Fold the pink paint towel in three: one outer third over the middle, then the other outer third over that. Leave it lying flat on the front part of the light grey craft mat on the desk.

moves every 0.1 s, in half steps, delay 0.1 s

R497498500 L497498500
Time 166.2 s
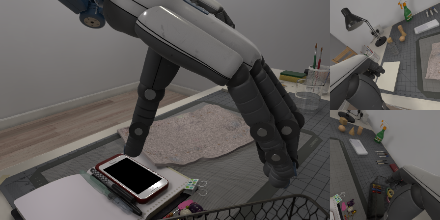C523 R511543321499600500599501484136t521485675i530648677m506649678r482650673l460647646e394465253 L536537495501600500401500516136t521515675i530352677m506351678r482350673l460353646e420513562

Li499500500m500502500
Li497500500m500527498r500515502l500503502
Li494500500m501563479r501559491l502531509
Li493500499m502576446r502583458l509576494
Lm503554440r503569425l510585454
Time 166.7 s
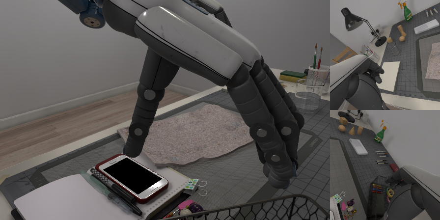C523 R511543321499600500599501484136t521485675i530648677m506649678r482650673l460647646e394465253 L536537495500600500401500516118t521516675i525352677m506401665r483394670l462375654e420513562

Lm502522458r502531435l506553436
Lm501505484l501513452
Lm500502491r501500492l500499479
Lm500500493r501500497l501499493
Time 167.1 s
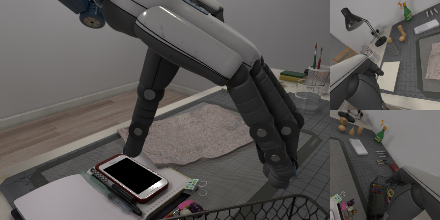C523 R511543321499600500599501484136t521485675i530648677m506649678r482650673l460647646e394465253 L536537495500600500401500516097t521516675i522357678m509438612r485443596l469445591e420513562

Ri499500500m500497500
Ri497500500m500473498r500485502l500497502 Ll501499498
Ri494500500m501438479r501441491l502469509
Ri493500499m502424446r502417458l509424494 Ll500500499
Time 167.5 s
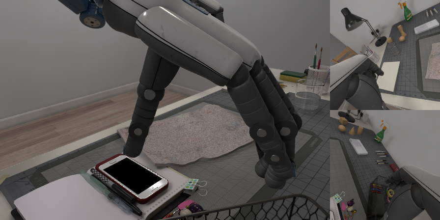C523 R511543321499600500599501484126t521485675i527648677m506616673r482625674l461637651e394465253 L536537495500600500401500516097t521516675i522357678m509438605r486443594l470444585e420513562

Rm503446440r503431425l510415454
Rm502478458r502469435l506447436
Rl501487452
Rm500498491r501500492l500501479
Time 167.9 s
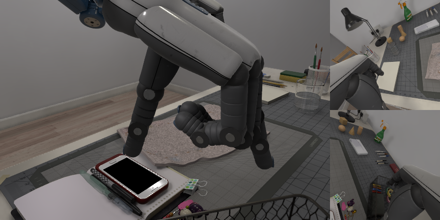C523 R511543321499600500599501484097t521484675i522643678m509562613r485557599l469553598e394465253 L536537495500600500401500516097t521516675i522357678m509438605r486443593l470445585e420513562

Ri500501500m500500493r501501497l501501493 Li500499500
R502498506500502500500t500503501i500498500l501500496 L499498498500502500500t500497501i500502500
R508500517500504500500t500507501i500494500 L499500493498506501500t500493501i500506500
R517502532500508500500t500510501i500491500 L502504486496510501500t500490501i500509500
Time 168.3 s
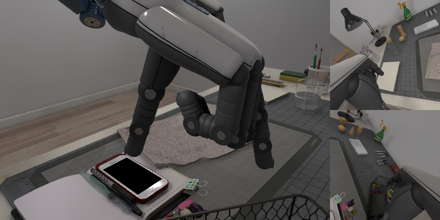C523 R511543321499600500599501483095t522486676i522641678m509562605r486557594l470555586e395466253 L536537494500600500401500517094t522514676i522359678m509438605r486443593l470445585e420513562

R527506547498512501500t500511501i500491500 L504510479496516501500t500489501i500509500
R538506564496514501500t500510500i500491500 L506512472494522502500t500490500i500509500
R545508577496518501500t500510500i500490500 L508514465492526503500t500490500i500510500
R550510583497520500500t500510500i500490500 L509516463492528503500t500490500i500510500
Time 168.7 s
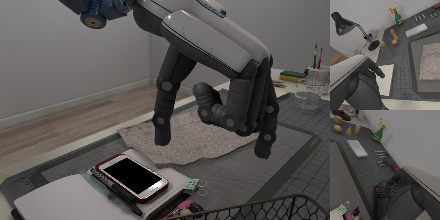C523 R517545332498600499597501475074t522500677i522629678m509562605r486557594l470555585e405469259 L537539489498600497404499529074t522500677i522371678m509438605r486443593l470445585e422513561

R551512587497520500500t499510500i499490500 L508518461492528503500t499490500i499511500
R551512587496518501500t500511500i500490500 L506518459492526503500t499489500i499511500
R551510587496518501500t500510500i500489500 L508516458492526503500t500490500i500511500
R551510585497518500500t500510500i500489500 L508518458492524503500t500490500i500510500
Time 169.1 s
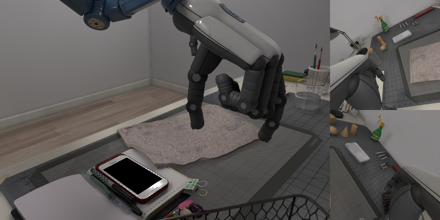C523 R528548349497600498592502461054t521513677i522616678m509562605r486557594l470555585e423474274 L539544481494600494412498547054t521487677i521385678m509438605r486443593l470445585e426514557

R549512586497518500500t500510500i500489500 L509518460492524503500t500490500i500510500
R550512583497518500500t500510500i500495500 L508518458493522501500t500490500i500505500
R550512583497516500500t500510500i500495500 L506518459493522501500t500490500i500506500
R549512581496516498500t500499500l500501499 L506518459494522502500t500501500i500503500l501500499
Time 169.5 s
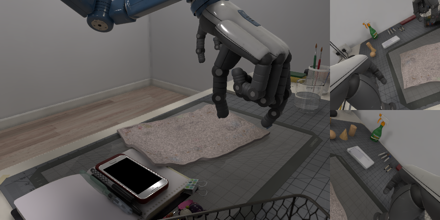C523 R539551366495600497586503450037t521525677i522605678m509562605r486557594l470555585e439478293 L541548473490599491421498562036t521475677i521395678m509438605r486443593l470445585e431515551

R549514581496516498500t500498500i500496500m500500499r500500499l501501498 L508518461494524502500t500502500i500504500m500500499r500499499
R547514580498516497500t500502500i499498500m500500501r499500500l501500500 L508520461492524503500t500498500i500502500m500500501r499500500
R546514575499516498500t500503500m500500501 L508522461492522503500t501497500m500500501
R544516572499516498500t500503500i500499500m500500499r500500499l500500499 L506522462494522502500i500502500m500500499r500500499
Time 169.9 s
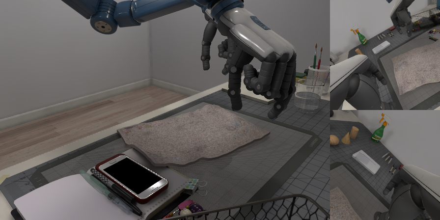C523 R549554383494600496580502440033t521527677i521602678m509562605r486557593l470556584e450479315 L543553465485598488433499574033t521473677i522398678m509439605r486443593l470445584e436517544

R541518569497516500500t500503500i500500499m500501500r500500501l500501500 L506524462496522501500t500498500i499500500m500499500r500500501
R539522566496514498500m500500501l500500501e529492625 L506528465496520501500i500502500r500499500
R538524564498512497500m500500501r500500501l500500501e523488624 L505528468495516504500t500497500i499500500r500500501l500500501
R536530558498510497500i500500501e512500625 L505534471497512502500m500500501
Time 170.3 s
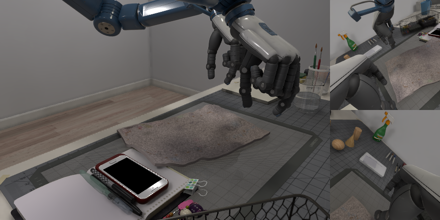C523 R557559397492600495573502432030t521530677i522602677m509562605r486557594l470556585e457479339 L545559458482598487445501584030t521470677i522399678m509438605r486443593l470445584e442518536

R534536553499508496500 L505538473497510500500
R526542543 L501544476497508500500
R520544532499504496500 L501544482
R512540521 L500538484500502500500
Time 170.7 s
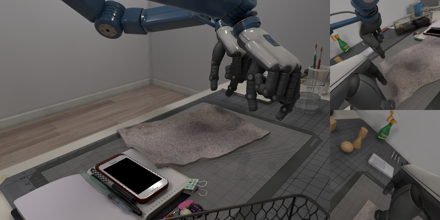C523 R564567408492600495570502428030t521531677i522602679m509562605r486557594l469556585e459480361 L546567453479597487451502587029t522469677i521399678m509438605r486443594l470445585e445519530

R508530514 L498530491
R504518505 L498516494
hold
L499498498
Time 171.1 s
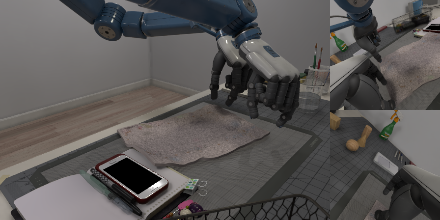C523 R566573411492600494569501428030t521531677i522602679m509562605r486557594l469556585e457482374 L546573451479597487452501588029t522469677i521399678m509438605r486443594l470445585e445521527

hold
hold
hold
hold
R492496496 L496494498
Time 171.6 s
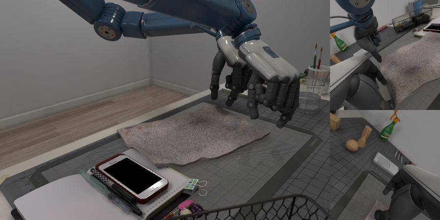C523 R566573411493600494569501428030t521531677i522602679m509562605r486557594l469556585e457482373 L546573451479597487452501587029t522469677i521399678m509438605r486443594l470445585e445521527

R491494495 L496492498
R491494495
hold
hold
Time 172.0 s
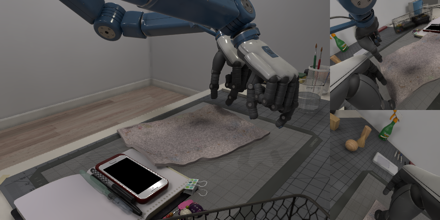C523 R566573410494600494569500428030t521531677i522602679m509562605r486557594l469556585e457482371 L546573451479597487451501587029t522469677i521399678m509438605r486443594l470445585e444521527

hold
R492500499 L495502497
R486510498501500502500 L492510493
R482518496 L489520493
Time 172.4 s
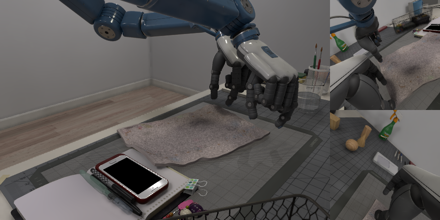C523 R565573411493600494569501428030t521531677i522602679m509562605r486557594l469556585e457482371 L546573451479597487452501587029t522469677i521399678m509438605r486443594l470445585e444521527

R479522496 L489524493
R482522496 L491524495500502500500
R486520495 L491520495
R492514496 L493516498
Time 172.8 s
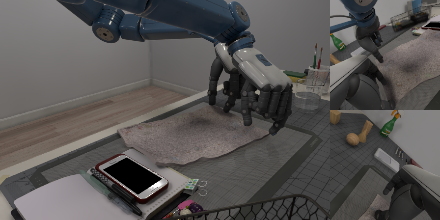C523 R562578410493600495569501428030t521531677i522602679m509562605r486557594l469556585e456485369 L544578450479597487452501588029t522469677i521399678m509438605r486443594l470445585e443523526

R493510498 L493512498
R494508499 L495510497
R495508497 Lt499499500i500500499
R496506495 L496508498
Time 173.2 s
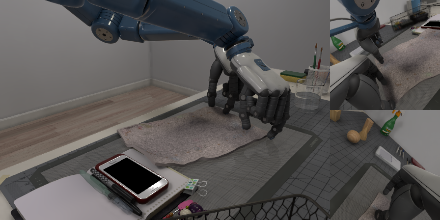C523 R561581410493600495569501428029t521531677i522602679m509562605r486557594l469556585e456486370 L544579450479597487452501588029t522469677i521399678m509438605r486443594l470445585e443523525

L496506498i501501500
Ri500500499
Ri499500499 Lt500498499i501500500m500500499r500500499l500500499
Li500501500m500500498l500500498
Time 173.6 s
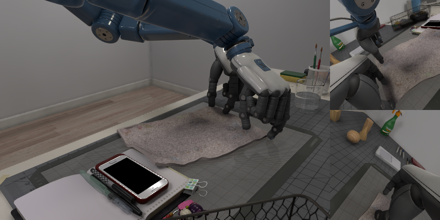C523 R562581410493600495569502428030t521531677i522602678m509562605r486557594l469556585e456486370 L544579450479597487452501588029t522469677i522399678m509438605r486443594l470445585e443523525

Lt500497500r500499498
Lm500500498
Rt500501500
Ri500500501 Lr500500499
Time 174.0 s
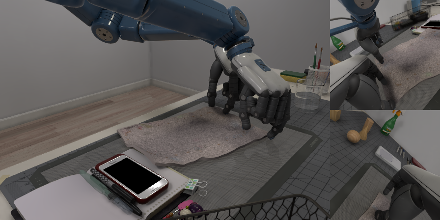C523 R562581410492600496569502428029t521531677i521602678m509562605r486557594l469556585e456486370 L544579450479597487452501588029t522469677i522399678m509438603r486442592l469445583e443523525

hold
Ri500501501
Rt500504500i500497500 Lt500492499i500506499l501499499
R495506497500500500500t500506500i500494500 Lt500484497i501514497m500500497r500499497l501499497
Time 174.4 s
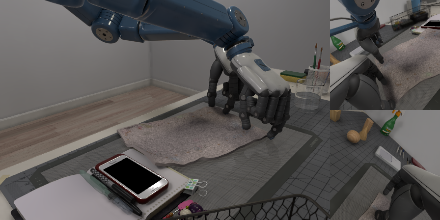C523 R562581410493600495569502428029t521531677i521601678m509562605r486557594l469556585e456486370 L544579450479597487452501588029t522469677i522398678m509438603r486443591l469445583e443523525

R494504499501500502500 L498504497500500500500t501476494i502521495m500500495r500500496l501499496
Rt500501500i500493500 L498504494t501477494i502519495r500500496
R492506499i500491499 L499502493t501485496i502515496m500500496r500499496l501499497
R488504501i501491499 L501500494t500496500i500505500m500500496r500499496l501499497
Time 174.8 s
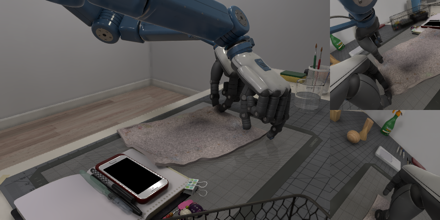C523 R562580410492600495569502428028t521532677i521600679m509562605r486557594l469556585e456486370 L544580449479597488452501588000t523446672i523418674m509438598r486442587l470443579e443523525

R487504503i501490499 L499500496t499504502i499497502m500500496r500499496l500499497
R488504504i501492499 L498502494t499505502i499496502m500500496r499499496l500499497
Rt500499500i500493500 L498504494t500500501i500500501m500499496r499499496l500499497
R491504505i500493500 L499504493t500495500i500502500l500499497
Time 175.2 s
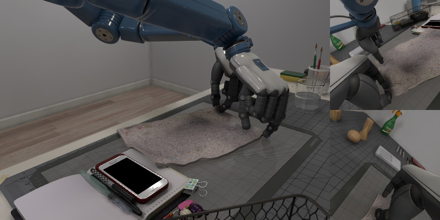C523 R561581411492600495569502428021t521535677i522593678m509562605r486557594l469556585e456486369 L544580448479597487452501588000t522448673i523419674m509438592r486441582l470442575e443523524

R491504505i501493499 L499504493t501492498i501505499m500498498r500498498
R489506506i501490499 L499506493t501489497i501508498
R489506506i501490499 L501506492t501487496i501509497m500499499
R489504506 Lt500486496i501510497
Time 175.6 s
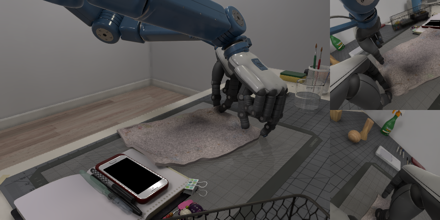C523 R560580412493600495569501428020t521534677i522589679m509562605r486557594l469556585e456486370 L545580448479597488452501588000t523447674i524422674m509436589r486439580l469441572e444523523

Ri502489499 L499504493t501485496
R491506502i501490499 L499504493i502510497
R491506502i501490499 Lt501485495i502511496
R490506503i502488498 Lt501484495
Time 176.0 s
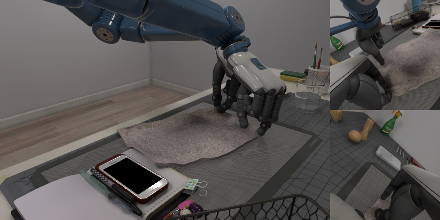C523 R560580412493600495569501427017t521534677i522583680m509562605r486557594l469556585e456486369 L545580447479597488452501588000t523446674i524423675m509436589r486439580l469441572e444523523

Ri502487497 L499504496i502512496
R491504502t500503500i501492498
Rt500512498i502487496m500500498r500500498l501500498
Rt501519496i503481493m500499495r500500496l501500496 Lt501483494
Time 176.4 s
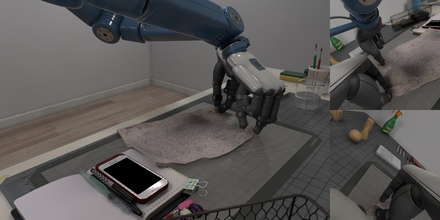C523 R559581413492600495569502427011t522536677i523574679m509562605r486557594l469556585e456487369 L545580447479597488452501588000t523446675i524423675m509436589r486439580l469441572e445523523

Rt502524494i504478491r500500496 Li502512495
R498500497t502520495i503483493m500500495r500500496l501501496
Rm500500495r500500496l501501496
Rt502521494i503482492r500500496
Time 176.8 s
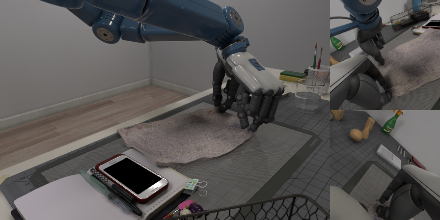C523 R559581413492600496569503428000t522543676i526566676m509561599r486557589l470556580e456487369 L545580447479597488452501588000t523446675i524423675m509436589r486439580l469441572e445523523

Rt501523494i502482492m500500496r500501496l500501497
Rm500500496r500501496l500501497
R498500497m500500496r500501496l500501497
Rt502523493m500501496r499501496l500501497
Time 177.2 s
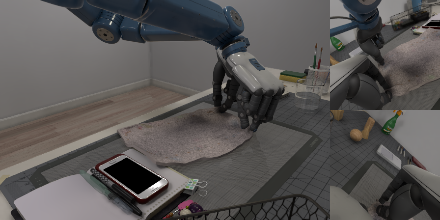C523 R559581413492600496569503428000t522543676i526566676m509561593r486558584l470558576e456487369 L545580447479597488452501588000t523446675i524423675m509436589r486439580l469441572e445523523

Rl500501497
Rm500502498r499502498l500501498
Rm500502498
Rr500502499
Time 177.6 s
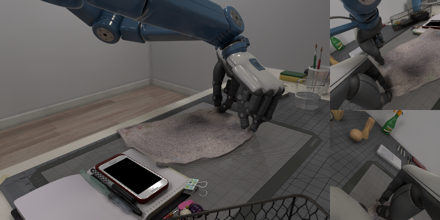C523 R559581413492600496569503428000t522543676i526566676m509563590r486559580l469559573e456487369 L545580447479597488452501588000t523446675i524423675m509436589r486439580l469441572e445523523

R497492502499500498500r500502499 L496496498502498499500
R497484510500498497500 L496486501500496497500
R498474527501492494500 L490474513504490492500
R502468542501484494500 L481466528507484489500t500485495i501512496r499499499
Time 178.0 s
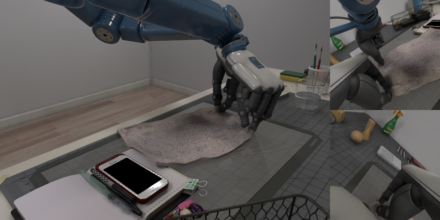C523 R559579414493600496570502428000t522543676i526566676m509564589r486561579l469559572e456486369 L545579447480597488451501587000t523445675i524422675m509436589r486439580l469441572e444523524

R504470560503478495500 L470470539510478484500t500489497i500508498
R505478568506474495500 L463478544512474483500t500487496i501510497
R503488572508472494500 L463490544514472482500t501484494i502513495
R504494570508472494500 L468496543515474483500t502482494i503515495
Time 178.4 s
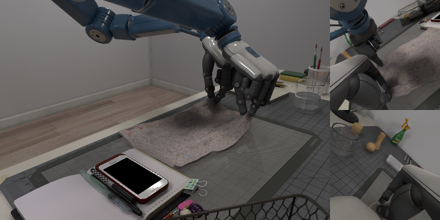C523 R560575427497600497580501440000t522543676i526566676m509564589r486561579l469559572e457484370 L540574456493600493437501578000t522445675i523422676m509436589r485439579l469441572e434525536

R514498563508480497500 L485500540511482489500
R524498553504488499500 L507500538506490495500
R528498539 L523498533t501481494i502516494
R523498526 L524498524503498500500t501485496i501511496
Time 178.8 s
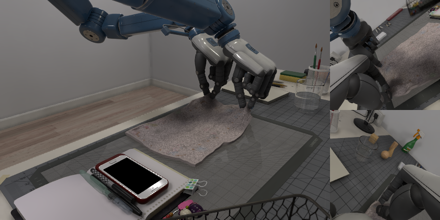C523 R564575440497600500587502451000t523543676i526566676m509564589r486561579l469559572e455483379 L539574464501600499428501570000t522445675i524423676m509436589r485439579l469441572e425526544

R512496509 L514496512t500490497i500508498
R502494499 Lt501490496
L498496497t501492497i501506498
R495496494502500496500 Li501507498
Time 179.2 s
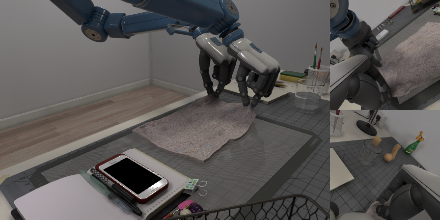C523 R567575442498600500587502451000t523543676i526566676m509564589r486561579l469559572e453482391 L542574467501600500428501569000t522445676i523422677m509436589r485439579l469441572e427525544

Lt501491498
hold
hold
Lt501490497
R493494498
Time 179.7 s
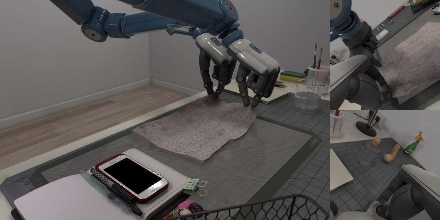C523 R568575442499600501587501451000t523543676i526566676m509564589r486561579l469559572e453482389 L542574467501600500428501570000t521445676i523422677m509436589r485439579l469441572e427525544

hold
R493492498 L497494500
R492484496 L496484498
R490470497500498500500 L493470498499498498500
R486454495498496501500 L488456494497496500500
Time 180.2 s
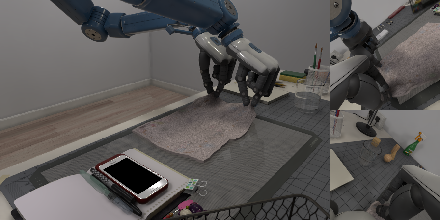C523 R567574442499600501587501451000t523543676i526566676m509564589r486561579l469559572e454482388 L542573467501600500428501570000t521445676i523422677m509436589r485439579l469441572e427524544

R483446495500496503500 L482448494498496501500
R481448495501494502500e512492463 L480448490500496500500t501488497i502510497
R478450494501494502500 L476450489500496500500t501486496i502512496
R471450492501492502500 L467448487501494502500t502484495i503515495
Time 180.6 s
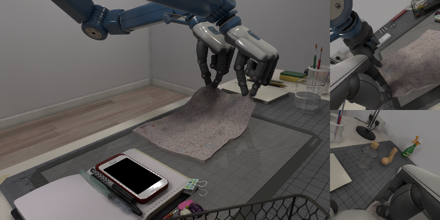C523 R565565442499600500589501454000t523543676i526566676m509564589r486561579l469559572e457479377 L539564466502600499426502567000t521445676i523422678m509436589r485439579l469441572e426523547

R466448496501490502500 L463448488501492502500t502481493i503518493
R467458500500490503500 L461458492501490502500t502479492i503520492
R473476511500490503500 L464478500500490503500t502478492i503521492
R483502524500488503500 L474502513500488500500
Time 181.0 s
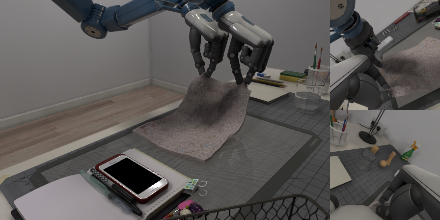C523 R560556441500600500591500459000t523543676i526566676m509564589r486561579l469559572e460476365 L533555464502600499422502563000t522444676i523422678m509436589r485439579l469441572e425522550

R491524530500488503500 L483524521500488500500
R497538535501490502500 L491540525501490502500t502477492
R502542532500492500500 L499544524501494502500t502478492i503519492
R506542523502494499500 L500544520501494502500t501485495i502513495m500500499
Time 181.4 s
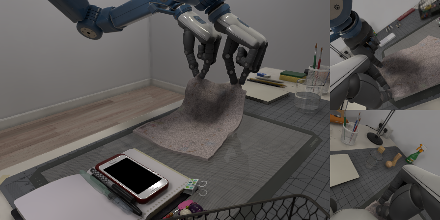C523 R557559447498600500594502466001t523543676i526566676m509564589r486561579l469559572e459477369 L529558467501600499418502557000t522444677i524423678m509436589r485439579l469441572e419523552

R504538518502496499500 L501538514500496500500t501489497i501509497
R503532510 L502530509
R501520507 L502522506
R500508500500500497500 Lm500500501
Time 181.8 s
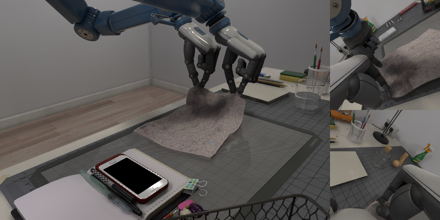C523 R559568452497600500595503469001t523543676i526566676m509564589r486561579l469559572e457481377 L530567471501600499416501555000t521444677i523422678m510436588r485439579l469441572e416525553

hold
L499496498
hold
hold
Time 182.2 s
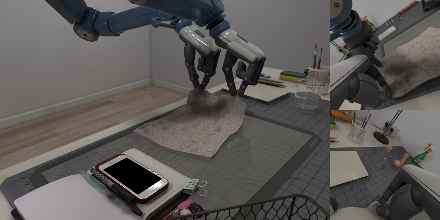C523 R559569452498600500595502469001t523543676i526566676m509564589r486561579l469559572e456481378 L530568471501600499416501555000t521444677i523422678m510436589r485439579l469441572e416525552

hold
R497498500
R499498498
hold
hold
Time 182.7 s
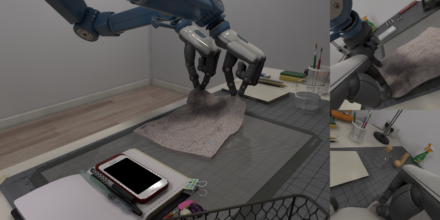C523 R560570452498600500595502469001t523543676i526566676m509564589r486561579l469559572e456481378 L530568471501600499416501555000t521444677i523422678m510436589r485439579l469441572e416525552

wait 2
R500504500502500499500 L500504500502498499500
R504512502503500498500 L504512505503500498500
R507520505505502496500 L507520509506500495500
R512520509506502495500 L511520511506502495500
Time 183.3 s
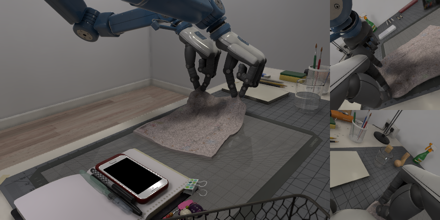C523 R561572453499600501595501469001t523543676i526566676m509564589r486561579l469559572e456482379 L531570472502600500416501555000t521444677i523422678m510436589r485439579l469441572e416526552

R514518512506502495500 L512518516506502495500
R515510513506502495500 L515512519508502494500
R512504516505502493500 L515504519508502494500t501486496i502513496
R510500513503502495500 L511502514t501489496i501510496
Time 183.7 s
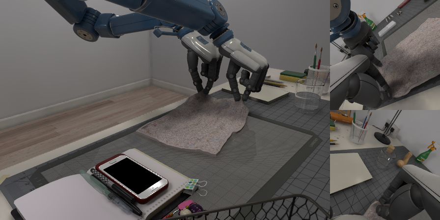C523 R564576456501600505595501468000t523543676i526566676m509564589r486561579l469559572e454484386 L535574476505600505417501556000t521444677i523422678m510436589r485439579l469441572e416526552

R503500508 L506498511503500498500
Lt501488496i502511496
Li502511497
hold
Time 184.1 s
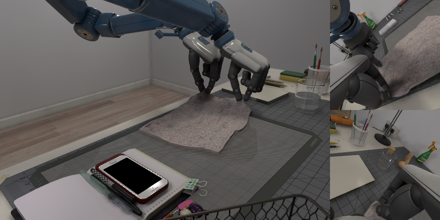C523 R566576458503600506594500467000t523543676i526566676m509564589r486561579l469559572e452484391 L536574478507600507417501556000t521444677i523422678m510436589r485439579l469441572e416525553

hold
R495494497
L498496497
R496484498500496500500 L499486496500496500500
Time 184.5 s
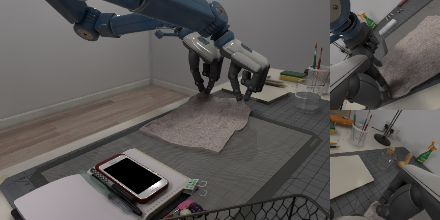C523 R566576458503600506594499467000t523543676i526566676m509564589r486561579l469559572e452484391 L536574478507600507417502556000t521445677i523422678m510436589r485439579l469441572e416525553

R496472501500492500500 L498474494500492500500
R496458501498490501500 L497462490498490501500
R493456498498490501500 L495458484500490503500t501486496i501511496
R493460491497492502500 L493462478498494504500t501484495i502514495
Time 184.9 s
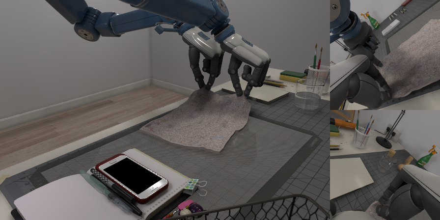C523 R566571458502600506596499472000t523543676i526566676m509564589r486561579l469559572e454482387 L536569477506600507414502552000t521445677i523422678m510436589r485439579l469441572e417525552

R488470479497496505500 L488472471495498504500t502482494i503516494
R479480463495498507500 L481482459492500506500t502484495i503514495
R474486447494500505500e508506445 L476486450489500506500t501488496i501510497m500500499
R474492444497500502500 L475492449495500504500
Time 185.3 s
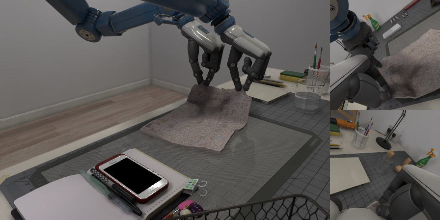C523 R563566453500600502597500475001t523543676i526566676m509564589r486561579l469559572e457479379 L533565470502600503413501550000t522444677i524422678m510436589r485439579l469441572e419526550

R477496452503500500500 L477496454504500499500
R482500461509500498500 L479498460512500493500t501486496i502512496
R483500465513500495500 L480500465521500488500t502484495i503514495m500500501
R483502465517498492500 L480502465529500485500t502481494i503516494
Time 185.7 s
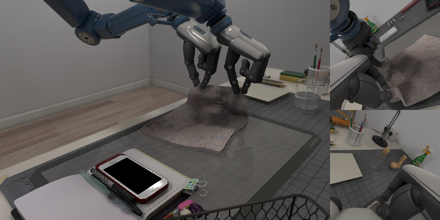C523 R559566444502600505597500474000t523543676i526566676m509564589r486561579l469559572e458481363 L529564462505600506413501550000t521445677i523423678m510436588r485439579l469441572e420529546

R483500465520498490500 L480502462532500483500t502479493i503518493
R483504465521500491500 L480504462534502481500t502477492i503520492
R481506466521500491500 L480508465534502481500t502475491i503523491
R481510466521500488500 L479512463534500481500i504523491
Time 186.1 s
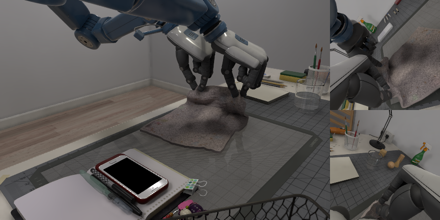C523 R557566438509598518597496474000t523543676i526566676m509564589r486561579l469559572e456485346 L526565456517595528413501550000t521444677i523423678m510436589r485439579l469441572e421532540

R482512464521500488500 L479516460535500480500
R480518462521500488500 L478520456535500480500
R482522461521500488500 L478524459535500483500
R479530463518498491500 L479532463530500484500
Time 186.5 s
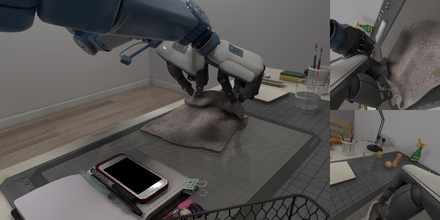C523 R554569432517593531596491473000t523543676i526566676m509564589r486561579l469559572e451491331 L523568449529583548413501550000t523444677i525423679m510436589r485439579l469441572e423536530

R481532466517498492500 L481536466527502486500
R484530477513500495500 L483534472520502490500
R486526483509500495500 L488526481512500493500
R494514492 L493514491505500496500
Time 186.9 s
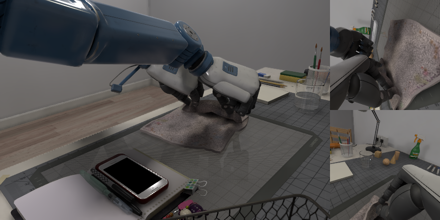C523 R551575427521589541596490473000t523543676i526566676m509564589r486561579l469559572e444499321 L520574444536570561413501550000t523444677i525423679m510436589r485439579l469441572e423540522

Lt501478492i502520492m500500499
Lt500485495i500514495
Lt500488496i500511496
hold
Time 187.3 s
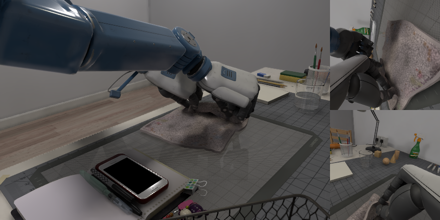C523 R551577426522588542596489473000t523543676i526566676m509564589r486561579l469559572e442501320 L520575443537569562414501550000t522444677i524422679m510436588r485439579l469441572e422541520

Lt501487496
hold
R499496498 L498500501
hold
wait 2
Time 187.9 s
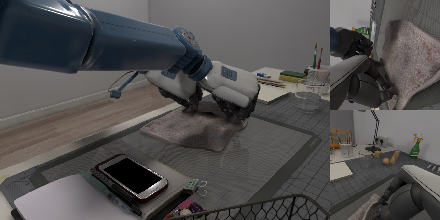C523 R551576426522588542596489473000t523543676i526566676m509564589r486561579l469559572e443501320 L520576443536570562414501550000t521444677i524422679m510436588r485439579l469441572e422541520

Li501511496m500500501
Rt500517496i501491496m500499504r500499502l501499502 Lt500494497i500505497m499500503r500501502l501501502
Rt499506499i497513502m500497510r500499506l501498504 Lt500506499i499494499m499502510r500502505l501501505
Rt498498500i496524502m500501511r500495510l501497510 Lt500514499i498486500m499501510r501505510l502504509
Rt499496501i496525501m500498511r500497511l501498506 Lt500515500i498487500m500501506r500503511l501503509
Rt499494501i497518500m500500508l500499503 Lm500500503
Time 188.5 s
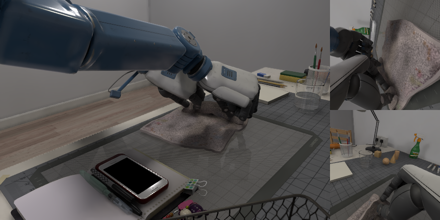C523 R551576426522588542596489473006t522545676i523582678m509563599r486557588l470556580e443501320 L520576443536570562413501550006t521453676i522413678m509437599r486443587l470444579e422541520

Ri499506500r500500503l500500502 Lt500504500i499496500m500500503r500500503
Rr500500502 Li500499500m500500503r500500502l500500502
Ri500499500l501500502 Lm500500503
Rl501500502 Lm500500503
L498496497m500501503
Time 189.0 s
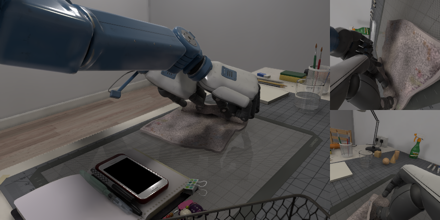C523 R551576426522588542596489473015t521541677i521593678m509562606r486557594l470556583e443501320 L520576443536570562413501550016t521460676i522407678m509438603r486443594l469445585e422541520

R497490492497500502500l500500502 L494488492495500504500m500501501r500499499l501499499
R492480483491502505500 L486478485488500507500m500500499r500499498l501499498
R488468471488502507500 L480466478479500512500
R483464465485500510500 L475462474475500514500
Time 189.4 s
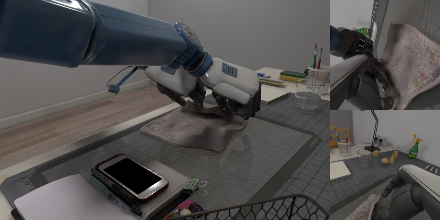C523 R550574424521590538596490472015t521541677i522592678m509562606r486557594l469556585e443499319 L518574441534574558414501550016t521460676i522407678m509438604r486442592l470444583e422541520

R487466467485500510500 L479462476477500513500m500500499r500500499
R489474476489498509500 L482472481483500511500
R493488488494498505500 L491484489489500506500t501499500
R496494495497500502500
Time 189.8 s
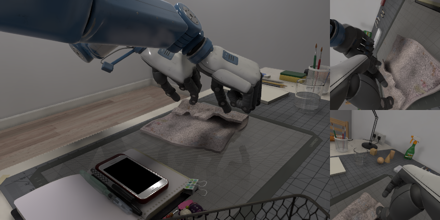C523 R548569418516594530596492473015t521541677i522592678m509562606r486557594l469556585e445492315 L514568436528584546414501551016t521460676i522408678m509438603r486442591l470444583e421542520

Lt501500500m499500502r500500502l500501502
Lm499500501r500500501l500500501
L497498500l501500500
Lm500500499r500500499l500500499
Ll500500499
R495498494t500497500i500503500 L493498495t500501500
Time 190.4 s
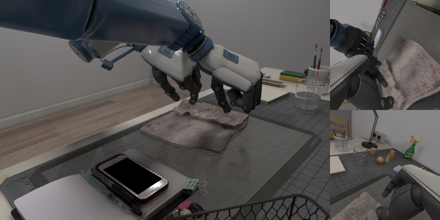C523 R548569418515594530596493473015t521541677i522592678m509562606r486557594l469556585e446491315 L514568436528585545414501551015t522459676i522408678m509438604r486443592l470444583e421542520

R490500485498500501500t500493500i500507500 L487500487498500501500t500504500i500496500m500500501r500500501l501500500
R481502469498502504500t501491500i500509500 L476502476495500504500t500507500i500493500m500500502l501500501
R473504455499502506500t500494500 L466504463494498505500t500507500i500492500m499500502r500500502l500500502e497510477
R464506444498504507500t500497500 L455504452492498506500m500500501
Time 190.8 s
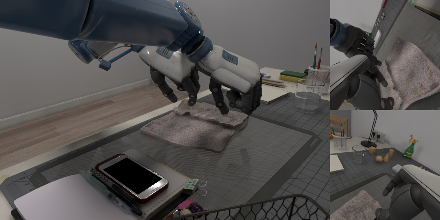C523 R546569415514595528596494473025t521534677i522599678m509562606r486557594l469556585e445490313 L512568434527586544414501550021t522463676i522404678m509438604r486443593l470444583e420543519

R458508434496504508500 L448504444489500506500
R457506432496504508500 L444506442488500507500i499499500
R459508431497504510500 L446506444488500507500
R459508435497504510500 L450508445491500507500
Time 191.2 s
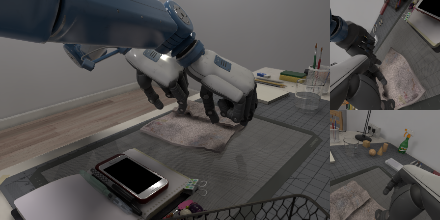C523 R539571402511596526595497470029t521532677i522602678m509562606r486557594l469556585e440489303 L502570423523590538413501550028t522468676i522399678m509438605r486443594l469444585e417546513

R462508438497502510500 L453506450491500507500
R469506451496502508500 L461504460492500506500
R477504464 L469502471492500503500
R485500481498500504500 L481502482
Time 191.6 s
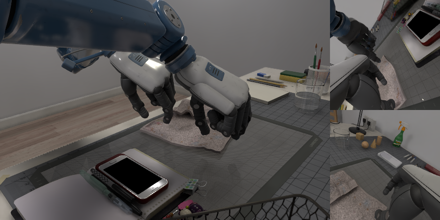C523 R531573390507597525595502468029t521532677i522602678m509562606r486557594l469556585e435488293 L493572413518593532413500550028t522468676i521399678m509438605r486443594l469444585e413550506

L491500495498500501500
R497498500498500501500
hold
hold
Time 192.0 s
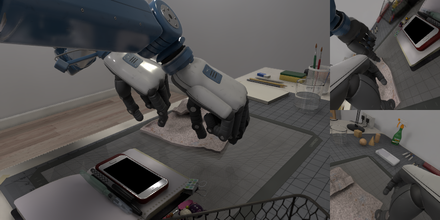C523 R529573387505597524594503467029t521532677i522602678m509562606r486557594l469556585e433487291 L490572410517594530413500550028t522468676i521399678m509438605r486443594l469444585e412551504

hold
R498496501
R500496503
R498496504
hold
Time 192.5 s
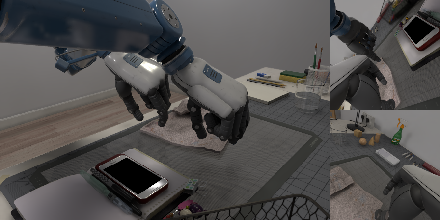C523 R530573387505597524594503467029t521532677i522602678m509562606r486557594l469556585e434487291 L490572410517594530413500550028t522468676i521399678m509438605r486443594l469444585e412551504

hold
L499498498
hold
R498500501 L498500501
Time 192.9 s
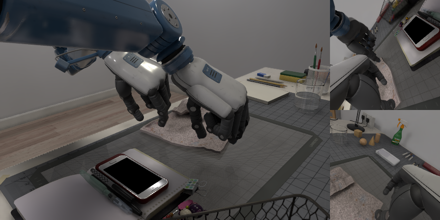C523 R529573387505597524594503467029t521532677i522602678m509562606r486557594l469556585e434487291 L490572410517594530413500550028t522468676i521399678m509438605r486443594l469444585e412551504

R498506504500502500500 L501506504500502500500
R496514508500506500500 L503514508498504501500
R493520511500508500500 L506520511497506500500
R494522512500506500500 L504522512497506500500
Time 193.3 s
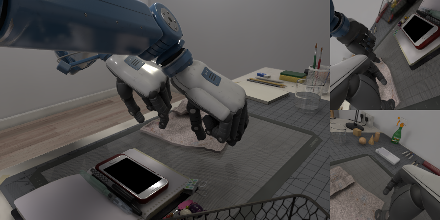C523 R529575388505597524594503465029t521532677i522602678m509562606r486557594l469556585e434488293 L491574411517594530414499551028t522468676i521399678m509438605r486443594l469444585e412550505

R496522511500504500500 L503520510
R498520507 L502516509499504498500
R498514504 L501514507
R500508503 L501510504
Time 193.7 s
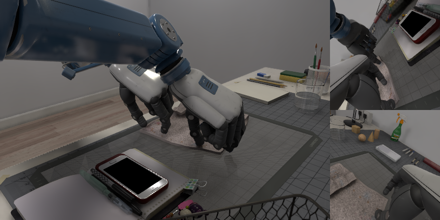C523 R529580390506597523593504463029t521532677i522602678m509562606r486557594l469556585e434491295 L492579413519594528416500554028t522468676i521399678m509438605r486443594l469444585e410550509

R498506504 L500506503
R498506501 L500506503
R498508501500502500500
R498506501 Lt499501501
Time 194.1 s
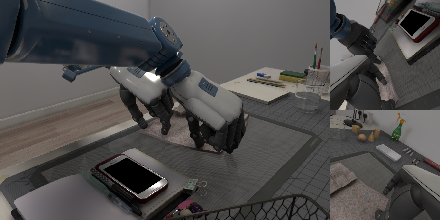C523 R529581390506597524593503463029t521532677i522602678m509562606r486557594l469556585e434492296 L492579413519594528416501554028t522468676i521399678m509438605r486443594l469444585e410550510

Rt501500500i499500500
Li500499501
Rt502500500
hold
hold
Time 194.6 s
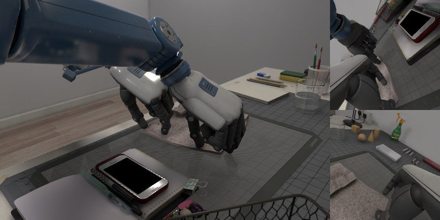C523 R529581390506597523593503462029t520531676i521601678m509562606r486557594l469556585e434492296 L493579413519594528416501554027t521468677i521400678m509438605r486443594l469444585e410550510

R497506502t502504500i500497500 L500506503501500502500t500496500i500504500
Rt501505500i500496500 Lt500494500i500506500
R494506502i500495500 L501504502
R492506503500500500500t501501500 L501504502t500493499i500507499
R492506503i500494500 L501506502t500493499i500502499
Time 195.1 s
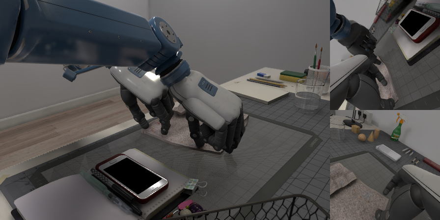C523 R529581390506597523592503462028t520532677i521601678m509562606r486557594l469556585e434492296 L493579412519594528416501554023t521464677i521402679m509438605r486443594l469444585e410550510

R492506503i500494500 L501506502
R491506505i500493500 L503504500
R489506506i500491499 Lt501495500
R488506504i500491499 L503504500i500499500
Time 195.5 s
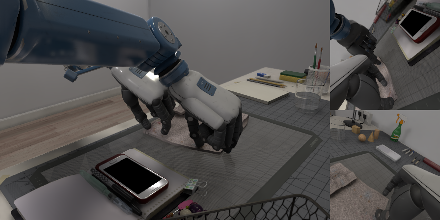C523 R528581390507597523593503462025t521534676i521598679m509562606r486557594l469556585e434492296 L494579412519594528416501554018t520460677i521404678m509438605r486443594l469444585e410550509

R488506504i501491499 L504504499t501495500
R491506505i501493499 L504504499t501498499i500499500
R491506505i500494500 L504504499t502489497i501507499m500500498r500500498l501500498
R491506505i500494500 L504504499t502480495i502514497m500501495r500500496l501500496
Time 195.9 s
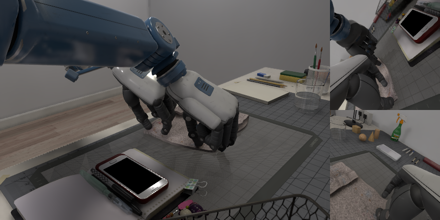C523 R527581391507597523593503462018t521536676i522589678m509562606r486557594l469556585e434493296 L494579412518594529416500554017t520460677i522406677m509438605r486443594l469444585e411550509

R490506503i500494500 L503504498t503476493i503519495r500500496
R490508503i501492499 L502504499m500500495r500500496l501499496
R488508504i501491499 L500502500t501490497i501512497m500500495r500500496l501499496
Ri501492499 L500502500i501510497r500500496
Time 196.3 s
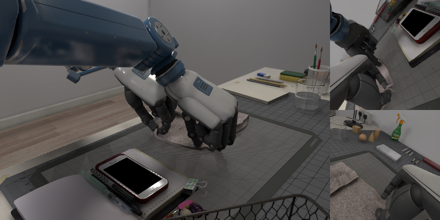C523 R527581391507597523593503462017t521536676i522585679m509562606r486557594l469556585e434493296 L495580411519594528416500554000t522442672i523417675m509438599r486443589l470444580e411550508

R490506503i501493499 L501504502t501491497i501511497m500500496r500499496l500499497
Ri501494500 L501504502t501489497i502512497m500500496r500499496l500499497
R494506502i501495500 Lm500500496r499499496l500499497
R494506502500500500500i501494500 Lt501487496i502512496m500499496r499499496l500499497
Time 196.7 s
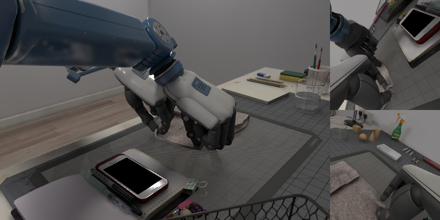C523 R526581391506597523592503462011t522537676i523577679m509562606r486557594l469556585e434493296 L495580411519594528416500554000t522443673i523418676m509438593r486442584l470442576e411550508

Ri501493499 Lt501486496i502513496l500499497
Rt499500500i500497499 Lm500498498r500498498l500499498
Rt500509499i501491497m500500498r500501498l501500498 Li502514495m500498498
Rt501518497i503484494m500499495r500500496l501500496 Lt501485495r500498499
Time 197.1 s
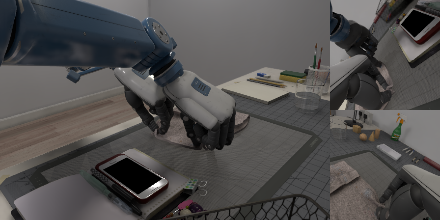C523 R526581392506597524592503462006t522539676i524569677m509562606r486557594l470556585e434493296 L495580411519594528416501554000t522442674i523418676m509437590r486441580l469441572e411550508

Rt501524494i503482492r500500496 Li503515495r499498499
R500506500t502524494i503483492m500500495r500500496l501501496
Rm500500495r500500496l501501496
Rr500500496 Lt501484494i502516494
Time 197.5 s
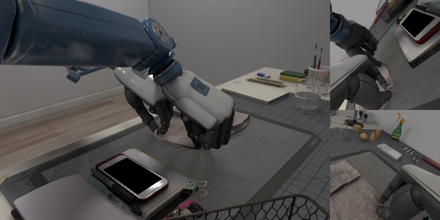C523 R525581392506597524593504462000t522543676i526566676m509562599r486557589l470557580e434493296 L495579411519594528416501554000t522442674i523418676m509435589r485439579l469441572e412550508

R502502499t502523494m500500496r500501496l500501497 L501502502
R501492502497502500500m500500496r500501496l500501497 L504492505497500502500
R505476509493502501500m500500496r500501496l500501497 L510474510492500506500
R509456521487500503500t502522494m500500496r499501496l500501497 L516452518486500508500
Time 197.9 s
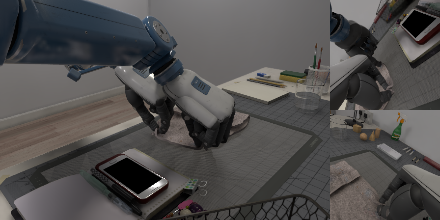C523 R525580392506597523592504462000t521545676i525567677m509562594r486557584l470558576e434493296 L496579411518595527416500554000t522442674i523418676m509436589r485439579l469441572e412550508

R512440531484500505500m500501497l500501497 L521438527483500511500
R514442537484500505500r499502498 L522440534481498512500
R518450539487500505500m500502498 L522448538481498512500
R525458541485500507500r500502499 L526456543481500512500
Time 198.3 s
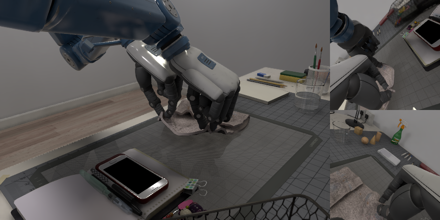C523 R528570398503599514592503461000t521545676i525568677m509563590r486559580l469559573e441487302 L500568416510598516416500554000t522442674i523418676m509436589r485439579l469441572e415548512

R529458543485500507500r500502499 L529460546481500512500
R527468545485500507500 L529470546483500511500
R522478538487500505500 L525478541485500510500
R520486532488500504500 L521486537485500510500
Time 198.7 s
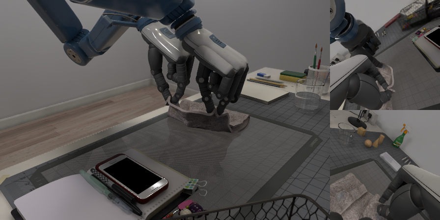C523 R534564406498600504592503461000t521545676i525568677m509564589r486561579l469559572e450481315 L505561424503600503416500554000t522442674i523418676m509436589r485439579l469441572e416544519

R521490530488500504500 L522490534483498511500
R524492537487498505500 L525492539480498513500
R527494545485500510500 L530496548475500517500
R533498548483500511500 L534502553469500519500
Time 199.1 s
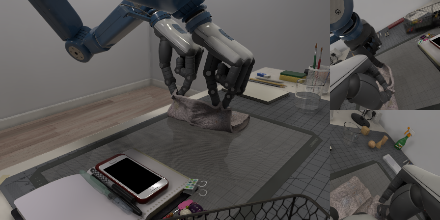C523 R538562412493600495592504461000t521545676i525568677m509564589r486561579l469559572e455479328 L510560431494599491416500554000t522442674i523418676m509436589r485439579l469441572e416542525

R531504549483500511500 L532508551469498519500
R525510541483500508500 L529510546472498517500
R520510532487500505500 L522512538477498513500
R517512525488500504500 L518514529480500510500
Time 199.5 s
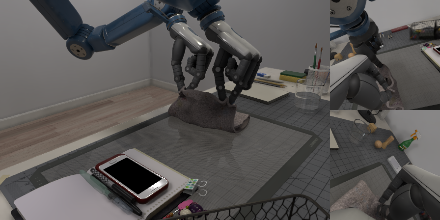C523 R544564421485597483591508460000t521545676i525568677m509564589r486561579l469559572e460476350 L516561441481594471416500554000t522442674i523418676m509436589r485439579l469441572e414541531

R516514523490500503500 L515518526485500510500
R515522526488500504500 L517524528485498510500
R518530526488500504500 L519532531483498511500
R518534529489498506500 L519538531481498512500
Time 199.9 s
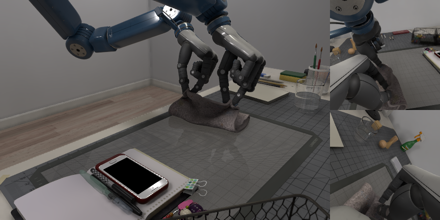C523 R548567426480595476591509459000t521545676i525568677m509564589r486561579l469559572e459477367 L519565446474588460416500554000t522442674i523418676m509436589r485439579l469441572e413540532

R515534526490498503500 L518536529485498510500
R510526520493500501500 L513532523489500506500
R503516510 L507522515494500502500
L502510506
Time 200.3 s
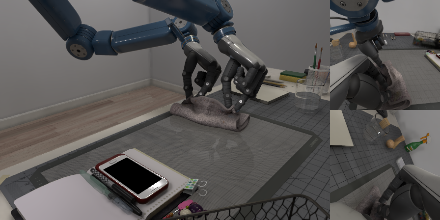C523 R551574431475592470590511459000t521545676i525568677m509564589r486561579l469559572e454479390 L523573451468581451416500554000t522442674i523418676m509436589r485439579l469441572e413541531

hold
hold
hold
L498498501500500500500
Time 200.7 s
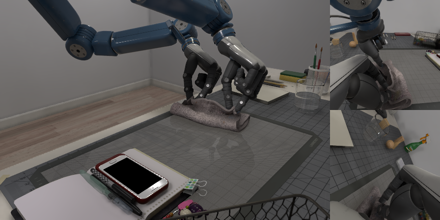C523 R552574431477593470591509459000t521545676i525568677m509564589r486561579l469559572e453480392 L523574451468581451416500554000t522442674i523418676m509436589r485439579l469441572e413541531

hold
R493496495 L499496498
R489496493
hold
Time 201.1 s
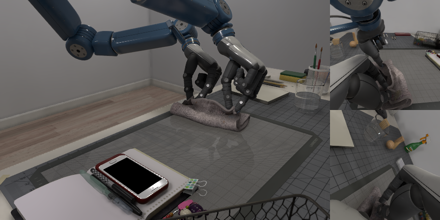C523 R551574431477593470591509459000t521545676i525568677m509564589r486561579l469559572e454480391 L523574452468581451416500554000t522442674i523418676m509436589r485439579l469441572e413541531

hold
hold
hold
hold
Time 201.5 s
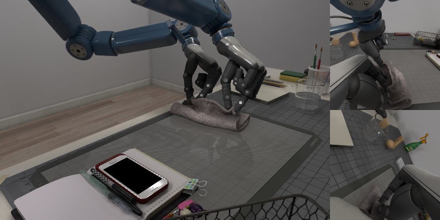C523 R551574431477593470591509459000t521545676i525568677m509564589r486561579l469559572e454480390 L523574452468581451416500554000t522442674i523418676m509436589r485439579l469441572e413541531

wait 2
Rt502519494i503483493m500500501r500500501l500500501 Lt501487495i502513495m500501502r500500501l500500501
Rt501510497i500499498m500498507r500500504l501498505 Lt500499499i501504498m500503505r501503504l501501502
Rt501500500i498512500m500498512r500497512l501497510 Lt499513502i499494501m499501509r500501507l501502506
Rt500496500i495524501m500501511r500499508l501498507 Lt499517503i498490502m499501509r500502508l501502507
Rt501493501i496524501m500500509r500499504l500499503 Lt499517502i498489502l500502505
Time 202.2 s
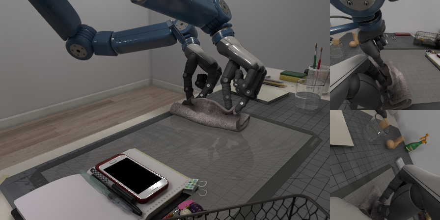C523 R551574431477593470591509459000t521547675i524572677m509562596r486559585l470557577e454480390 L523574452468581451416500554000t522444674i523418676m509438594r486441583l469442575e413541531

Ri498515501m500500503r500500503l500500502 Lt500508501i499495501m500500503r500500503l500500502
Ri500504500m500499502 Lt500502500m500500503r500500503l500500502
Ri500499500m500499501l501500502 Lm500500503r500500503l501500502
Rr500499502l501500502 Lm500500503r500500503l501500502
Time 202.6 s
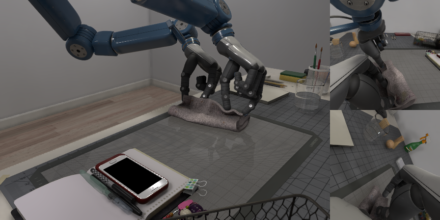C523 R551574431477593470591509459016t522541676i522593678m509562604r486558591l469556582e454480390 L523574452468581451416500554016t521460677i521407678m509438600r486441590l469443580e413541531

Lm500500503r500501502l501500502
R497494500502500499500t500502500 L498494501502500499500m500500503r500501502
R500488503505500496500m500500499r500500499l500500499 L499488506506500495500l500501502
R506480508508500494500m500500498 L504480512514500492500
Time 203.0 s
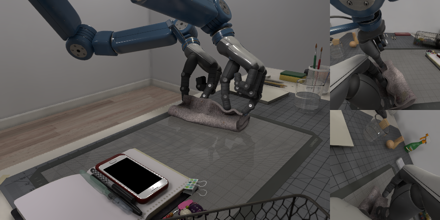C523 R551574431478593471591509459015t522541676i522592678m509561605r486557593l470556584e454480390 L523573452469581451416500554015t521460677i521407678m509439605r486443593l470444583e413541531

R511474511512500493500r500500498 L505472516520500487500
R514470517515498490500 L506466521523500484500
R514470517515500490500 L506466523525500483500l501500500
R512472516514500492500 L505470519523502484500
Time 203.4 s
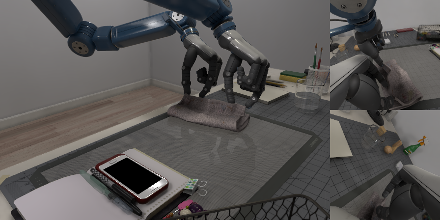C523 R555570435483596478592507460014t522542676i522592678m509562603r486557591l470556583e456478385 L525569457477590463416500554015t521460677i521407678m509438605r486443594l469444584e414538535

R509478511512500493500 L504476515519502488500
R504486505t500499500m499500502r500500502l500500502 L502484509511500494500
hold
R497496500 L500496500502500499500
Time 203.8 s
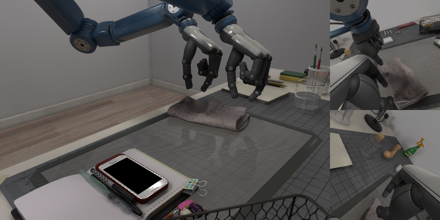C523 R557567438487598484592506461014t522542676i522592678m509562604r486557592l469556584e458476380 L526565460483595473416500554015t521460677i521407678m509438605r486443594l470444584e415536539

hold
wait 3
R498498497 L498498497
L496496495
Ri501500500
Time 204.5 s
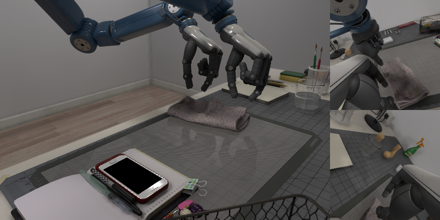C523 R557567438487598484592506461014t522541676i522592678m509561605r486557593l469556585e458476381 L527565460484595474416500554015t521460677i521407678m509438605r486443594l470444584e415535539

Li500501500m499500501
R496496498502500499500m499500500 L497498500
Li501501500
R498496497t500501500
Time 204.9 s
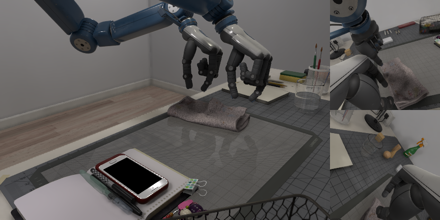C523 R557567438487598485592506461014t522541676i523592678m508562605r486557593l469556585e458476380 L526565460484595474416500554015t521460677i522407678m509439606r486443594l470444584e415535539

R496498495503500498500t500504500i500497500 L496500495505500496500
R494502492506500495500i501493500e498514478 L494504489512500493500
R489506486511500491500t499504500i500497500e501522449 L491508482520500487500
R486510483517500489500t499504500i500496500 L489510476525502483500
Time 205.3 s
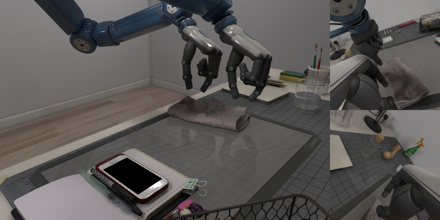C523 R557567437489598487592505461010t522544676i523589678m508561605r486557593l469556585e458477377 L526566459486596477416500554015t521460677i523408678m508439606r486443594l470444584e415536539

R487512480519500488500t500504500i501497500 L486516473528502481500
R486518483519500488500t501500500i500499500m499500500l501500499 L488522471526500482500m499500500
R486526485512500493500t501500500i500499500m499500499r500500499 L489530473520500487500
R489532486508500497500t500501500i500499500m499500501r500500501l501500500 L493536475511500494500
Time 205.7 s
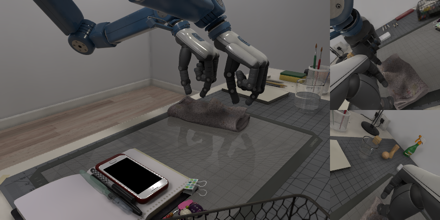C523 R556570435497600498592502461004t521548676i524585678m507561605r486557593l470556585e458481361 L525569455498600495416501554015t521460677i523408678m508439606r486443594l470444584e414537537

R496532488t500501500i500500499m500500499r499500500l500500499 L496534482
R502528486i500500499r500500499 L496528488
R509518485i499501500m500501500r500500501l500499500 L496514495
R513508485r500500499 L496506498
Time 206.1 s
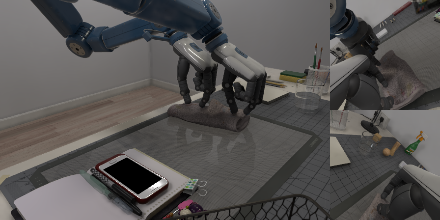C523 R555577433499600501592502461003t522548676i524584677m507562604r486557593l470556584e457485358 L525576452500600499416500554015t521459677i523408678m508439606r486443594l470444584e413539534

R516502485m501500499l500500499 Lt501500500i499500499
R515500486t500501500
R508498491m501500498 Li498500499m501500500
Ri499500500r500500499 Li498500500
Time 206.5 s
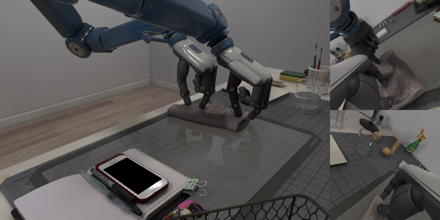C523 R558579430498600501592502461005t522547677i524585678m508562604r486557592l469556583e457485359 L525577452500600499416501554014t521459676i522408678m508438606r486443594l470444584e413540534

Rm501500499 Lt501499500i499499500m501500499
Ri499500500 Lm500500498r500500499l500500499
L497500500m500500498r500500498
Lm500500498l500500498
L499498498
hold
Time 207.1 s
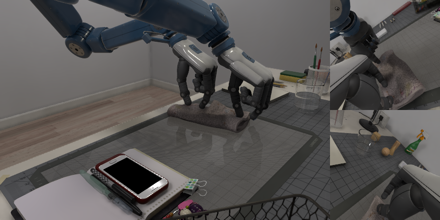C523 R559579430499600501592502461005t522547677i523585678m509562603r486557591l469556583e457485359 L525577452500600499416501554013t521458676i521408678m509438604r486443592l470444583e413540534

Lm500500499
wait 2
R495486497 L496488498
R491474495t500499499i500502500l501500500 L493476495t501502500i500498500
R480462488t499492500i499509501m500500502r500500501l501500501 L486464485t501506500i500495500m500500501r500500501l500500501
R467460480t500485500i499514500r500500502l501500502 L475460474t500509500i500492500m500500502r500500502l500500502
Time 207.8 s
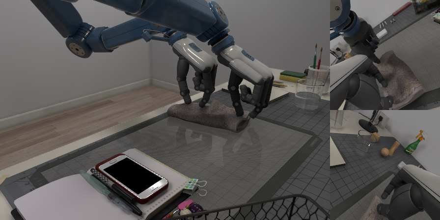C523 R558576429499600501592501461004t522548677i523585678m509562603r486557591l470556583e457484357 L524575452500600499416501554014t521458676i522408677m509438603r486443592l470444582e413539534

R449468471t500486500i499513500m499500502r500500502l500500502 L464466460502500499500t500508500m500500503
R438482463 L453480450
R436504464m500500501 L453500450
R446518466 L458514456
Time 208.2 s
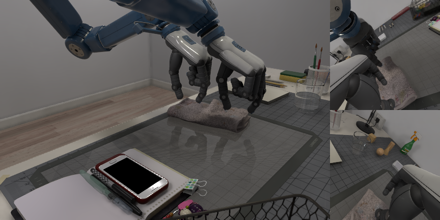C523 R550571424500600501592500461027t522533676i522600678m509562605r486557593l470556585e457481344 L518569445501600499416501554027t521467676i522400678m509438606r486443594l469444584e412541532

R460528478 L472524471
R475530484 L482530481
R485528494 L490528490
R491524495498500501500 L493524495
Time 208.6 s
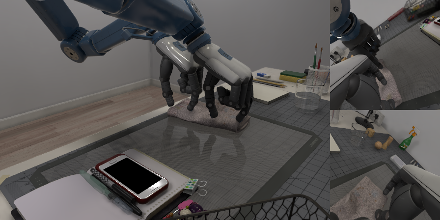C523 R541575419499600501592501461028t521532676i522601678m509562605r486557594l470556585e455484336 L512574438501600500416501554027t521468676i522400678m509438606r486443594l469444584e409544529

R495514497
hold
hold
L499498498
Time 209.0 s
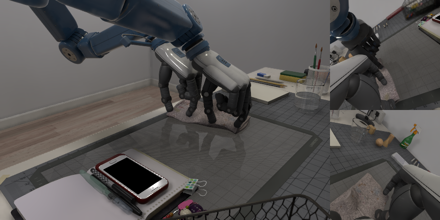C523 R541579419499600501592501461028t521532676i522601678m509562605r486557594l470556585e455485336 L511577438501600500416501554027t521468676i522400677m509438606r486443594l469444584e408545529

Rt500500501
hold
R496498498t500497500i499502500 L497496500t500503500i500497500
R498486497t500492500i499507500 L497486500t500506500i500492500
R496472495t500488500i499511500 L498472504t500509500i500490500
R497450490t500486500i499515500e502486486 L500450510t500511500i500490500
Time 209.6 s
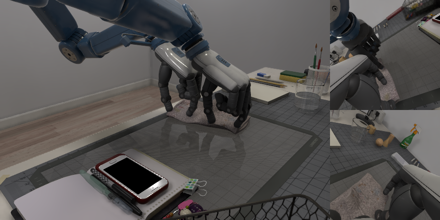C523 R540578419499600501592501461032t521529677i521603678m509562606r486557594l470556585e455485336 L511577438501600500416501554032t521470676i522397677m509438606r486443594l469444584e408544529

R496434482t500489500i500511500 L500434523t500511500i500490500
R497422470t500494500i501505500 L501422543
R495420455t500499500 L501422566
R494426441 L503428589
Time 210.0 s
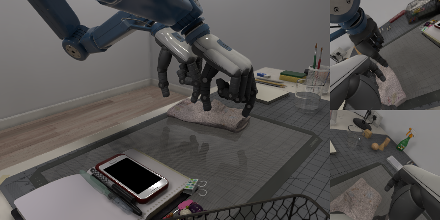C523 R540566415500600501592501461053t521515677i521618678m509562606r486557594l470556585e455480330 L511565442501600499416501554051t522483676i522384678m509438606r486443594l469444584e411541533

R495432432 L504438599
R493442427 L504448606
R495446425 L504452606e486460567
R493452427 L504456609e484460564
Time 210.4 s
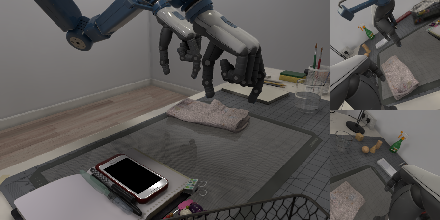C523 R539553403500600501592500461053t521516677i521618678m509562606r486557594l470556585e453472317 L513552462501600499416502554052t521484676i522383678m509438606r486443594l469444584e410533547

R493454429 L503458604e483460559
R493462437 L503466594
R495468445 L505472578
R495476461 L502480554
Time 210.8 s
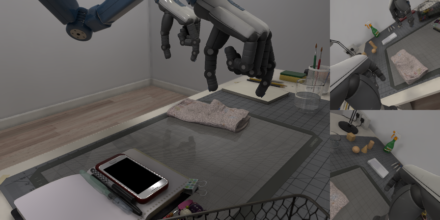C523 R539544389499600501592501461053t521516677i521618678m509562606r486557594l470556585e449466304 L514544482501600499416502554052t521484676i522383678m509438606r486443594l469444584e405525560

R496484472 L501484537
R497492487 L498492517
R498496494 L498496507
hold
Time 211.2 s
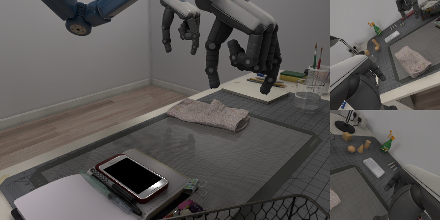C523 R538541383499600501592501461053t521516677i521618678m509562606r486557594l470556585e447464300 L514541491501600499416501554052t521484676i522383678m509438606r486443594l469444584e403521565

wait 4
R499498498
hold
hold
hold
R500500510t501504500i500496500 L500502487t500493500i500504500
R503504523t500507500i500493500 L505506473t500490500i500507500
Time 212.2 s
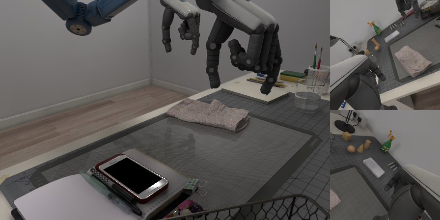C523 R538541383499600500592501461053t521516677i521618678m509562606r486557594l470556585e447464300 L514541491501600500416501554052t521484676i522383678m509438606r486443594l469444584e403521565

R508512542t500510500i500490500 L511512456t500487500i500510500
R513516556t500511500i500490500 L517516444t500489500i500511500
R514520573t500510500i500489500 L520524428t500491500i500511500
R516524582t500510500i500489500 L523528419t500492500i500510500
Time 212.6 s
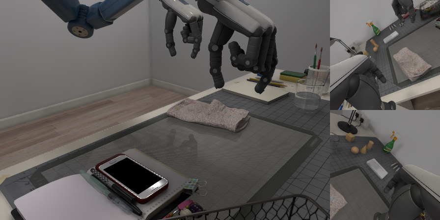C523 R540543391498600501592502461038t521526677i521607678m509562606r486557594l470556585e450465307 L517544484500600500416500554034t521471676i522393678m509438606r486443594l469444584e407524560

R517528586t500510500i500489500e527530586 L522530414t500491500i500510500
R520530584t500500499i500499500 L520532418t500501500i500499500m500500499l501500500
R520532581t500500499i500498500m500500499r500500499l501500499 L518536422t500501500i499499500m500500498r500500499l501500499
R519538579t500501500i499497500m499500500r500500501l501500500 L518538425t500500501i499501500m499500500r500500501l501500500
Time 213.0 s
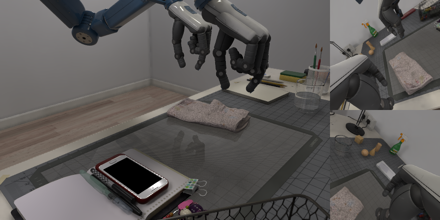C523 R544550408498600500592502461021t521537677i522596678m509562605r486557594l470556585e456470323 L522551468500600500416500554020t521462676i522404678m509438606r486443594l470444584e415530548

R519546576i499495500 L514544433498500497500t500496500
R521552570t500504501m500500501r500500501 L511546443t500495500i500504500m500500501r500500501l500500501e502528448
R520558558t500501500i500498500 L505552458i500504500e494526459
R517562545t500501500i500498500m500500499r500500498l500500499 L499552470t500499500i500501500r500500499e489522470
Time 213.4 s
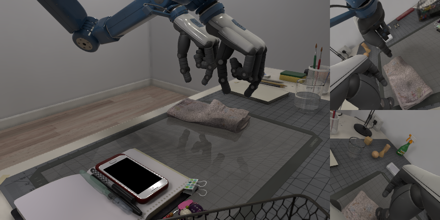C523 R549559424497600500592503461019t521538677i521593678m509562605r486557594l470556585e459475341 L525560454500600500416500554019t521461677i521404678m509438605r486443594l470444584e419535537

R515560532t500503500i500499500m499500500r500500499l500499500 L498552484t500499500m500500499r500500498l500500499
R510556523l500499500 L495548491i500502500m499500500r500500499l501500500
R505550513t500502500i501500500r500500501l500500501 L496544495i500501500m500500499l500500499
R503544508 L496538495i500501500m500500499r500500499
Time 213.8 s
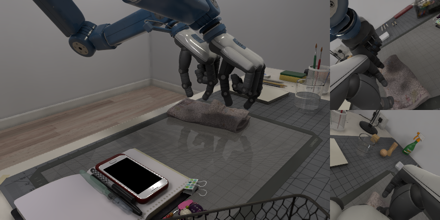C523 R552571432498600500592502461015t522540677i522592678m508562605r486557593l470555585e458481354 L526570450500600499416501554016t521459677i522406678m509438605r486443593l470444584e416539533

R503530500 L494526499i500502500m500500501r500500501l500500501
R503516498 L490516503t500499500i500501500m499500500r499500500l501500500
R502506496i499500500 L483506508m500500499r500500499
R503502495i499501500 L479502509t500499500l500500498
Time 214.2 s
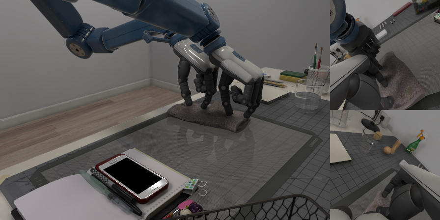C523 R553579433498600500592502461015t522540677i523591678m508562605r486557594l470555585e457484358 L525577450501600499416501554014t521458677i522407678m509438605r486443593l470444584e413540533

R502500493i498501500m501500500 L480500510i500501500
R502500493i498502500 L482500509m500500499
hold
Rt500502499i499503500 L494500502
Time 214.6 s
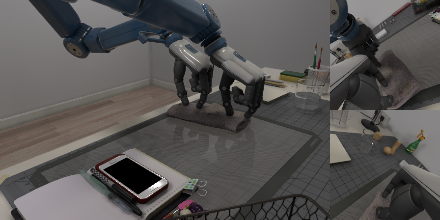C523 R554579433499600501592501461015t521540677i521591678m509562605r486557594l470555585e457484358 L522577452501600499416502554012t522455676i522407678m509438603r486443592l470444583e410540535

hold
Rt500503499
R499500496 L497498500m500500501
Rt500502500i500501500l500500499 Ll501500501
Rm500500499r500500499
R498492494t500499500i500503500 L497492500t499504501i499499500
R498480494t500490500i499512501 L498480501t499514501i499490500m500500501r500500501
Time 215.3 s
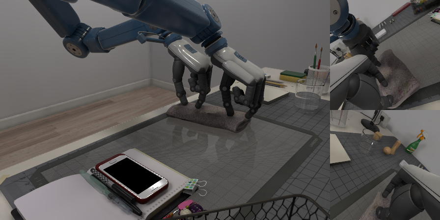C523 R554579432499600501592501461016t521540677i522591677m509562605r486557594l469555585e457485358 L521577452501600499416502554012t522456676i522406678m509438604r486443592l470444583e410540536

R496462488t500480500i500522501m499500500 L498462504t500524501i500481500r500500502l500500501
R492444483500498500500t500479500i500522500m499500501r500500501e505482471 L497442510503500500500t500525500i500479500m500500501
R487426467t500486500e507474451 L493426521
R481418446e506468429 L490420539
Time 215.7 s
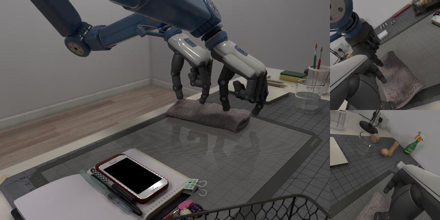C523 R554573431499600501592501461044t521522677i522612678m509562605r486557593l469555584e458482354 L521571454501600499416501554043t521477677i522388679m509438605r486443594l470444584e411538537

R475420426 L488424555
R469428412 L487432568
R468436403 L487440574
R467442399 L486446577
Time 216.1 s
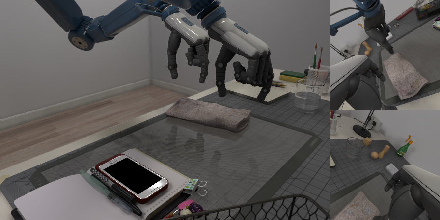C523 R550558418500600500592500462052t522516677i521617678m508562606r486557594l469555584e458474335 L519556464502600500416501554053t521484677i521383678m509438605r486443594l470444584e412533546

R464448399 L485452578
R465452398 L483456579
R466456405e469482415 L486460572e482468542
R471462418 L487468561e485474532
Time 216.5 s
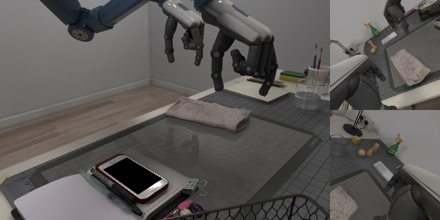C523 R543547398500600501592500462052t521516677i521617678m508562606r486557594l469555584e453468313 L516547480502600500416501554053t521484677i521383678m509438605r486443594l470444584e407525558

R478472436 L489476547e490480523
R484480454 L492482535
R489488473 L496488521
R495492487
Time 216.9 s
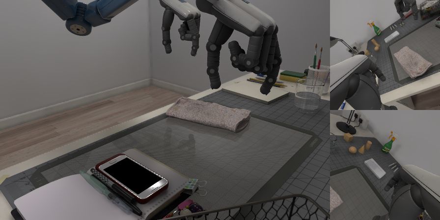C523 R539542384500600501592501462052t521516677i521617678m508562606r486557594l469555584e447465301 L514541490501600500416501554053t521484677i521383678m509438605r486443594l470444584e403521565

hold
hold
hold
hold
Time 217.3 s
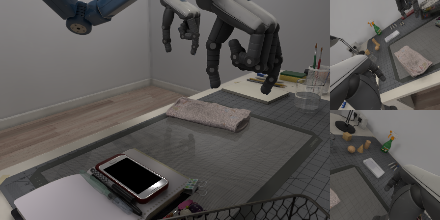C523 R538541383499600501592501462052t521516677i521617678m508562606r486557594l469555584e447464299 L514541491501600500416501554053t521484677i521383678m509438605r486443594l470444584e403520565

hold
hold
hold
hold
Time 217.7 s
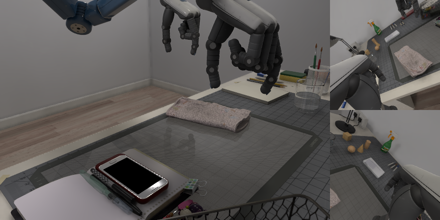C523 R538541383499600500592501462052t521516677i521617678m508562606r486557594l469555584e447464299 L514541491501600500416500554053t521484677i521383678m509438605r486443594l470444584e403520565

hold
hold
hold
hold
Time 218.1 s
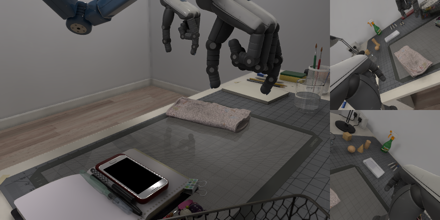C523 R538541383499600500592501462052t521516677i521617678m508562606r486557594l469555584e447464299 L514541491501600500416500554053t521484677i521383678m509438605r486443594l470444584e403520565

done
